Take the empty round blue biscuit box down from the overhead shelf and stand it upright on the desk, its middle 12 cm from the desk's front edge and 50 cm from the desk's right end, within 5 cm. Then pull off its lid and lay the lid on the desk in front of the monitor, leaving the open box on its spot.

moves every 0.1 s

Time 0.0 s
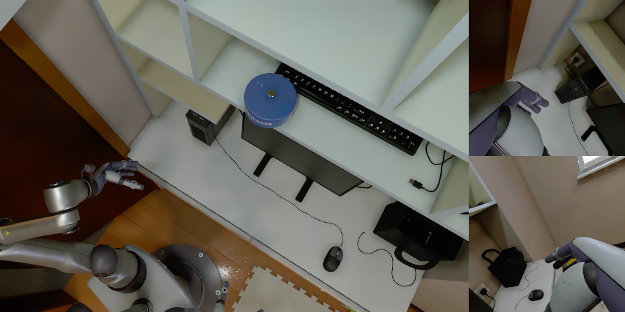C572 R505776227553552567577503436105t516488636i528615637m506616638r482616634 L420776321586551502538439430106t517512636i528385637m506384638r482384634

hold
Lt500502500i500497499m500499500
Lt500509497i501489495m500493497r500497499
Lt499518491i502479487m500488492r499492495
Lt501523484i503476481m500479485r498482488
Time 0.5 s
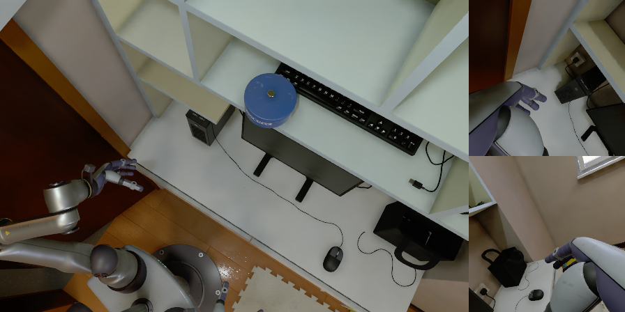C572 R505776227553552567577503436105t516488636i528615637m506616638r482616634 L420776321586551502538439430106t516525630i530370630m505375633r482379631

Lt501520484i502481482m500480484r497476482
Lm500487489r498482486
Lt498505494m500492492r499492492
Lt499502497m500495494r499495494
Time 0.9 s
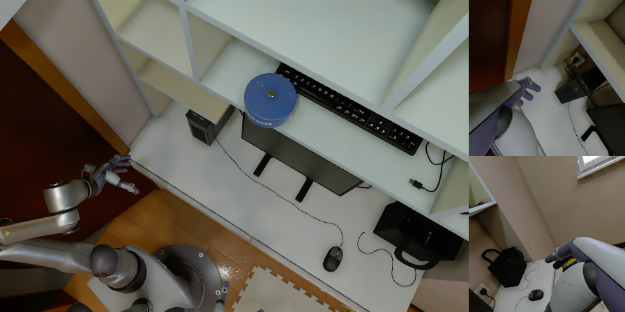C572 R505776227553552567577503436105t516488636i528615637m505616638r482616634 L420776321586551502538439430106t516540616i532355615m506357618r480358615

Lm500496496
L501499500
L506495500502500499500
L512490500504500499500
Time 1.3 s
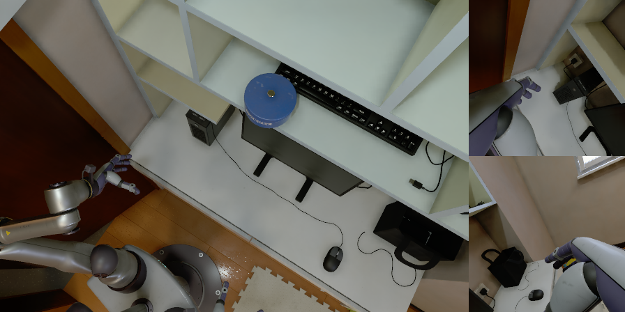C572 R505776227553552567577503436105t516488636i528615637m505616638r482616634 L422775321586550503537441429106t516541615i532355615m506354615r479355611

L518485500507500498500
L524479500509500497500
L531473501511500497500
L536469501513500496500
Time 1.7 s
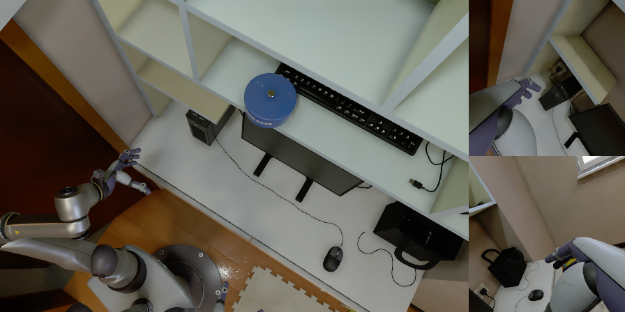C572 R505776227553552567577503436105t516488636i528615637m505616638r482616634 L434764321588546511536451421106t516541615i532355615m505354615r479355611

L537468501514500495500
L537468501513500495500
L538468501513500495500
L538468501514500495500
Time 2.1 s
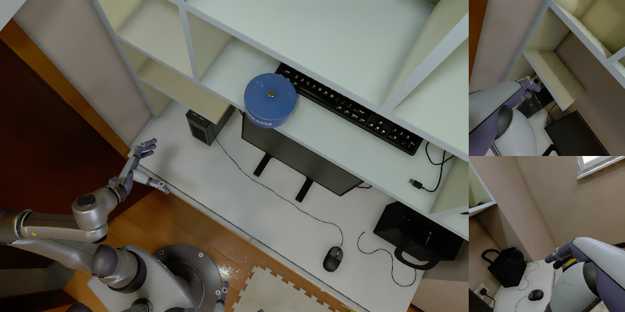C572 R505776227553552567577503436105t516488636i528615637m505616638r482616634 L450750322591538520533466412106t516541615i532355615m506354615r479355611

L538468501514500495500
L537468502514500495500
L537468502514500495500
L538468502514500495500
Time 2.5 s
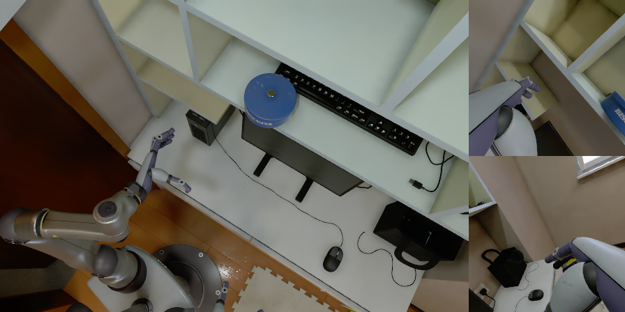C572 R505776227553552567577503436105t516488636i528615637m505616638r482616634 L467735323592527527532484407106t516541615i532355615m506354615r479355611

L539468502514500495500
L537469502514500495500
L536469503514499495500
L534470503513499496500
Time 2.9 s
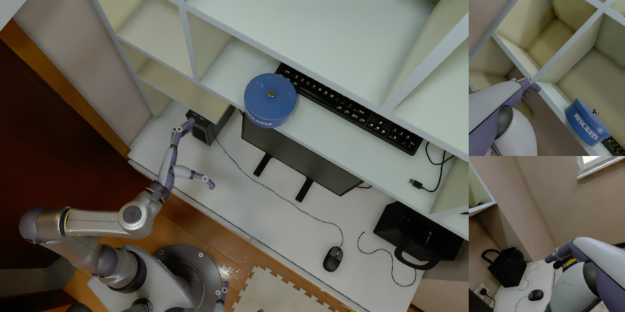C572 R505776227553552567577503436105t516488636i528615637m506616638r482616634 L484720324594515532532501405106t516541615i532355615m505354615r479355611

L529474502511500496500
L522480502509500497500
L516486502506500498500
L510491502504500498500
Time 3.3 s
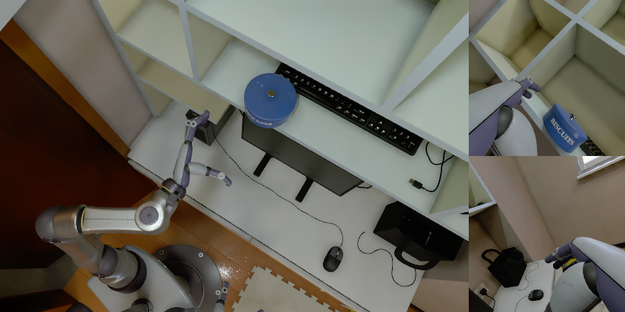C572 R505776227553552567577503436105t516488636i528615637m505616638r482616634 L493712325594509533532511406106t516541615i532355615m505354615r479355611

L504495501
hold
hold
hold
hold
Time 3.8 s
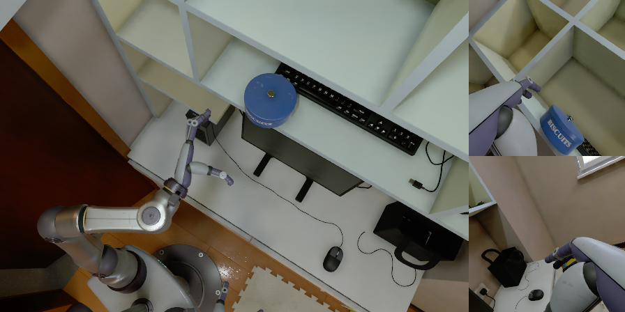C572 R505776227553552567577503436105t516488636i528615637m506616638r482616634 L493711325594507533532512406106t516541615i532355615m506354615r479355611

L503501506
L506502513
L510502521
L514502527
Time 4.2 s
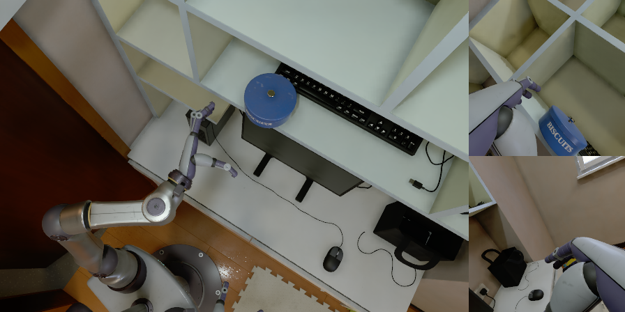C572 R505776227553552567577503436105t516488636i528615637m506616638r482616634 L497712332594508533532512406106t516541615i532355615m505354615r479355611

L519505533
L520505535
L522505534
L522505529
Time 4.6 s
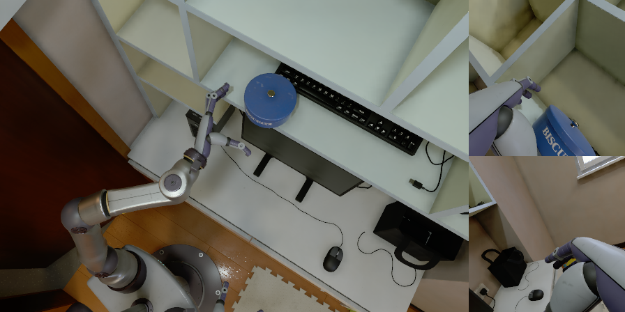C572 R505776227553552567577503436105t516488636i528615637m505616638r482616634 L506714347594508533532512406106t516541615i532355615m505354615r479355611

L523505524
L522503519
L523503516
L521503513
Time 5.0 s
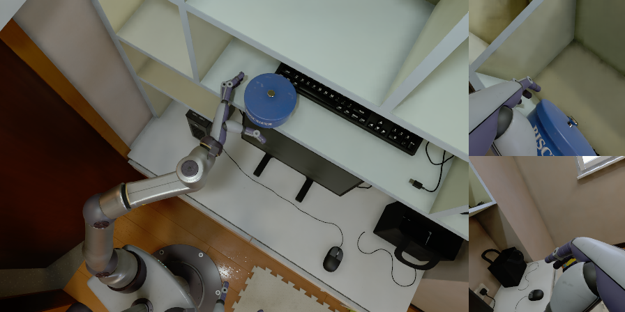C572 R505776227553552567577503436105t516488636i528615637m505616638r482616634 L516716355594508533532512406106t516541615i532355615m505354615r479355611

L517502510
L511501507
L506500503
hold
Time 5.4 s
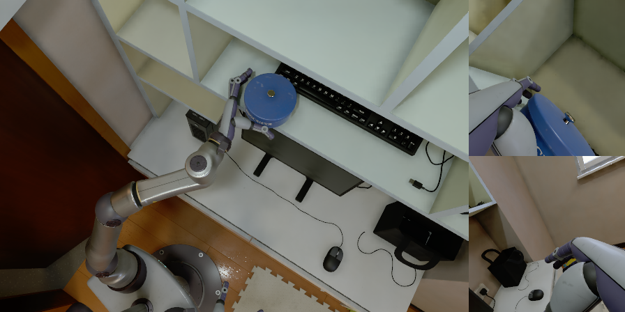C572 R505776227553552567577503436105t516488636i528615637m505616638r482616634 L520716358594507533532512406106t516541615i532355615m506354615r479355611

hold
hold
L501500500t500496503i499507506m500505505r501505505
L502500499
L502500499t500496504i499506506m500505505r501505505
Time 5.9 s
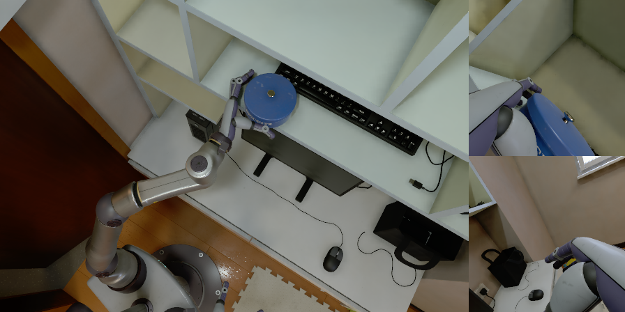C572 R505776227553552567577503436105t516488636i528615637m505616638r482616634 L521716357594507533532512406106t516538617i531360619m506358619r480358615

Lt500496504i499505505m500505505r501505505
Lt500496503i499505504m500505504r501505504
L500500500t500497504i499506505m500505505r501505504
Lt500497504i500501501m500505505r501505504
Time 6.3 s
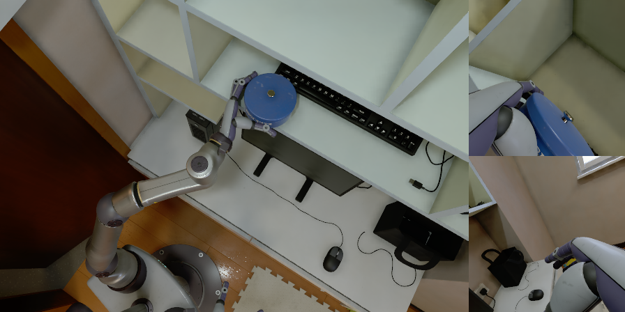C572 R505776227553552567577503436105t516488636i528615637m506616638r482616634 L521716357594507533532512406106t516534622i531365624m505364624r480364620

Lt500497503m500505504r500504504
Lt500496503m500506504r500504504
Lt500496502m500506504r500505504
Li500501500m500505504r501505504
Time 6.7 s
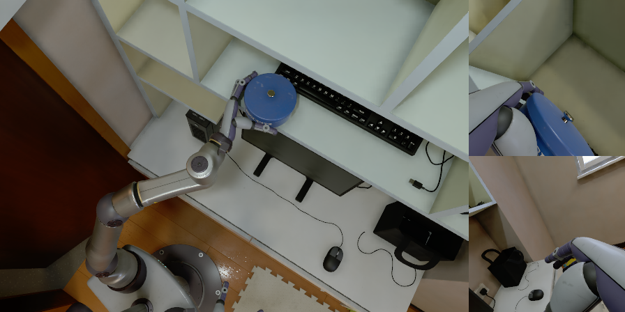C572 R505776227553552567577503436105t516488636i528615637m506616638r482616634 L521716357594507533532512406106t516529626i531365624m506371629r481370625

Lt500498501m500505503r501506504
Lt500498501m500500499r501505504
Lr501506503
Lt500499501m500499499r501506503
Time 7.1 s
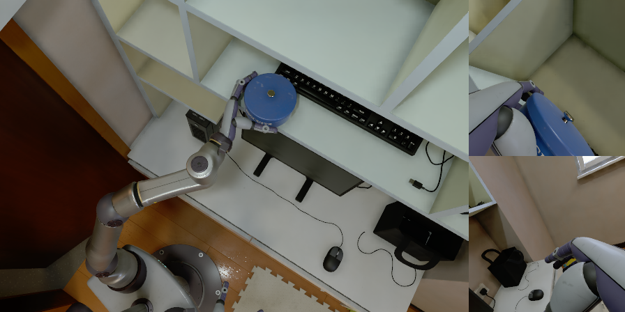C572 R505776227553552567577503436105t516488636i528615637m505616638r482616634 L521716357594507533532512406106t516526627i531365624m505372630r481375629

Lt500497502r500501500
Lt500496503
Lt500496502
Lt500497502
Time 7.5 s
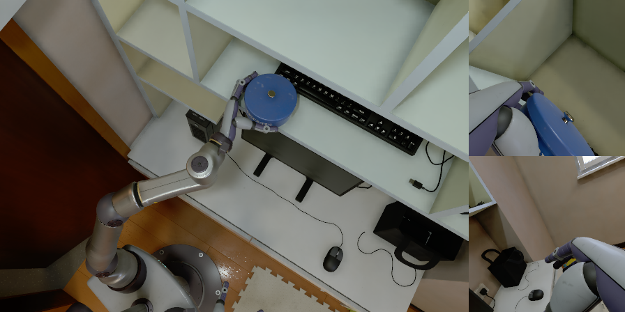C572 R505776227553552567577503436105t516488636i528615637m506616638r482616634 L521716357594507533532512406106t516522630i531365624m505371630r482376629

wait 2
Rm500498500 Lt500499500
Rm500480500r501490502
Rm500458495r504459498 Lt500501499i500501501m500501501r500498499
Rm500436476r506431479 Lt500500499i500502501
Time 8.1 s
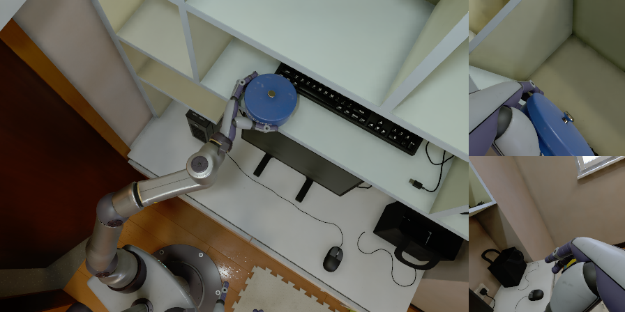C572 R505776227553552567577503436101t516488636i528615637m505595638r484602636 L521716357594507533532512406106t516521631i531366624m505372630r481375629

Rm500441461r505432459 Lm500502500
Rm500464467r503459464 Li500502501m500501500
Rr501483474 Lm500501500r500501500
Rm500497494r500494487
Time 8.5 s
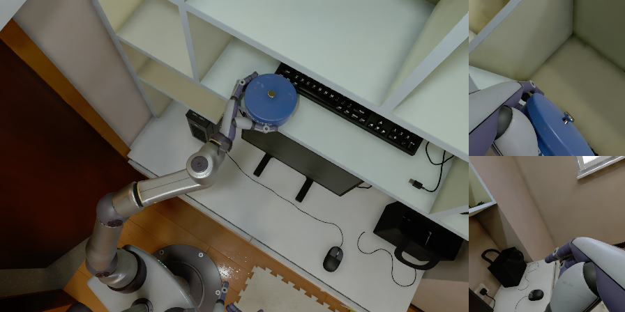C572 R505776227553552567577503436072t517488636i528615637m505537600r489534596 L521716357594507533532512406106t516521630i531367624m506373630r481374628

hold
Lt500497501i500502501m500501500
L499498498500500499500t500493503i500505502m500503501
L498496495t500492503r500501500
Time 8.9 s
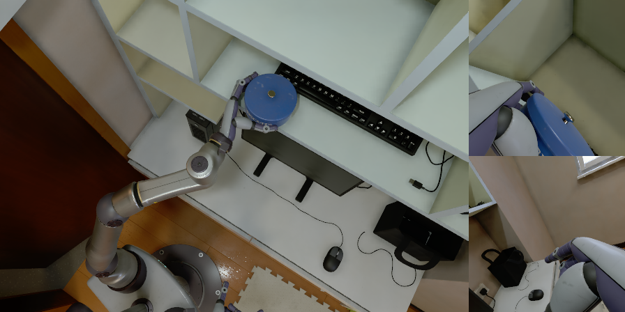C572 R505776227553552567577503436072t517488636i528615637m506537599r489531589 L521716357594507533532512406106t516520630i530367625m505373631r481375628

L496493493501500498500t501492503i500505503m500504501
L494490491501500497500i500504502
L494490492t502491503i500504502m500505501
L495492493500500498500t502491503r500502501
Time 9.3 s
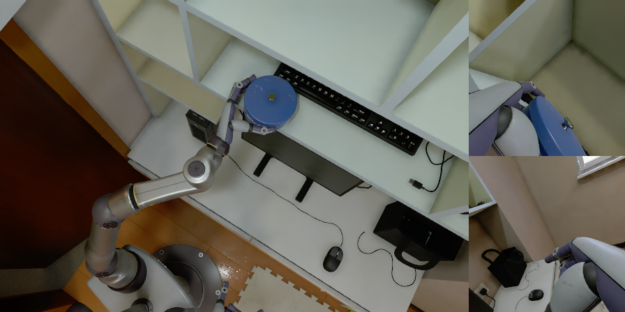C572 R505776227553552567577503436072t517488636i528615637m505537599r489531589 L519712354594504534533511406106t516516632i530371626m506374631r481376628

L498495496t502491503i500504502m500505502r500501500
L499497498i500504502m500506502r500501500
Lt502491502i500504502m500507502
Lt502489503i500505502m500508502
Lt502488503i500505502
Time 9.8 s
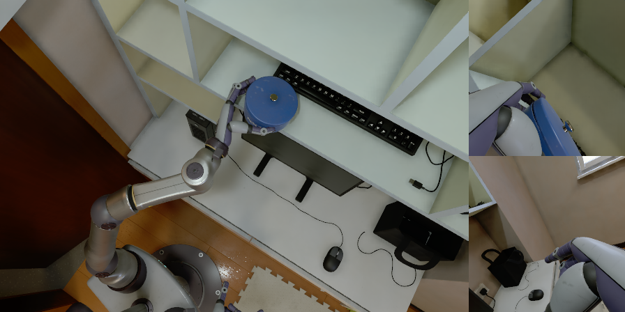C572 R505776227553552567577503436072t517488636i528615637m505537599r489531589 L518711353594503534533511406106t516514633i530373628m506375632r482377628

L500501500t502487503i500505502m500509502
L500502500t502485503i500506502
L500502500t501484503i500506503
Lt500483503i500507503m500510502
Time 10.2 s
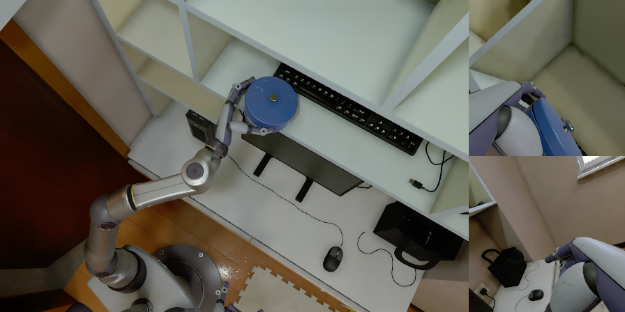C572 R505776227553552567577503436072t517488636i528615637m506537599r489531589 L518712353594502534533511406106t517514633i530373628m505375632r482377628

Li500508503
Lt500482503i500509503m500511502
Li500509503
L501501500t500491502i500504501m500505501
Lt500501500i500499500m500499500
Li500499499m500499499r500499499
Lt502502499i500498498m500498498r500498498
Lt500502499i500498498m500498498r500497498
Lt505504498i500497497m500497497r500496497
Lt500511495i501489492m500490492r499491494
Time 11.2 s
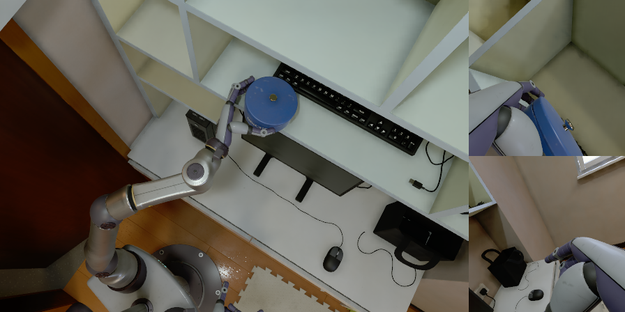C572 R505776227553552567577503436072t517488636i528615637m506537599r489531589 L518712353594503533533511406106t520518631i530369624m506371629r481373625

Lt499520487i502487490m500485488r499487490
Lt496519486m500489490r498485488
Lt498512490i501495496m500491492r499489491
Lt499505495i500498498r499493494
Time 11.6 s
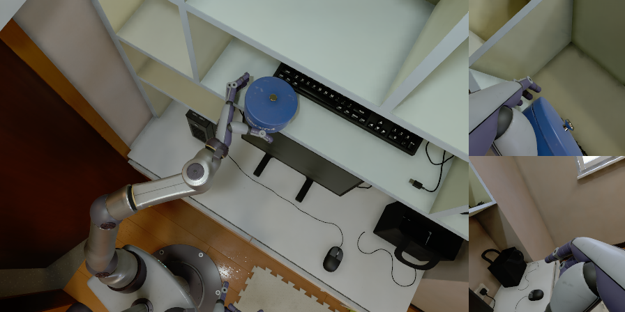C572 R505776227553552567577503436072t517488636i528615637m506537599r489531589 L518712353594503534533511406106t517539618i532357615m505356616r479357613

Lt500503497
hold
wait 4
L497497499
L494493498
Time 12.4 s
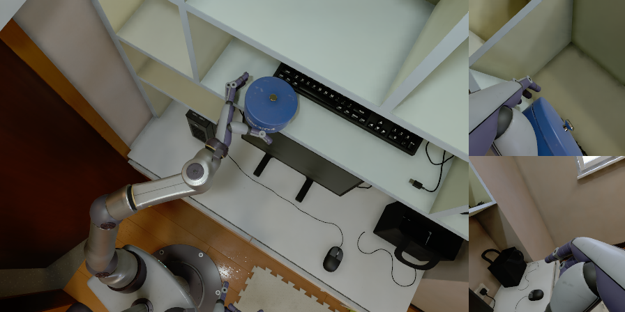C572 R505776227553552567577503436072t517488636i528615637m506537599r489531589 L518711353594503534533511406106t517541616i532356614m505354615r479355611

L492489497
L491487497
L491488498
L494492498
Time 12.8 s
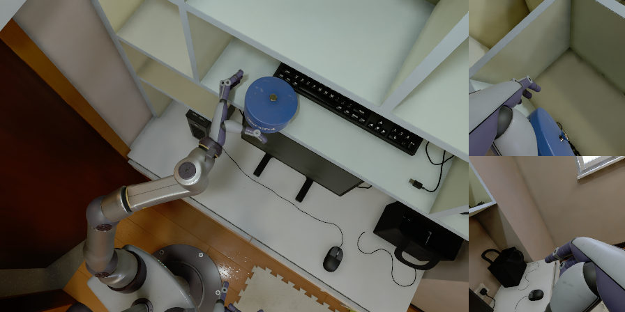C572 R505776227553552567577503436072t517488636i528615637m506537599r489531589 L514706351594503534533511406106t517541616i532356614m505354615r479354611

hold
hold
hold
Li500504505
hold
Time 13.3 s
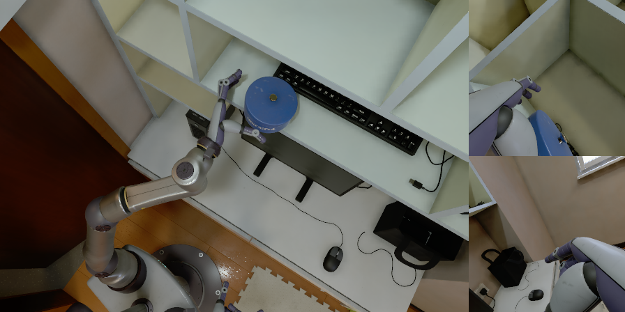C572 R505776227553552567577503436072t517488636i528615637m506537599r489531589 L514706351594503534533511406106t517541616i532357615m506354615r479354611

Li499507506
Li499510507
Li499510506
Li499510506
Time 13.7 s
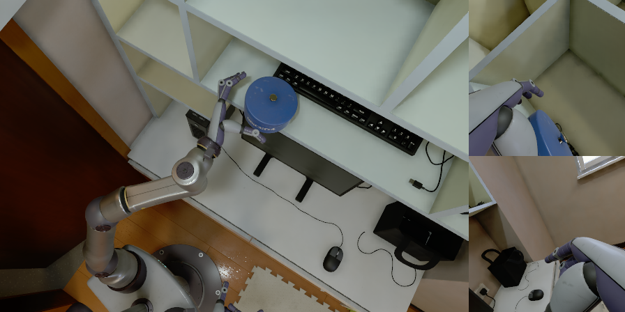C572 R505776227553552567577503436072t517488636i528615637m505537599r489531589 L514706351594503534533511406106t517541616i530367624m506354615r479354611

Li499510505
Li499509505
Li499509505
Li499509504
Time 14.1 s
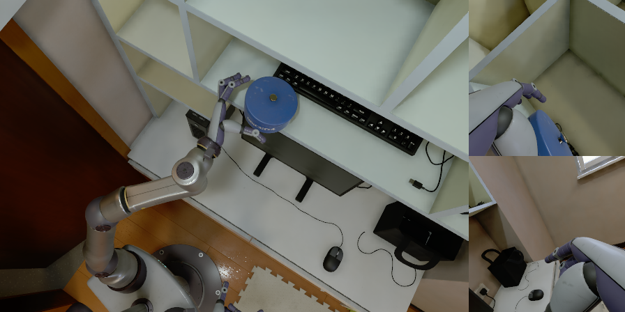C572 R505776227553552567577503436072t517488636i528615637m506537599r489531589 L514706351594503534533511406106t517541616i529379630m506354615r479354611

Li499511504
Li499511503
Li499511503
Li499510503
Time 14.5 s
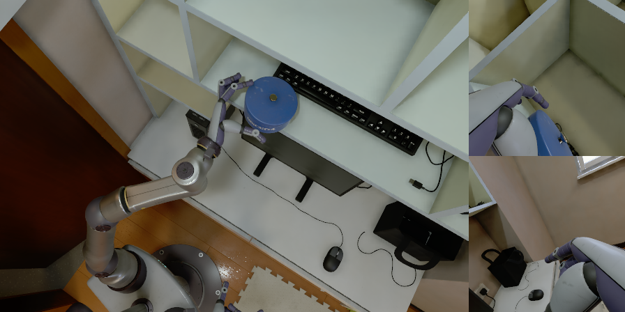C572 R505776227553552567577503436072t517488636i528615637m505537599r489531589 L514706351594503534533511406106t517541616i528392635m505354615r479354611

Li499510502
Li499510502
L500501500i499511501
Li499510501
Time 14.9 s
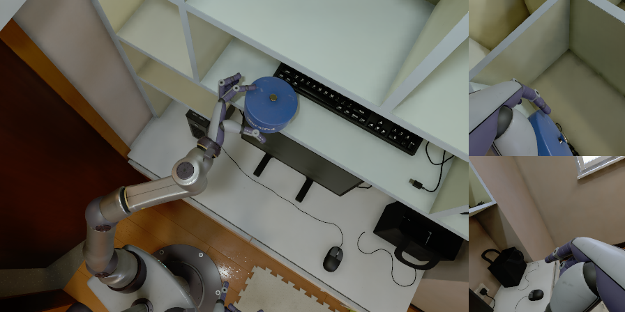C572 R505776227553552567577503436072t517488636i528615637m506537599r489531589 L514706351594503534533511406106t517541616i527405638m505354615r479354611

L500501500i499507501
L500501500
Li500502500
hold
hold
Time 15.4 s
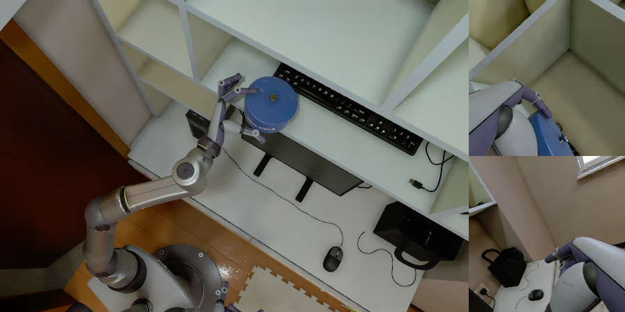C572 R505776227553552567577503436072t517488636i528615637m506537599r489531589 L514706351594503534533511406106t517541616i526413638m506354615r479354611

L499501500
L499502500
L498502501
L497501501
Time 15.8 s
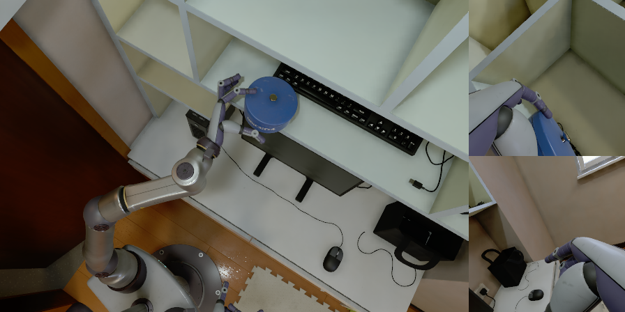C572 R505776227553552567577503436072t517488636i528615637m505537599r489531589 L513707351594503534533511406106t517541616i526413638m506354615r479354611

L495500501
L496501500
L497501500
hold
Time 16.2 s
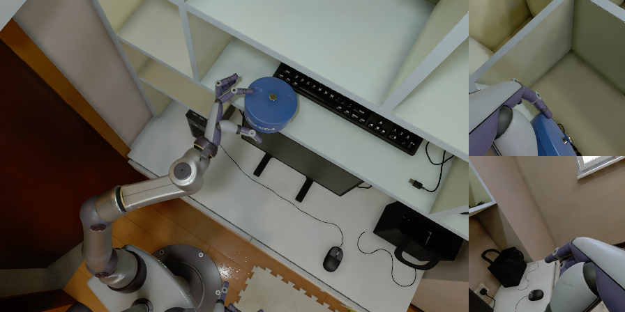C572 R505776227553552567577503436072t517488636i528615637m505537599r489531589 L511707351594502534533511406106t517541616i526413638m505354615r479354611

hold
hold
L499501500
L499502501
L499503501
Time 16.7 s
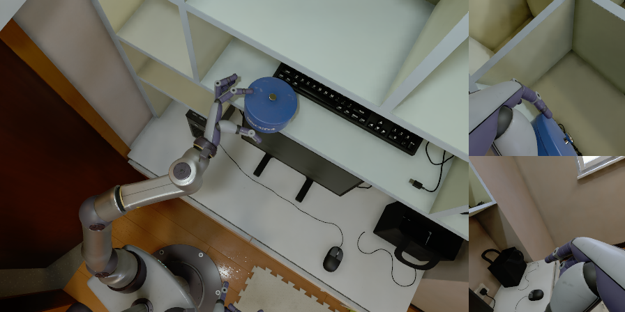C572 R505776227553552567577503436072t517488636i528615637m505537599r489531589 L511708352594503533533511406106t517541616i526413638m505354615r479354611

L499503500
L499502500
hold
hold
L506502501
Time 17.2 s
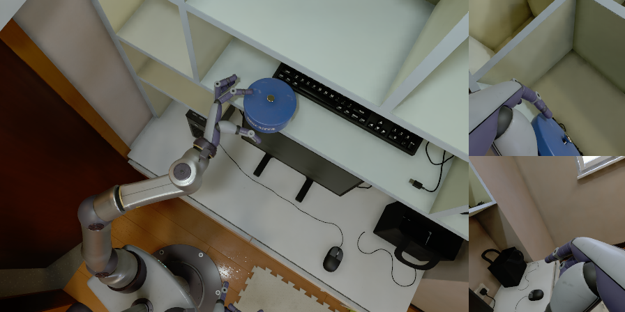C572 R505776227553552567577503436072t517488636i528615637m506537599r489531589 L511708352594502534533511406106t517541616i526413638m506354615r479354611

L511504502
L508506502
L502505501
L500503500
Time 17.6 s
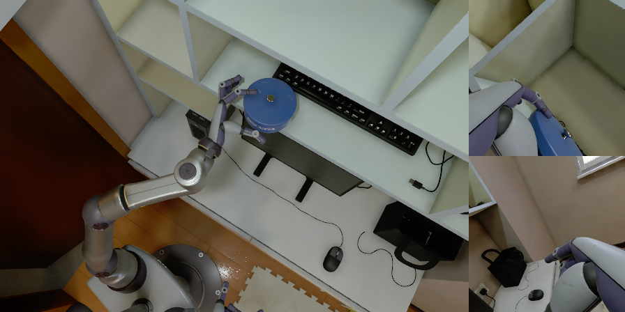C572 R505776227553552567577503436072t517488636i528615637m506537599r489531589 L514710352594502534533511406106t517541616i526413638m505354615r479354611

hold
hold
L500498500t500497505i503475496m500511511r501511511
L500495500t500496503i506441475m500506506r501506506
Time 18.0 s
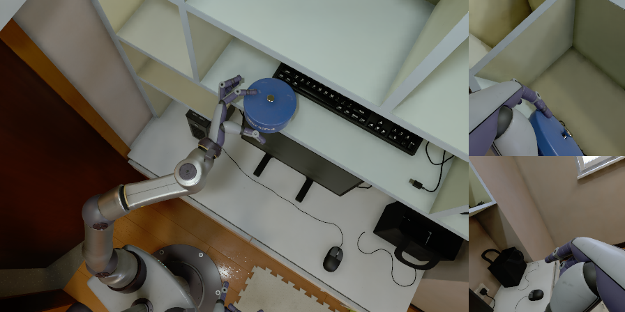C572 R505776227553552567577503436072t517488636i528615637m506537599r489531589 L514710352594502534533511406106t517540617i526408638m505356617r479356613

L502496500t500500499i507435463m500498498r500498498
L503498500i504466478
L504499500t500503497i501495495
L504500500i499506506m500498498r500498498
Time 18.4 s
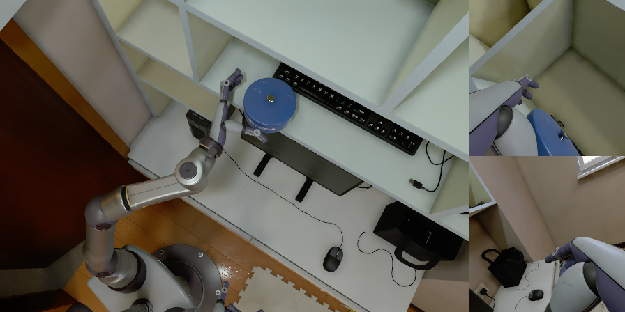C572 R505776227553552567577503436072t517488636i528615637m506537599r489531589 L515709352594503534533511406106t517540616i532351610m505355616r479355612

L505500500i499505504
L504499501
L504500501
L504500500
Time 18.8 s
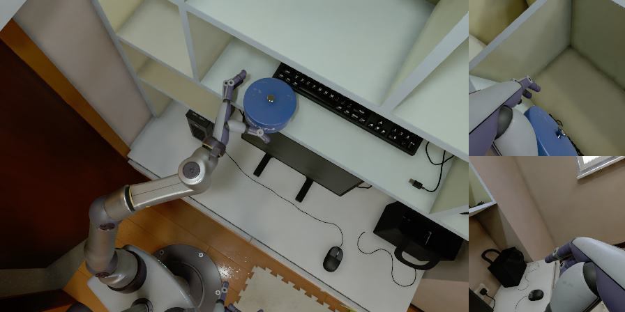C572 R505776227553552567577503436072t517488636i528615637m506537599r489531589 L517709353594503533533511406106t517541616i532356614m505354615r479354611

L504500500
L504500500
hold
hold
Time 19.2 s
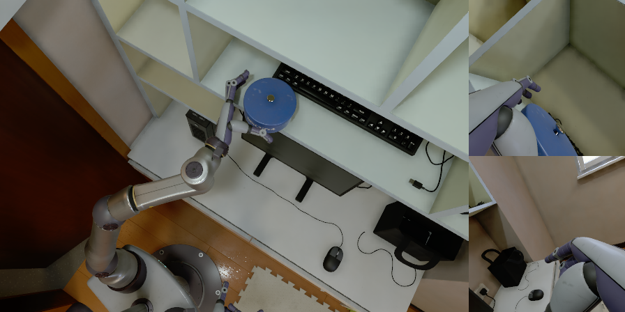C572 R505776227553552567577503436072t517488636i528615637m505537599r489531589 L518709352594503533533511406106t517541616i532356614m505354615r479354611

hold
hold
L501503501500500501500
L503507501499500501500
L504511502499500502500
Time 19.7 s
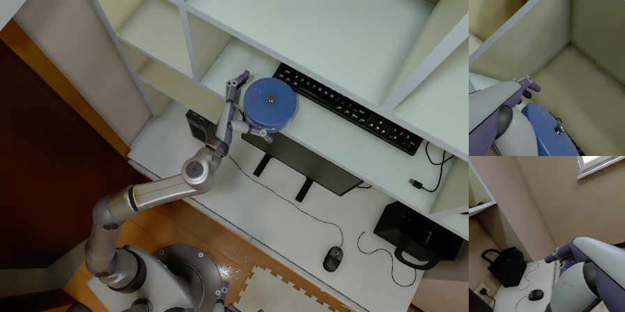C572 R505776227553552567577503436072t517488636i528615637m505537599r489531589 L519710353594504533533511406106t517541616i532356614m506354615r479354611

L505513502498500502500
L504511502
L503507501499500501500
L501503501
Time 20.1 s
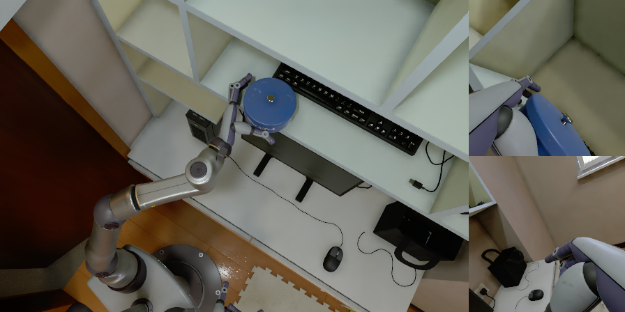C572 R505776227553552567577503436072t517488636i528615637m505537599r489531589 L520715354594506533533509406106t517541616i532356614m506354615r479354611

hold
L500501500
hold
L500500500t500499501i500502503m500504503r500504503
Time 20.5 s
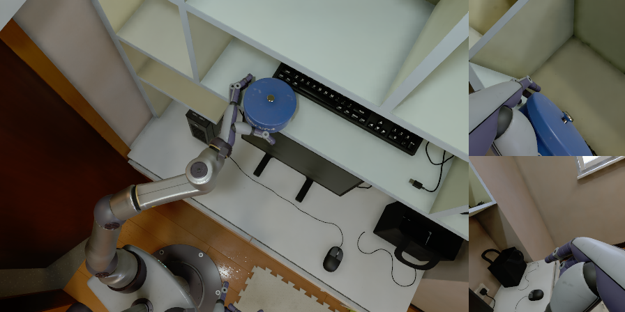C572 R505776227553552567577503436072t517488636i528615637m505537599r489531589 L521716353594507533533509406106t517541616i532356614m505354615r479354611

L501500499t500497502i499505505m500506505r501506505
Lr501505505
Lt500496503i499505505m500505505r501504505
Lt500495504i499505504m500504504r500504504
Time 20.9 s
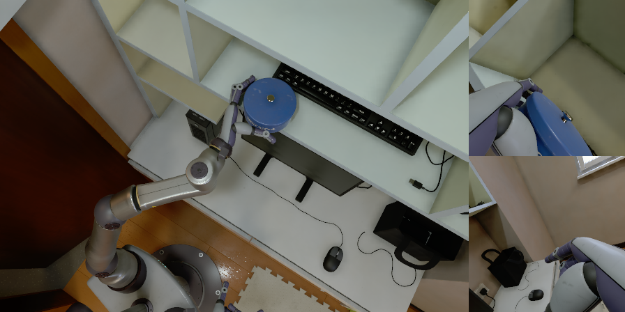C572 R505776227553552567577503436072t517488636i528615637m506537599r489531589 L521716353594507533533509406106t517537618i531362621m505361621r480361617

Li499505504m500504504r501505505
Lt499497504i499505504m500505504r501506505
Lt499497504i500499500m500505504r501506504
Lt500497504m500505504r501506504
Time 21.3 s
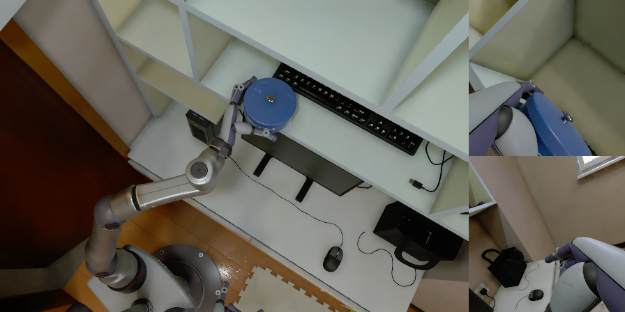C572 R505776227553552567577503436072t517488636i528615637m505537599r489531589 L521716353594507534533509406106t516533623i531364623m505367626r481368623

Lt500495503m500505504r501505504
Lt500496502m500505504r500504503
Lm500505504r500505503
Lt500498501m500501500r501505503
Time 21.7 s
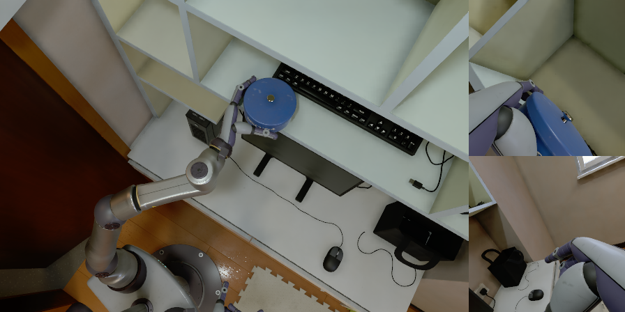C572 R505776227553552567577503436072t517488636i528615637m505537599r489531589 L521716353594507534533509406106t516528626i531363622m505371631r481374627

Lm500500499r500504503
Lt500499501r500499500
Lt500497502
Lt500496503r500499499
Lt500496503
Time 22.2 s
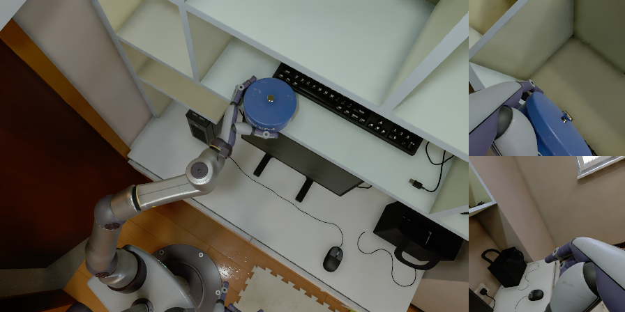C572 R505776227553552567577503436072t517488636i528615637m505537599r489531589 L521716353594507533533510406106t516525629i531363622m505371629r481373628

Lt500497502
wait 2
Lt500499500
hold
Lt500497500i500505503m500502501
Lt500486503i499511505m500506501r500501500
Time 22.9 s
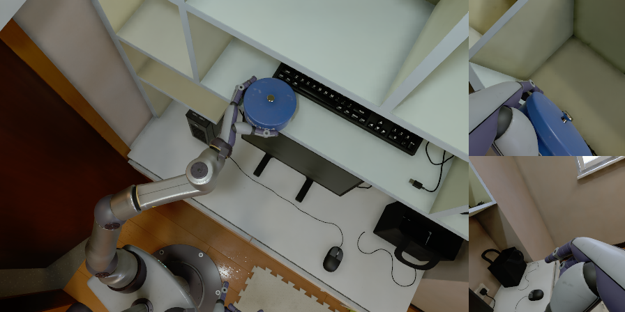C572 R505776227553552567577503436072t517488636i528615637m506537599r489531589 L521716353594507533533509406106t516520631i531365623m505371629r481373627

Lt501475506i499516507m500509502r500502500
Lt501474506i499516507m500509502r500502501
Li500514505m500509502r500503501
Li500513505r500503501
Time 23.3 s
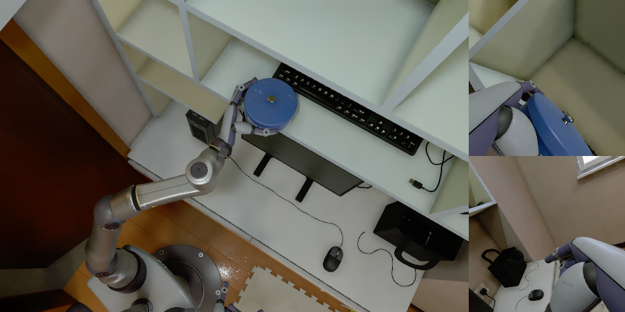C572 R505776227553552567577503436072t517488636i528615637m505537599r489531589 L521716353594507533533509406106t517515632i530368625m506373630r481375628

Li500514505m500510502r500503501
Lt501475505i500514506r500503501
L501500500t501475504i500514506m500510503
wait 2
Lt500474504i500514506m500511502
Li500515506
Li500515506
Lt500474505i500515506
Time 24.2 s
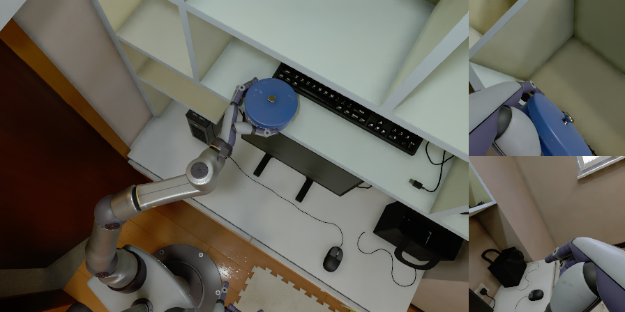C572 R505776227553552567577503436072t517488636i528615637m506537599r489531589 L521715353594506533533509406106t516516632i530369625m506374630r481376628

Li500514506
L500499500i500514506
L500497500i500514506m500511503
L500496500i500514506
L500496500501500499500t502473505i500513506
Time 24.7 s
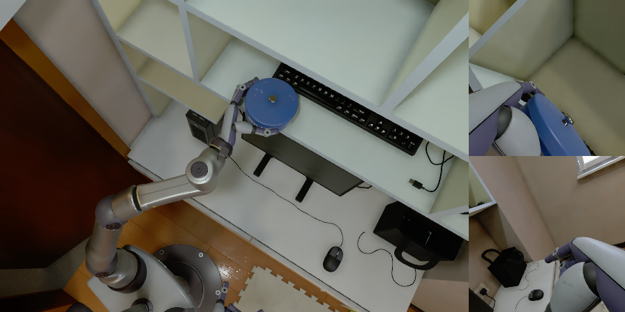C572 R505776227553552567577503436072t517488636i528615637m505537599r489531589 L521715353594506533533509406106t514516632i530370626m506374631r481376628

L500496500t503472505i500513505
L499496500i500513505r500503501
Li500513505r500503501
Lt504472505i500513505r499503501
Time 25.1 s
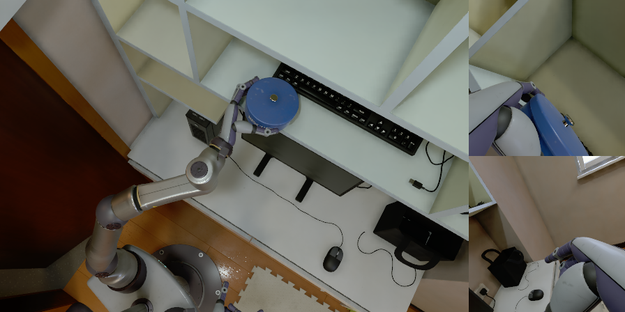C572 R505776227553552567577503436072t517488636i528615637m506537599r489531589 L521714353594506533533510406106t514516632i530370627m506374631r481376628

Li500512505r499503501
Lt505471505i500512505r499503501
Li500512505r499503501
L500498499500500499500i500512505r499503501
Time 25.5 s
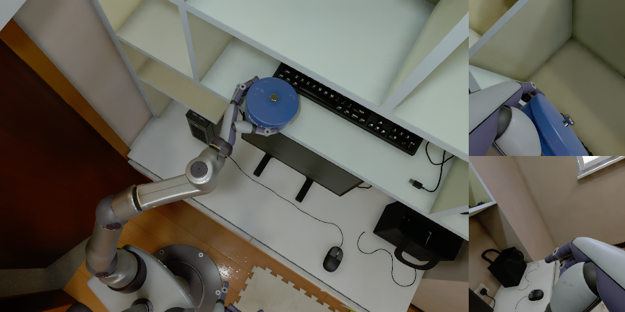C572 R505776227553552567577503436072t517488636i528615637m506537599r489531589 L521714353594506533533510406106t515516632i530370627m506374631r481376628

L500497499500500498500i500512505r499503501
L499496499501500498500i500512505r499503501
Li500512504m499511502r499503501
L499497499501500499500i500512504m499511502r499503501
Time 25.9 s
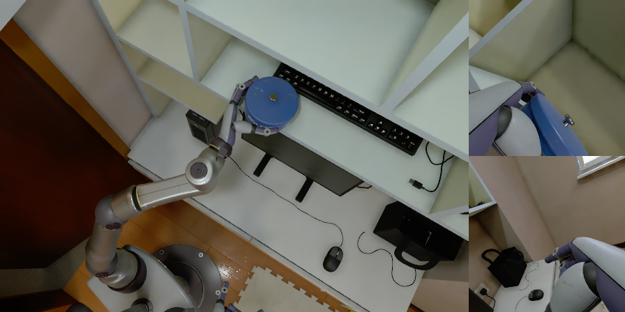C572 R505776227553552567577503436072t517488636i528615637m506537599r489531589 L521712353594503534533510406106t515516632i530370627m505374631r481376628

L500497499500500498500t505471505i500512504m499511502r499504502
L500497500i500512505r499504502
Li500512505m499511502r499504502
Li500511505m499511502r499504502
Lt503471505i500512505r499505502
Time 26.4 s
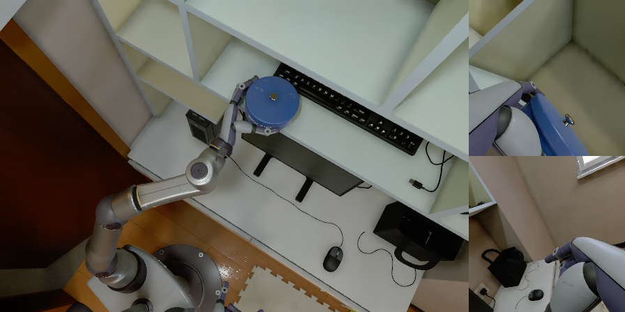C572 R505776227553552567577503436072t517488636i528615637m506537599r489531589 L521712353594502534533509406106t517516632i530370627m506374631r482376629

L499499499i500511504m499511502r499505502
L498498497500502500500i500511504m499511502r499505502
L496497493500505500500i501511504m499511502r499505502
L493496488500509501500i501511504m499511502r499505502
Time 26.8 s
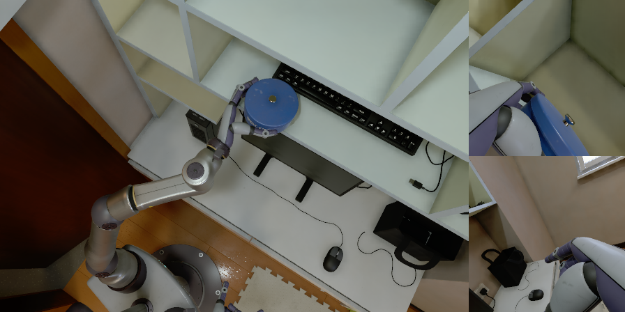C572 R505776227553552567577503436072t517488636i528615637m505537599r489531589 L520711350596502529528509404106t516516632i530370626m506374631r482376629

L491494484500512501500i501511504m499511502r499506502
L489493481499514501500i501511504m499511502r499506502
L488494478498515501500i501511504m499511502r499506502
L486493474499515501500i501511504m499511502r499506502
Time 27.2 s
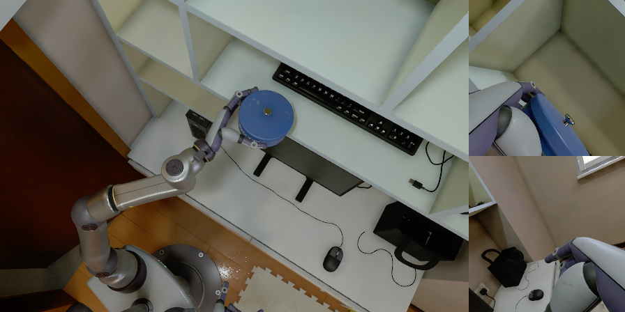C572 R505776227553552567577503436072t517488636i528615637m505537599r489531589 L515709340600504507507508401106t517516632i530370626m506374631r482376629

L485493472499515501500t503470505i501510504m499511502r499505502
L486494473499514501500i501510504m499511502r499505502
L488495476499512501500i501510504m499511502r499505502
L491497481499508500500i501510504m499511502r499505502
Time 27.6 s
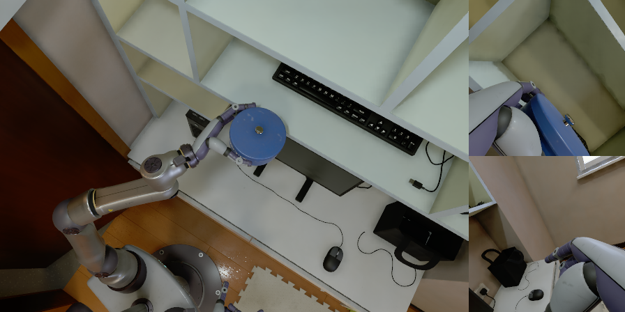C572 R505776227553552567577503436072t517488636i528615637m506537599r489531589 L510706328599505488487506401106t517516632i530370626m506374631r482376629

L494498487500505500500i501510504m499511502r499505502
L497499494i501510504m499511502r498504501
L499499498500501500500i501510504m499511502r498504501
Li501510504m499511502r498504501
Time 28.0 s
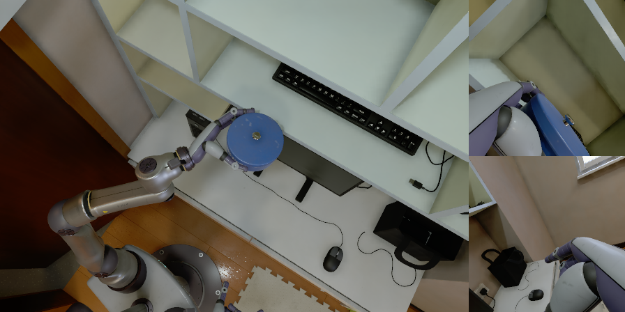C572 R505776227553552567577503436072t517488636i528615637m505537599r489531589 L509706326599505484484506401106t516516632i530370626m506374631r482376629

Li501510504m499511502r498506502
Li501510504m499511502r498506502
L501500498501502500500i501510504m499511502r498506502
L503502492501506499500i502510504m499511502r498506502
L505505485501511498500i502510504m499511502r498506502
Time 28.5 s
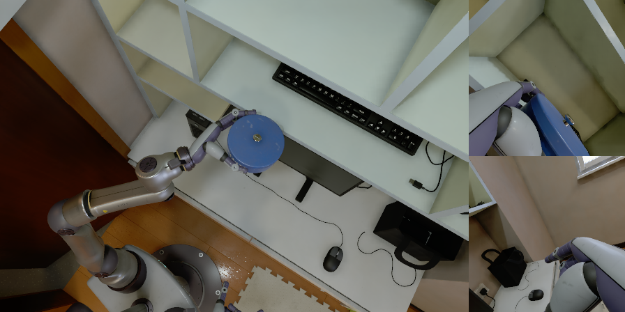C572 R505776227553552567577503436072t517488636i528615637m505537599r489531589 L509707324598505480480507402106t517516632i530370626m505374631r482376629

L506509478502515498500i502510504m499511502r498506502
L505513472502519498500i502510504m499511502r498506502
L502516469500521499500i502510504m499511502r498506502
L498517469499520500500i502509504m499511502r498506502
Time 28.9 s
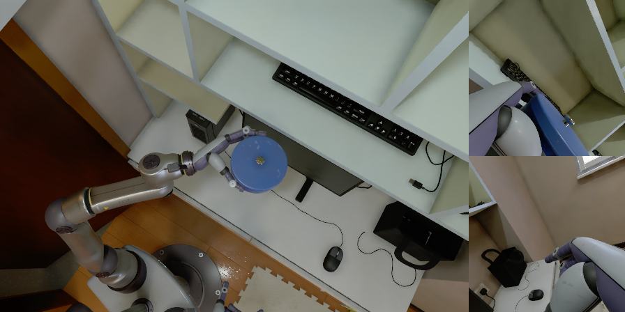C572 R505776227553552567577503436072t517488636i528615637m505537599r489531589 L511712311589503455455509411106t517516632i530370626m505374631r482376629

L495517472499518501500i502509504m499511502r498506502
L495513479499513501500i502509504m499511502r498506502
L497508489499507501500i502510504m499511502r498506502
Li502510504m499511502r498506502
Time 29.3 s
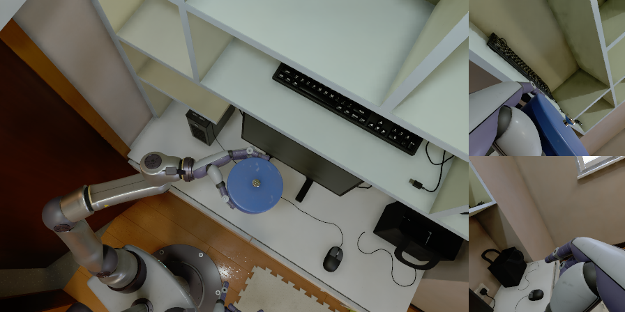C572 R505776227553552567577503436072t517488636i528615637m505537599r489531589 L509718302579503438438507422106t517516632i530370626m505374631r482376629

Li502510504m499511502r498506502
Li502509504m499511502r498506502
Li502509504m499511502r498506502
Rt500504501i500495501 L501501500i502509504m499511502r498506502
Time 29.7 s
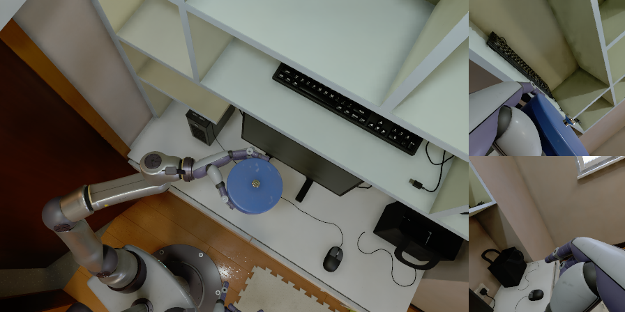C572 R505776227553552567577503436071t517488636i528615637m506537599r489531589 L509718302578503438438507422106t517516632i530369626m505374631r482376629

Rt500510501i499490501 L504507500500501500500t502470505i502509504m499511502r498506502
Rt500512501i499487501 L508513499i502509504m499511502r498506502
Rt500513500i499489500 L511519500500501500500i502509504m499511502r498506502
Rt500511500i499490500 L513524499i503509504m499511502r498506502
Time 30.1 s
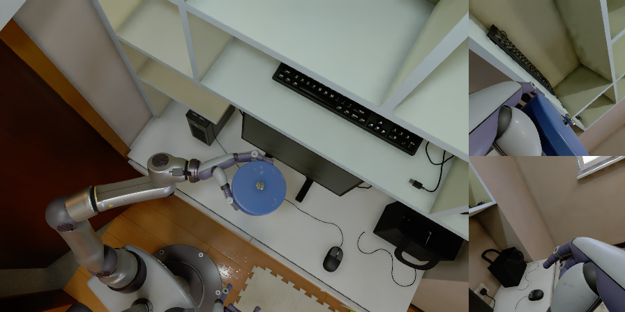C572 R505776227553552567577503436049t517502637i527600639m506537599r489531589 L513725301577504437437507423106t517516632i530369626m506374631r482376629

Rt500510495i499490493 L516530499500501500500i503509504m499511502r498506502
Rt500511488i499490487 L518534497i503509504r498506502
Rt500513480i499489478 L521539497i503509504r498506502
Rt500510484i499489482 L521541494i503509504r498506502
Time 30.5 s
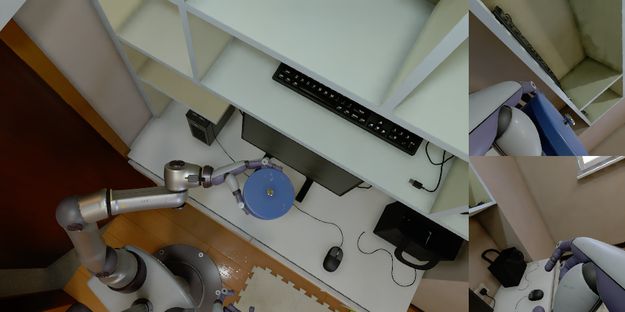C572 R505776227553552567577503436026t518518622i526586622m506537599r489531589 L521741300577504436436507424106t516516632i530369626m506374631r482376629

Rt500504495i500495496 L523546493501499500500i503509504r498506502
R502501500t500504498i500494499m500499497r500499497 L522546492501497500500i503509503m499511502r498506502
R508503500499500501500t500504497i500499497m500499500r500500499 L523547491500496500500i503509503m499512502r498506502
R515505499498500502500t500501497m500500501 L523548490500495500500t503470505i503509503m499512502r498506502
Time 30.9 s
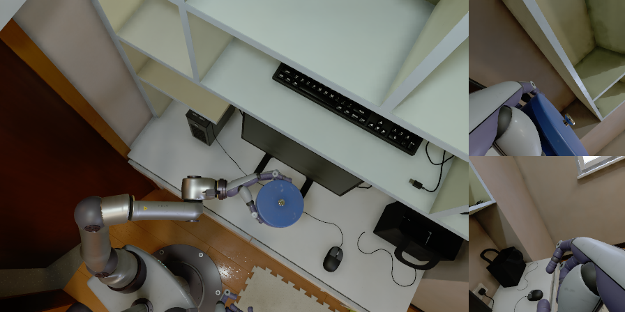C572 R508777227553554566577503436017t517524616i526580616m505536597r489531587 L531763296579504439439508421106t516516632i530370626m506374631r482376629

R524508500497501503500t500501498i500500497r500500501 L523547491500493500500i503509504m499512503r498506502
R532512500495501504500t500501499i500495498m500501500 L523547490500491500500i503509504m499512502r498506502
R539515500494501504500t500507498i499490496m500498496r500499496 L524547489500490501500i503508504m499512502r498506502
R543517501494501505500t500500499i500499500m500500499r500500501 L524547488500489501500i503509504m499512502r498506502
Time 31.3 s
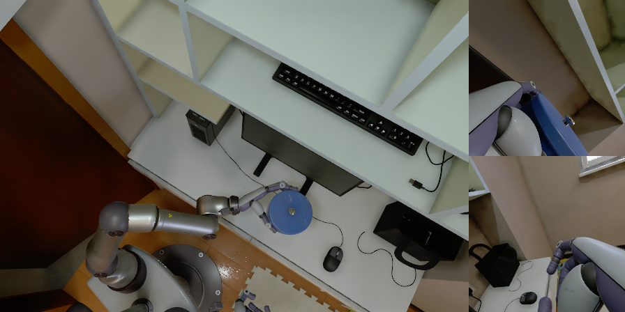C572 R523783227550562561576503435011t517527615i525573612m506536597r489530586 L542784292587505450450508414106t517515632i530369626m506374632r482376629

R545520504493501506500t500499500i500503501m500500501 L524547488500487500500t502470505i503509504m499512502r498506502
R545522506493501506500 L524546488500486500500i503509504m499512502r498506502
R543525509493501505500 L524546488500485500500i503509503m499512502r498506502
R541527512493501505500 L524547487500484500500i503508503m499512502r498507502
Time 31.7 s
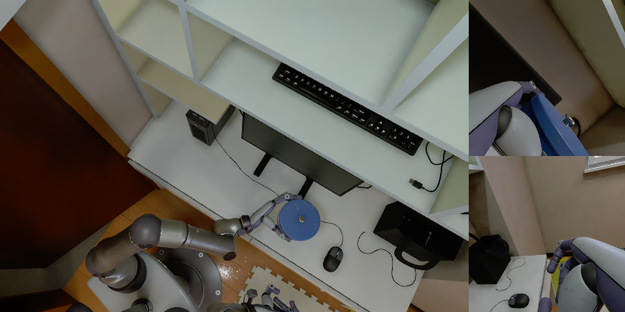C572 R542794230545572553575503433016t517525615i526578614m505536598r489530589 L553805288595505471470508405106t516515632i530369626m506374632r482376629

R539529515493501505500 L523548487500484500500i503508503m499512502r498507502
R537531519493501506500 L522548487500485500500i503508504m499512502r498507502
R532532522493501505500 L521547488500485500500i503508504m499512502r497506502
R529535525494501505500 L520549488500486500500i504508504m499512502r497506502
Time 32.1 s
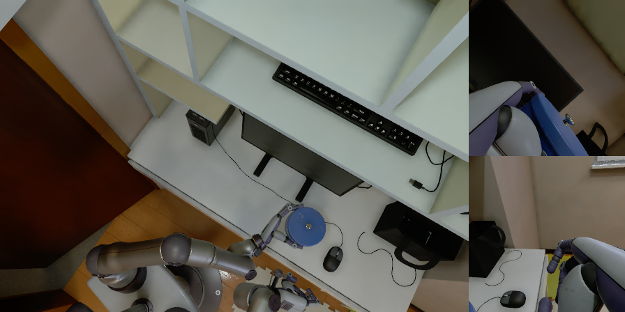C572 R557809238539581544573502432016t517525615i526578614m506536598r489531589 L563827283600506494493508401106t516515633i530369626m505374632r482376629

R524535527494501505500 L517548489500487500500i504508503m499512502r497506502
R522537530494501505500 L516549489500488500500i504508503m499512502r497506502
R518537531494501504500 L514547490500490500500i504508503m499512502r497507502
R515538533495501504500 L512546492500492501500i504508503m499512502r497507502
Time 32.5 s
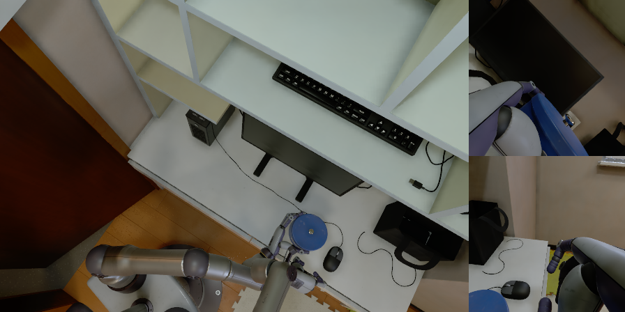C572 R566825251532588536572501431016t517525615i526578614m506536598r489531589 L569849279599506511511508401106t516515633i530369626m505374632r482376629

R511537534495501504500 L509543494500493501500i504508503m499512502r497507502
R508536534495501504500 L507539495500494501500i504508503m499512502r497506502
R507536535496501503500 L505537496500496502500i504508504m499512502r497506502
R506533532496501503500 L503532498500497502500i504508504m499512502r497506502
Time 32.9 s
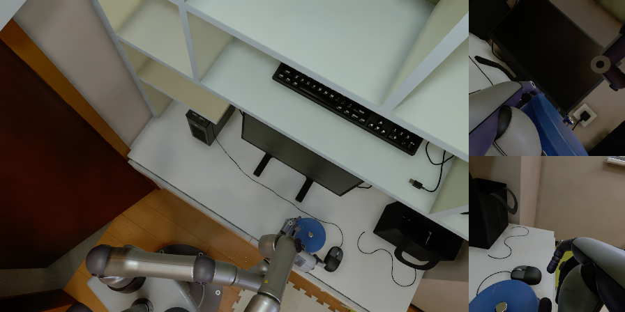C572 R570842266528592528571500429016t517525615i526578614m505536598r489531589 L572866278598509519518509402106t516515633i530369626m506374632r482376629

R504528527497500503500 L501525499500498502500i504508504m499512502r497506502
R503522521498500502500 L500518499500498501500i504508503m499512502r497506502
R502515514498500501500 L500511500i504508503m499512502r497507502
R502509509 L500507500i504508503m499512502r497507502
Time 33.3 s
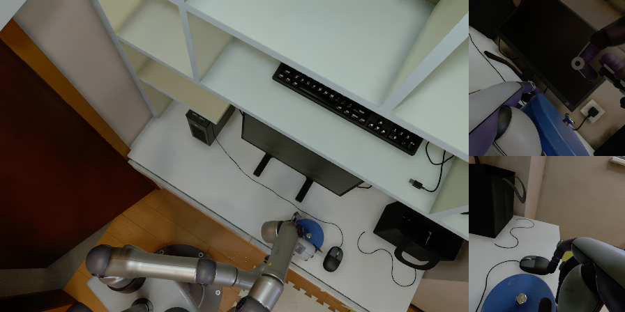C572 R571850274525594524571500429016t517525615i526578614m506536598r489531589 L572874278597510522521509403106t517515633i530369626m506374632r482376629

R501504504 L500503500i504508503m499512502r497506502
Li504508504m499512502r497506502
Li504509504m499512502r497506502
Lt500470504i504509504m499512502r497506502
L500501500i504509504m499512502r497507502
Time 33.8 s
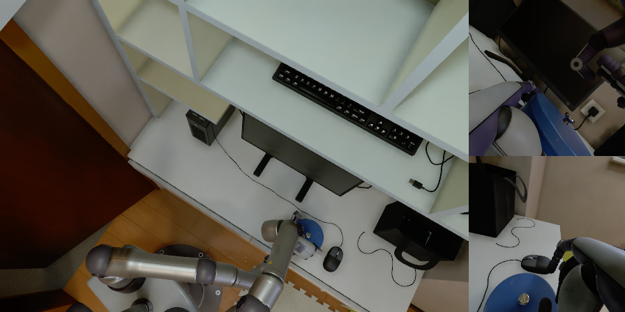C572 R571851275525594525571500429016t517525615i526578614m505536598r489531589 L572874278597510522521509403106t518515633i530368625m505373631r482376629

L500503500i504509504m499512502r497507502
L499504500t499471504i504509504m499513502r497507502
L499504500i505509504m499513502r497507502
L500503500i505509504m499513502r497507502
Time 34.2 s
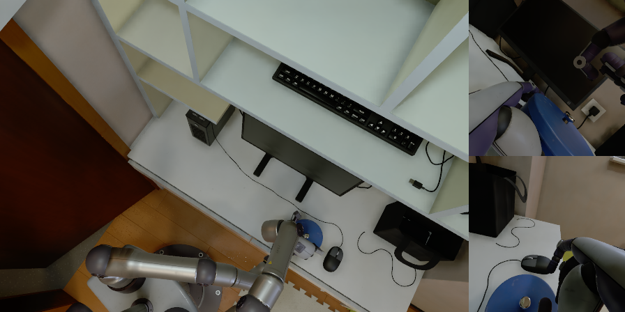C572 R571851275525594525571500429016t517525615i526578614m505536598r489531589 L572876277597510522521509403106t518515633i530368625m505373631r482376629

L500502500i505509504m499512502r497506502
Li505509504m499512502r497506502
Lt499471504i505509504m499512502r497506502
Li505510504m499512502r497507502
Lt498471505i501494495
Li501488492
Li501488492
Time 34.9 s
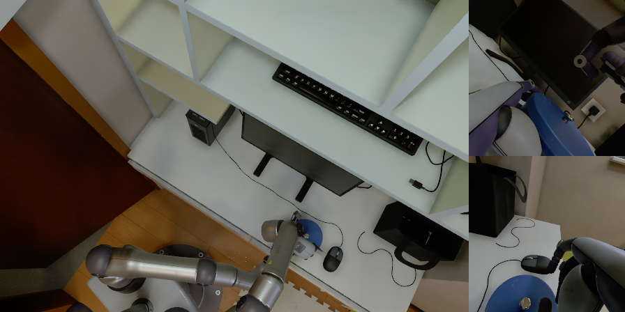C572 R571851275525594525571500429016t517525615i526578614m506536598r489531589 L572876277597510521520510403106t517514633i531362621m506372631r481375628

Li501489492m500514503r501508503
Li501494496m500515503
Lt498473504i500497499
Li500499500
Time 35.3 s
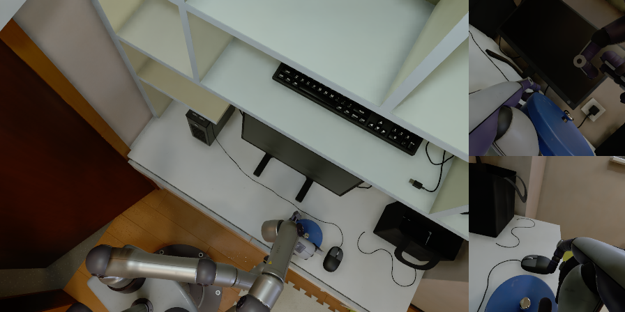C572 R571851275525594525571500429016t517525615i526578614m506536598r489531589 L572876277597510521520510403106t517513633i532352614m506372631r481375629

hold
hold
hold
R500505502
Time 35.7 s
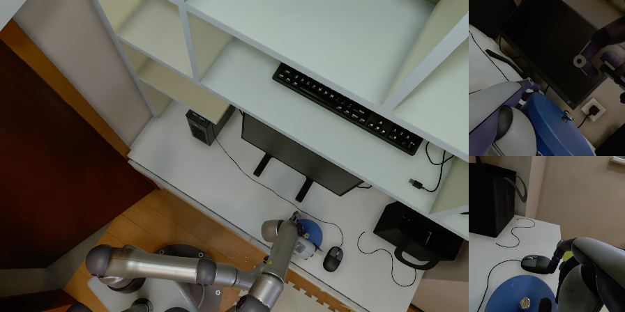C572 R571851275525594525571500429016t517525615i526578614m505536598r489531589 L572876277597510521520510403106t517513632i532352614m505372631r481374628

R501510504
R502517506
R503522508
R504526509
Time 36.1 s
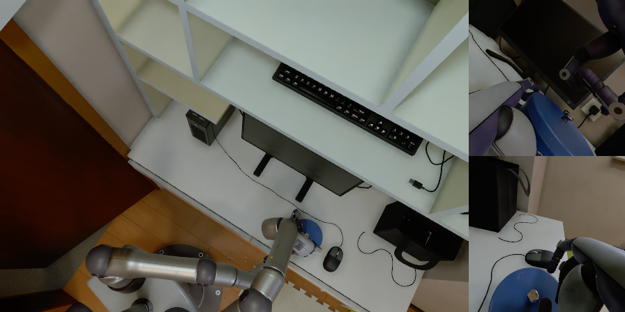C572 R572859278525594525571500429016t517525615i526578614m506536598r489531589 L572876277597510521520509403106t517513632i532352614m505371631r481374628

R504527509
R503523508
R503517505
R503512503
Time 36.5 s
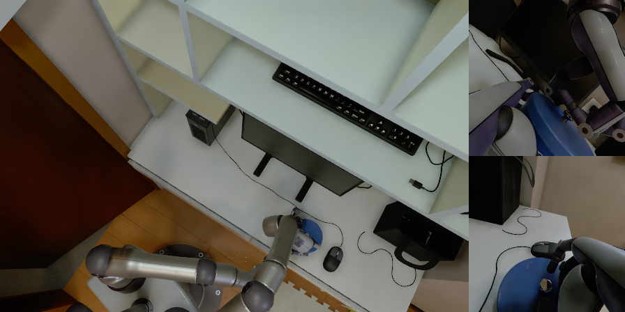C572 R573869280525594525571500429016t517525615i526578614m506536598r489531589 L572876277597510521520509403106t517513632i532352614m506371631r481374628

R503510502
hold
hold
Rt500502499i500498500
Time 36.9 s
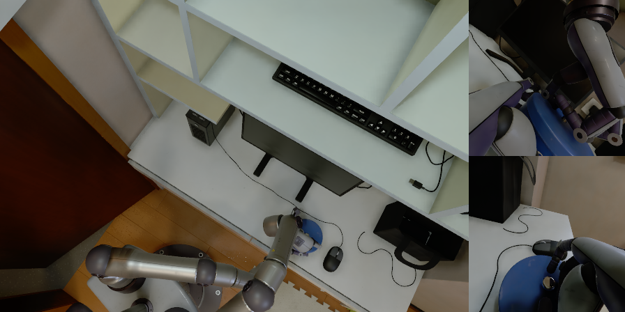C572 R574870281525594525571500429016t517525615i526578614m506536598r489531589 L572876277597510521520509403106t517513632i532352614m505371631r481374628

R500502500t500507498i499492500
Rt500511498i499488500
Rt500511499i499488500
Rt500509499
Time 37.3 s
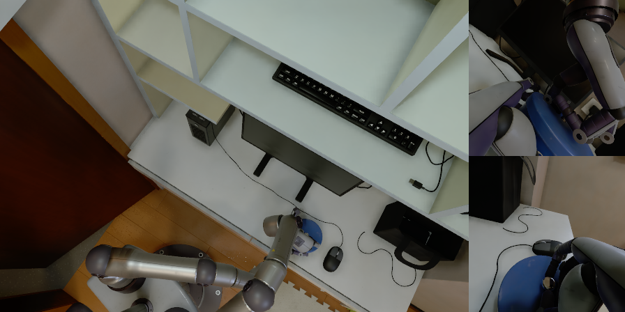C572 R574870281525594525571500429001t517534613i525567615m505536598r489531589 L572876277597510521520509403106t517513632i532352614m505371631r481374628

Rt500502501i500501500
Rt501499499i500495496m500499498r500500497
Rt501504496i499489491m500498495r500498495
Rt502509494i499484489m500498495
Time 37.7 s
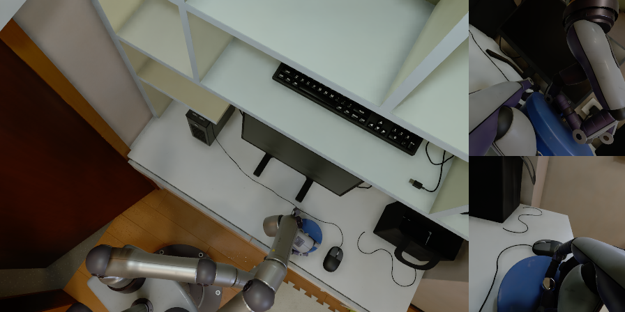C572 R574871281525594525571500429000t518534612i524566613m506535595r489530585 L572876277597510521521509403106t517513632i532352614m506371630r481374628

Ri499487491m500498495r500499495
Rt501513495i499484492m500498495r500499495
Rm500498495r500499495 L500501501
Rt501511495i499486492m500498495r500499495
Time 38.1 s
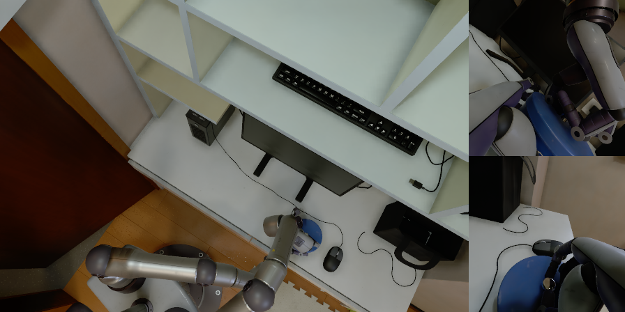C572 R574871281525594525571500429000t517535612i524565615m506532589r489528579 L572876277597510522521509403106t517513632i532352614m506371630r481374628

R500499501t502512494i499484489m500499495r500499495
R500495501i499484488m500499495r500499495
R500489500t502510495i499485489m500499495r500500495
R500481500t502506497i499489492m500499495r500500495
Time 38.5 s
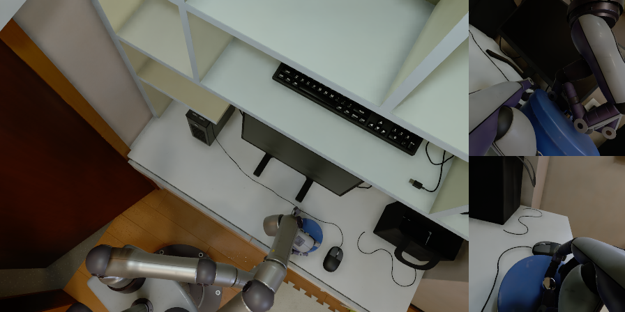C572 R574867281525594525571500429000t517536612i524565615m505531583r489527573 L572876277597510522521509403106t517513632i532352614m506371630r481374628

R500477500t501502499i499492495m500500495r500500496
R500480500
R500484500t501504497i499490493m500501498
R500492500t501506497i499488492
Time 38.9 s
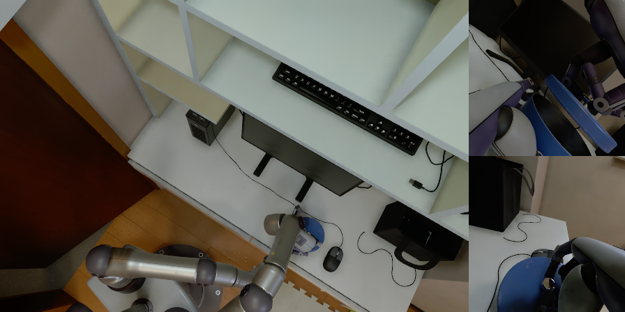C572 R574859281525594525571500429000t517536613i524566615m505531579r489527570 L572876277597510522521509403106t517512632i532352614m505371630r481374628

Rt501507496i499486491r500501500
R500500500t502509495i499485489
Rt502510494i499484488
Rt503511495 Lt499480504i500499499m500512502r501507502
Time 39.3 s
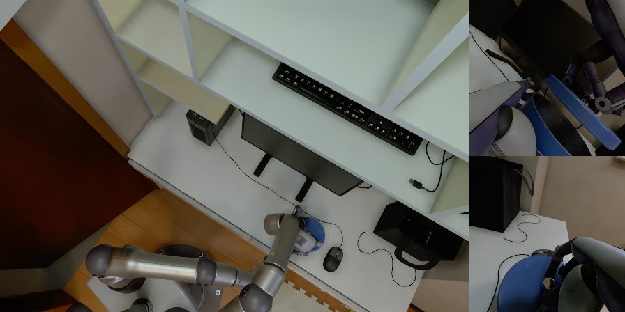C572 R574859281525594525571500429000t516536612i524565615m506532579r489528570 L572876277597510522521509403106t517513632i532352614m506371630r481374628

L500500501t499494502i500499500m500504501r500502501
Ri499484488 L500499501t500501500m500499500r500499500
L500498501t500502500i500499499m500499499r500499499
L499498500t500502499i500499497m500498498r500498498
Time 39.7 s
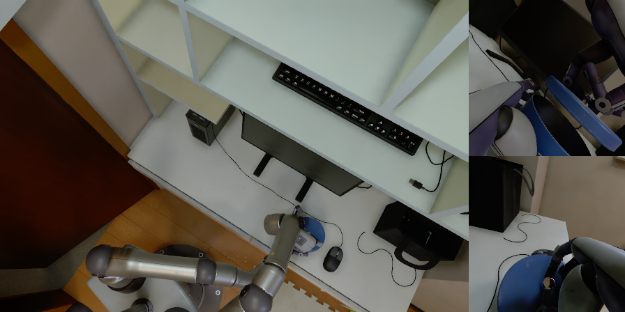C572 R574859281525594525571500429000t517536612i524565615m505532579r489528570 L572876278597510522521509403106t516516632i532350614m505370630r481373628

L494497498t500502499i500498496m500497497r500497498
L488496496t500505496i500497495m500493494r499493495
L481495493t500517490i500501499m500491492r498484485
L473494491t500521487i500504502m500488489r498486487
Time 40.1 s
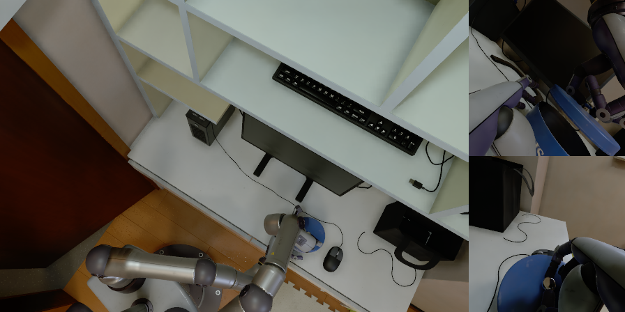C572 R574859281525594525571500429000t517536612i524565615m506532579r489528570 L565874275597510521520509403106t515524627i533349610m506361622r480361618

L464492493500500501500t501518489i499506504m500491491
R499500501 L458489497499499502500t502512490r500496496
R494499503500499500500 L455486505499498502500i500503502
R488499507500497500500 L455485515499497503500t500502498
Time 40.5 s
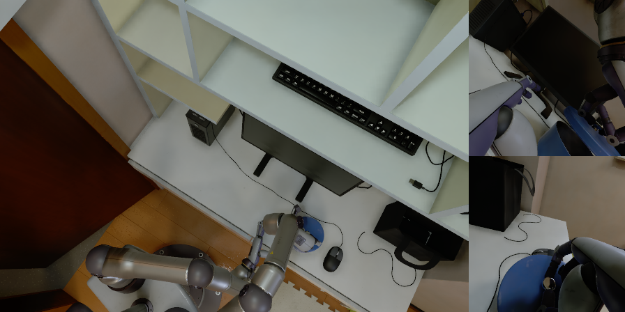C572 R572859282525594525572500430000t517536612i524565615m505532579r489528570 L546869276596513523522509403106t517540616i532354613m505354615r479354611

R480499511500495500500 L456484524498497505500t500501499i500501501
R475499514500494501500 L458484530498496506500
R472499516499493501500 L459484532498495506500
R472499516499493500500 L460484532498496506500
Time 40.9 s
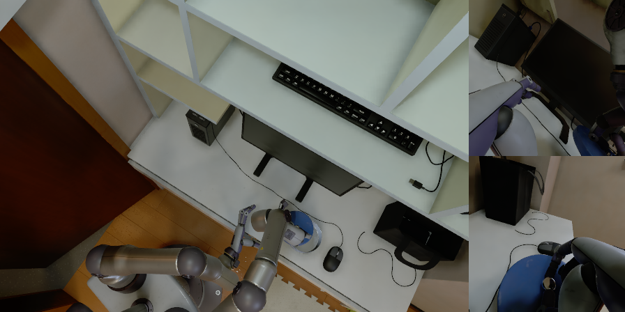C572 R561859288522594527578500437000t517536612i524565615m505532579r489528570 L527862289594523527526508404106t517541615i532355614m506354615r479354611

R472499516500492500500 L459483533497496506500
R472499516500492501500 L460483533497496505500
R472499516500493501500 L460484532498496505500
R472501516500493500500 L460484532498495506500
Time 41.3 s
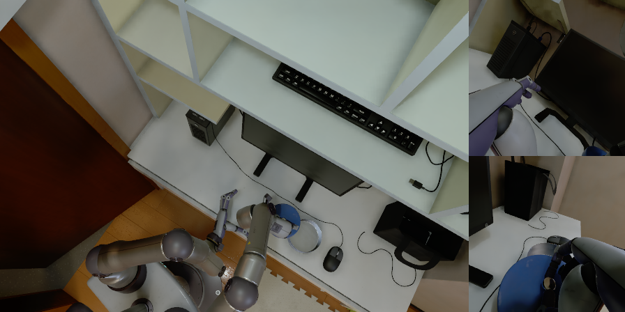C572 R548859295518594529585500447000t517536612i524565615m506532579r489528570 L509855303590532531530506405106t517541615i532355614m506354615r479354611

R471503516500493500500 L460484532498495506500
R471507517499493501500 L460484532498496506500
R472514517499494501500 L461484532498496506500
R474523515500494501500 L460483533498496506500
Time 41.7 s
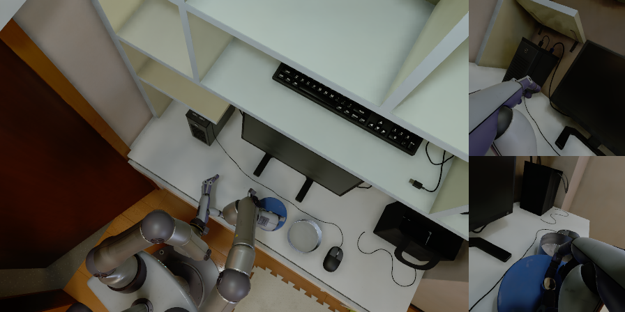C572 R535863303515594530590500455000t517536612i524565615m506532579r489528570 L491848318585541534535506407106t517541615i532355614m505354615r479354611

R481532511 L459484533498496506500
R488536507500499500500 L460484532498496506500
R492532504 L461484532498496506500
R495525502 L461484531498496506500
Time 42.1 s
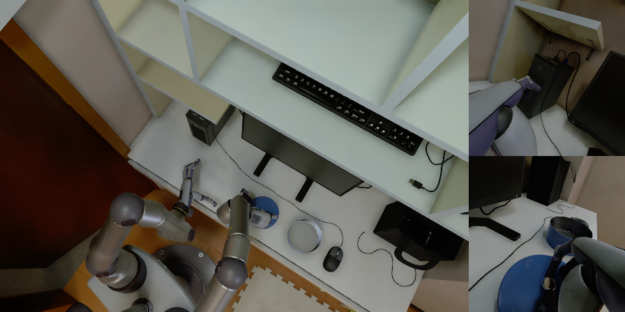C572 R530878306514594530590500457000t517536612i524565615m505532579r489528570 L473841332579549537539506408106t517541615i532355614m505354615r479354611

R498518501 L462484530498496506500
R499511501 L465486528498496505500
R500505500 L470488523498497504500
R500502500 L476490518499497504500
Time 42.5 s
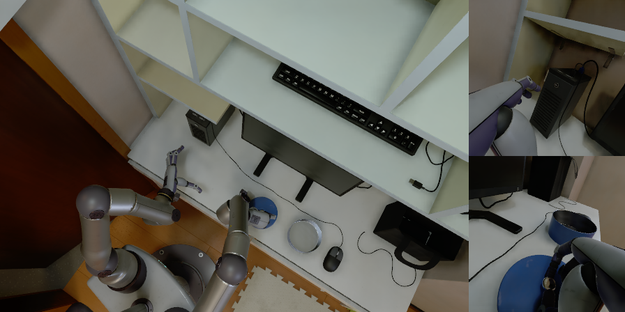C572 R530882306514594530590500457000t517536612i524565615m505532579r489528570 L458836343573556539543507410106t517541615i532355614m506354615r479354611

L484493513
L490496509500499501500
hold
hold
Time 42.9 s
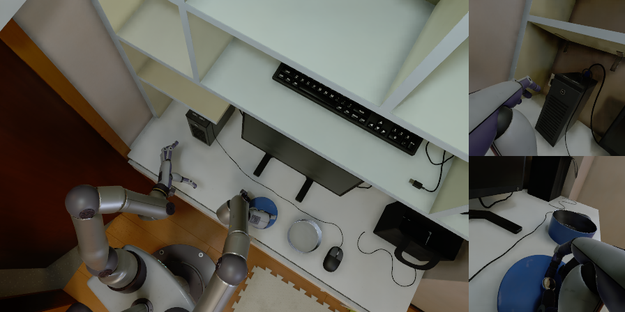C572 R530882306514594530590501457000t517536612i524565615m506532579r489528570 L455834347572557540544507411106t517541615i532355614m505354615r479354611

L500500500
hold
Rt502508498i499488491
Rt501503499i500496497
R500499500t500499500i500501500
Rt500498500i500501500
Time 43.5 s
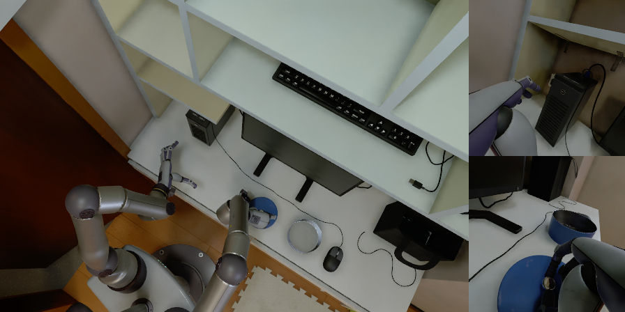C572 R530882306514594530590500457000t517535613i524567615m505532579r489528570 L454834347572557540544507411106t517541615i532355614m506354615r479354611

Rt500497500i500501500
Rt500497500i500501499
R500499500t500495500i500506499m500500503r500500503
R500493500t500490502i501512498m500502510r500501510
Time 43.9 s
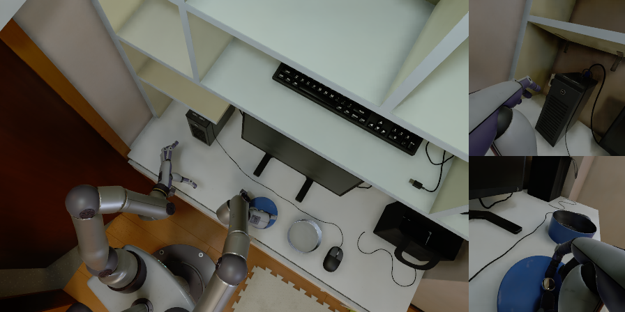C572 R530882306514594530590500457003t517531613i525569615m506532579r489528571 L454834347572557540544507411106t517541615i532355614m505354615r479354611

R500486499t500487504i501515501m500502513r500501512
R500477498t500485513i501516513m500502513r500502511
R501469495t501486519i501516524m500503509r500502508
R502462486t499484518m500503506r500501505
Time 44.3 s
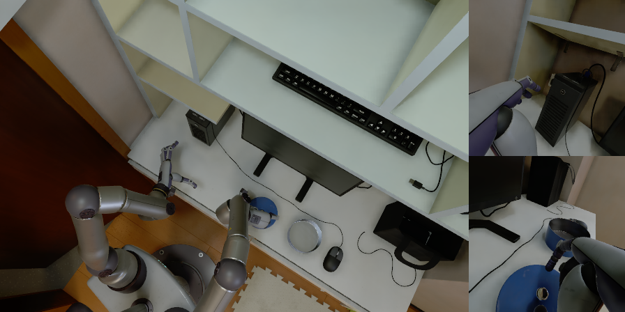C572 R530872305514594530591500457031t517514626i526590628m505534594r489530584 L454834347572557540544507411106t517541615i532355614m505354615r479354611

R503459477t499489510i500506509m500502504r500501503
R503458472t501494504i501505502
R504461472t501498501r500500501
R503467476r500500501
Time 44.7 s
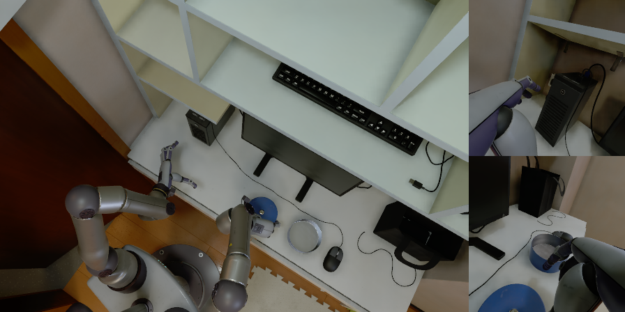C572 R531854294514594530591500458047t517504637i527598638m505536598r489531587 L454834347572557540544507411106t517541615i532355614m505354615r479354611

R502474480t499499500
R502481485
R502488491
R501494496
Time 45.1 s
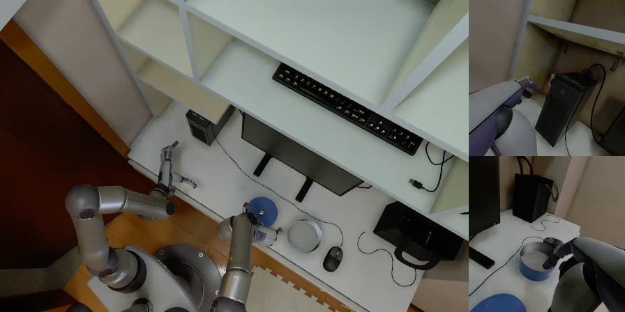C572 R532845287514594530591500457048t516503637i527599638m506536598r489530588 L454834347572557540544507411106t517541615i532355614m506354615r479354611

hold
hold
hold
hold
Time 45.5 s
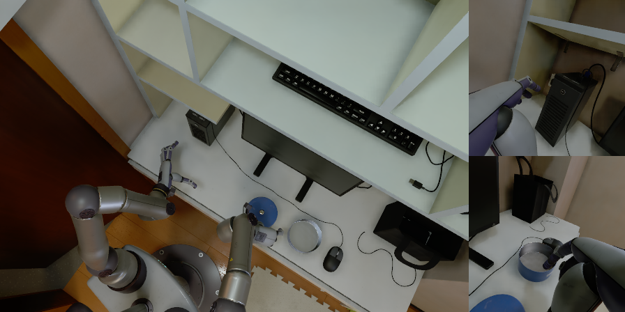C572 R532844286514594530590500457048t516503637i527599638m505536598r489530588 L454834347572557540544507411106t517541615i532355614m506354615r479354611

hold
hold
hold
hold
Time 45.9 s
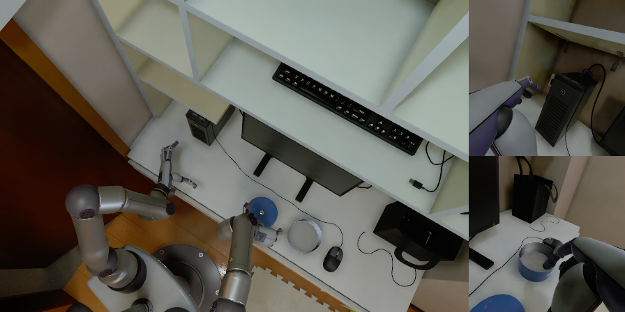C572 R532844287514594530590500457048t516503637i527599638m506536598r489530588 L454834347572557540544507411106t517541615i532355614m506354615r479354611

done
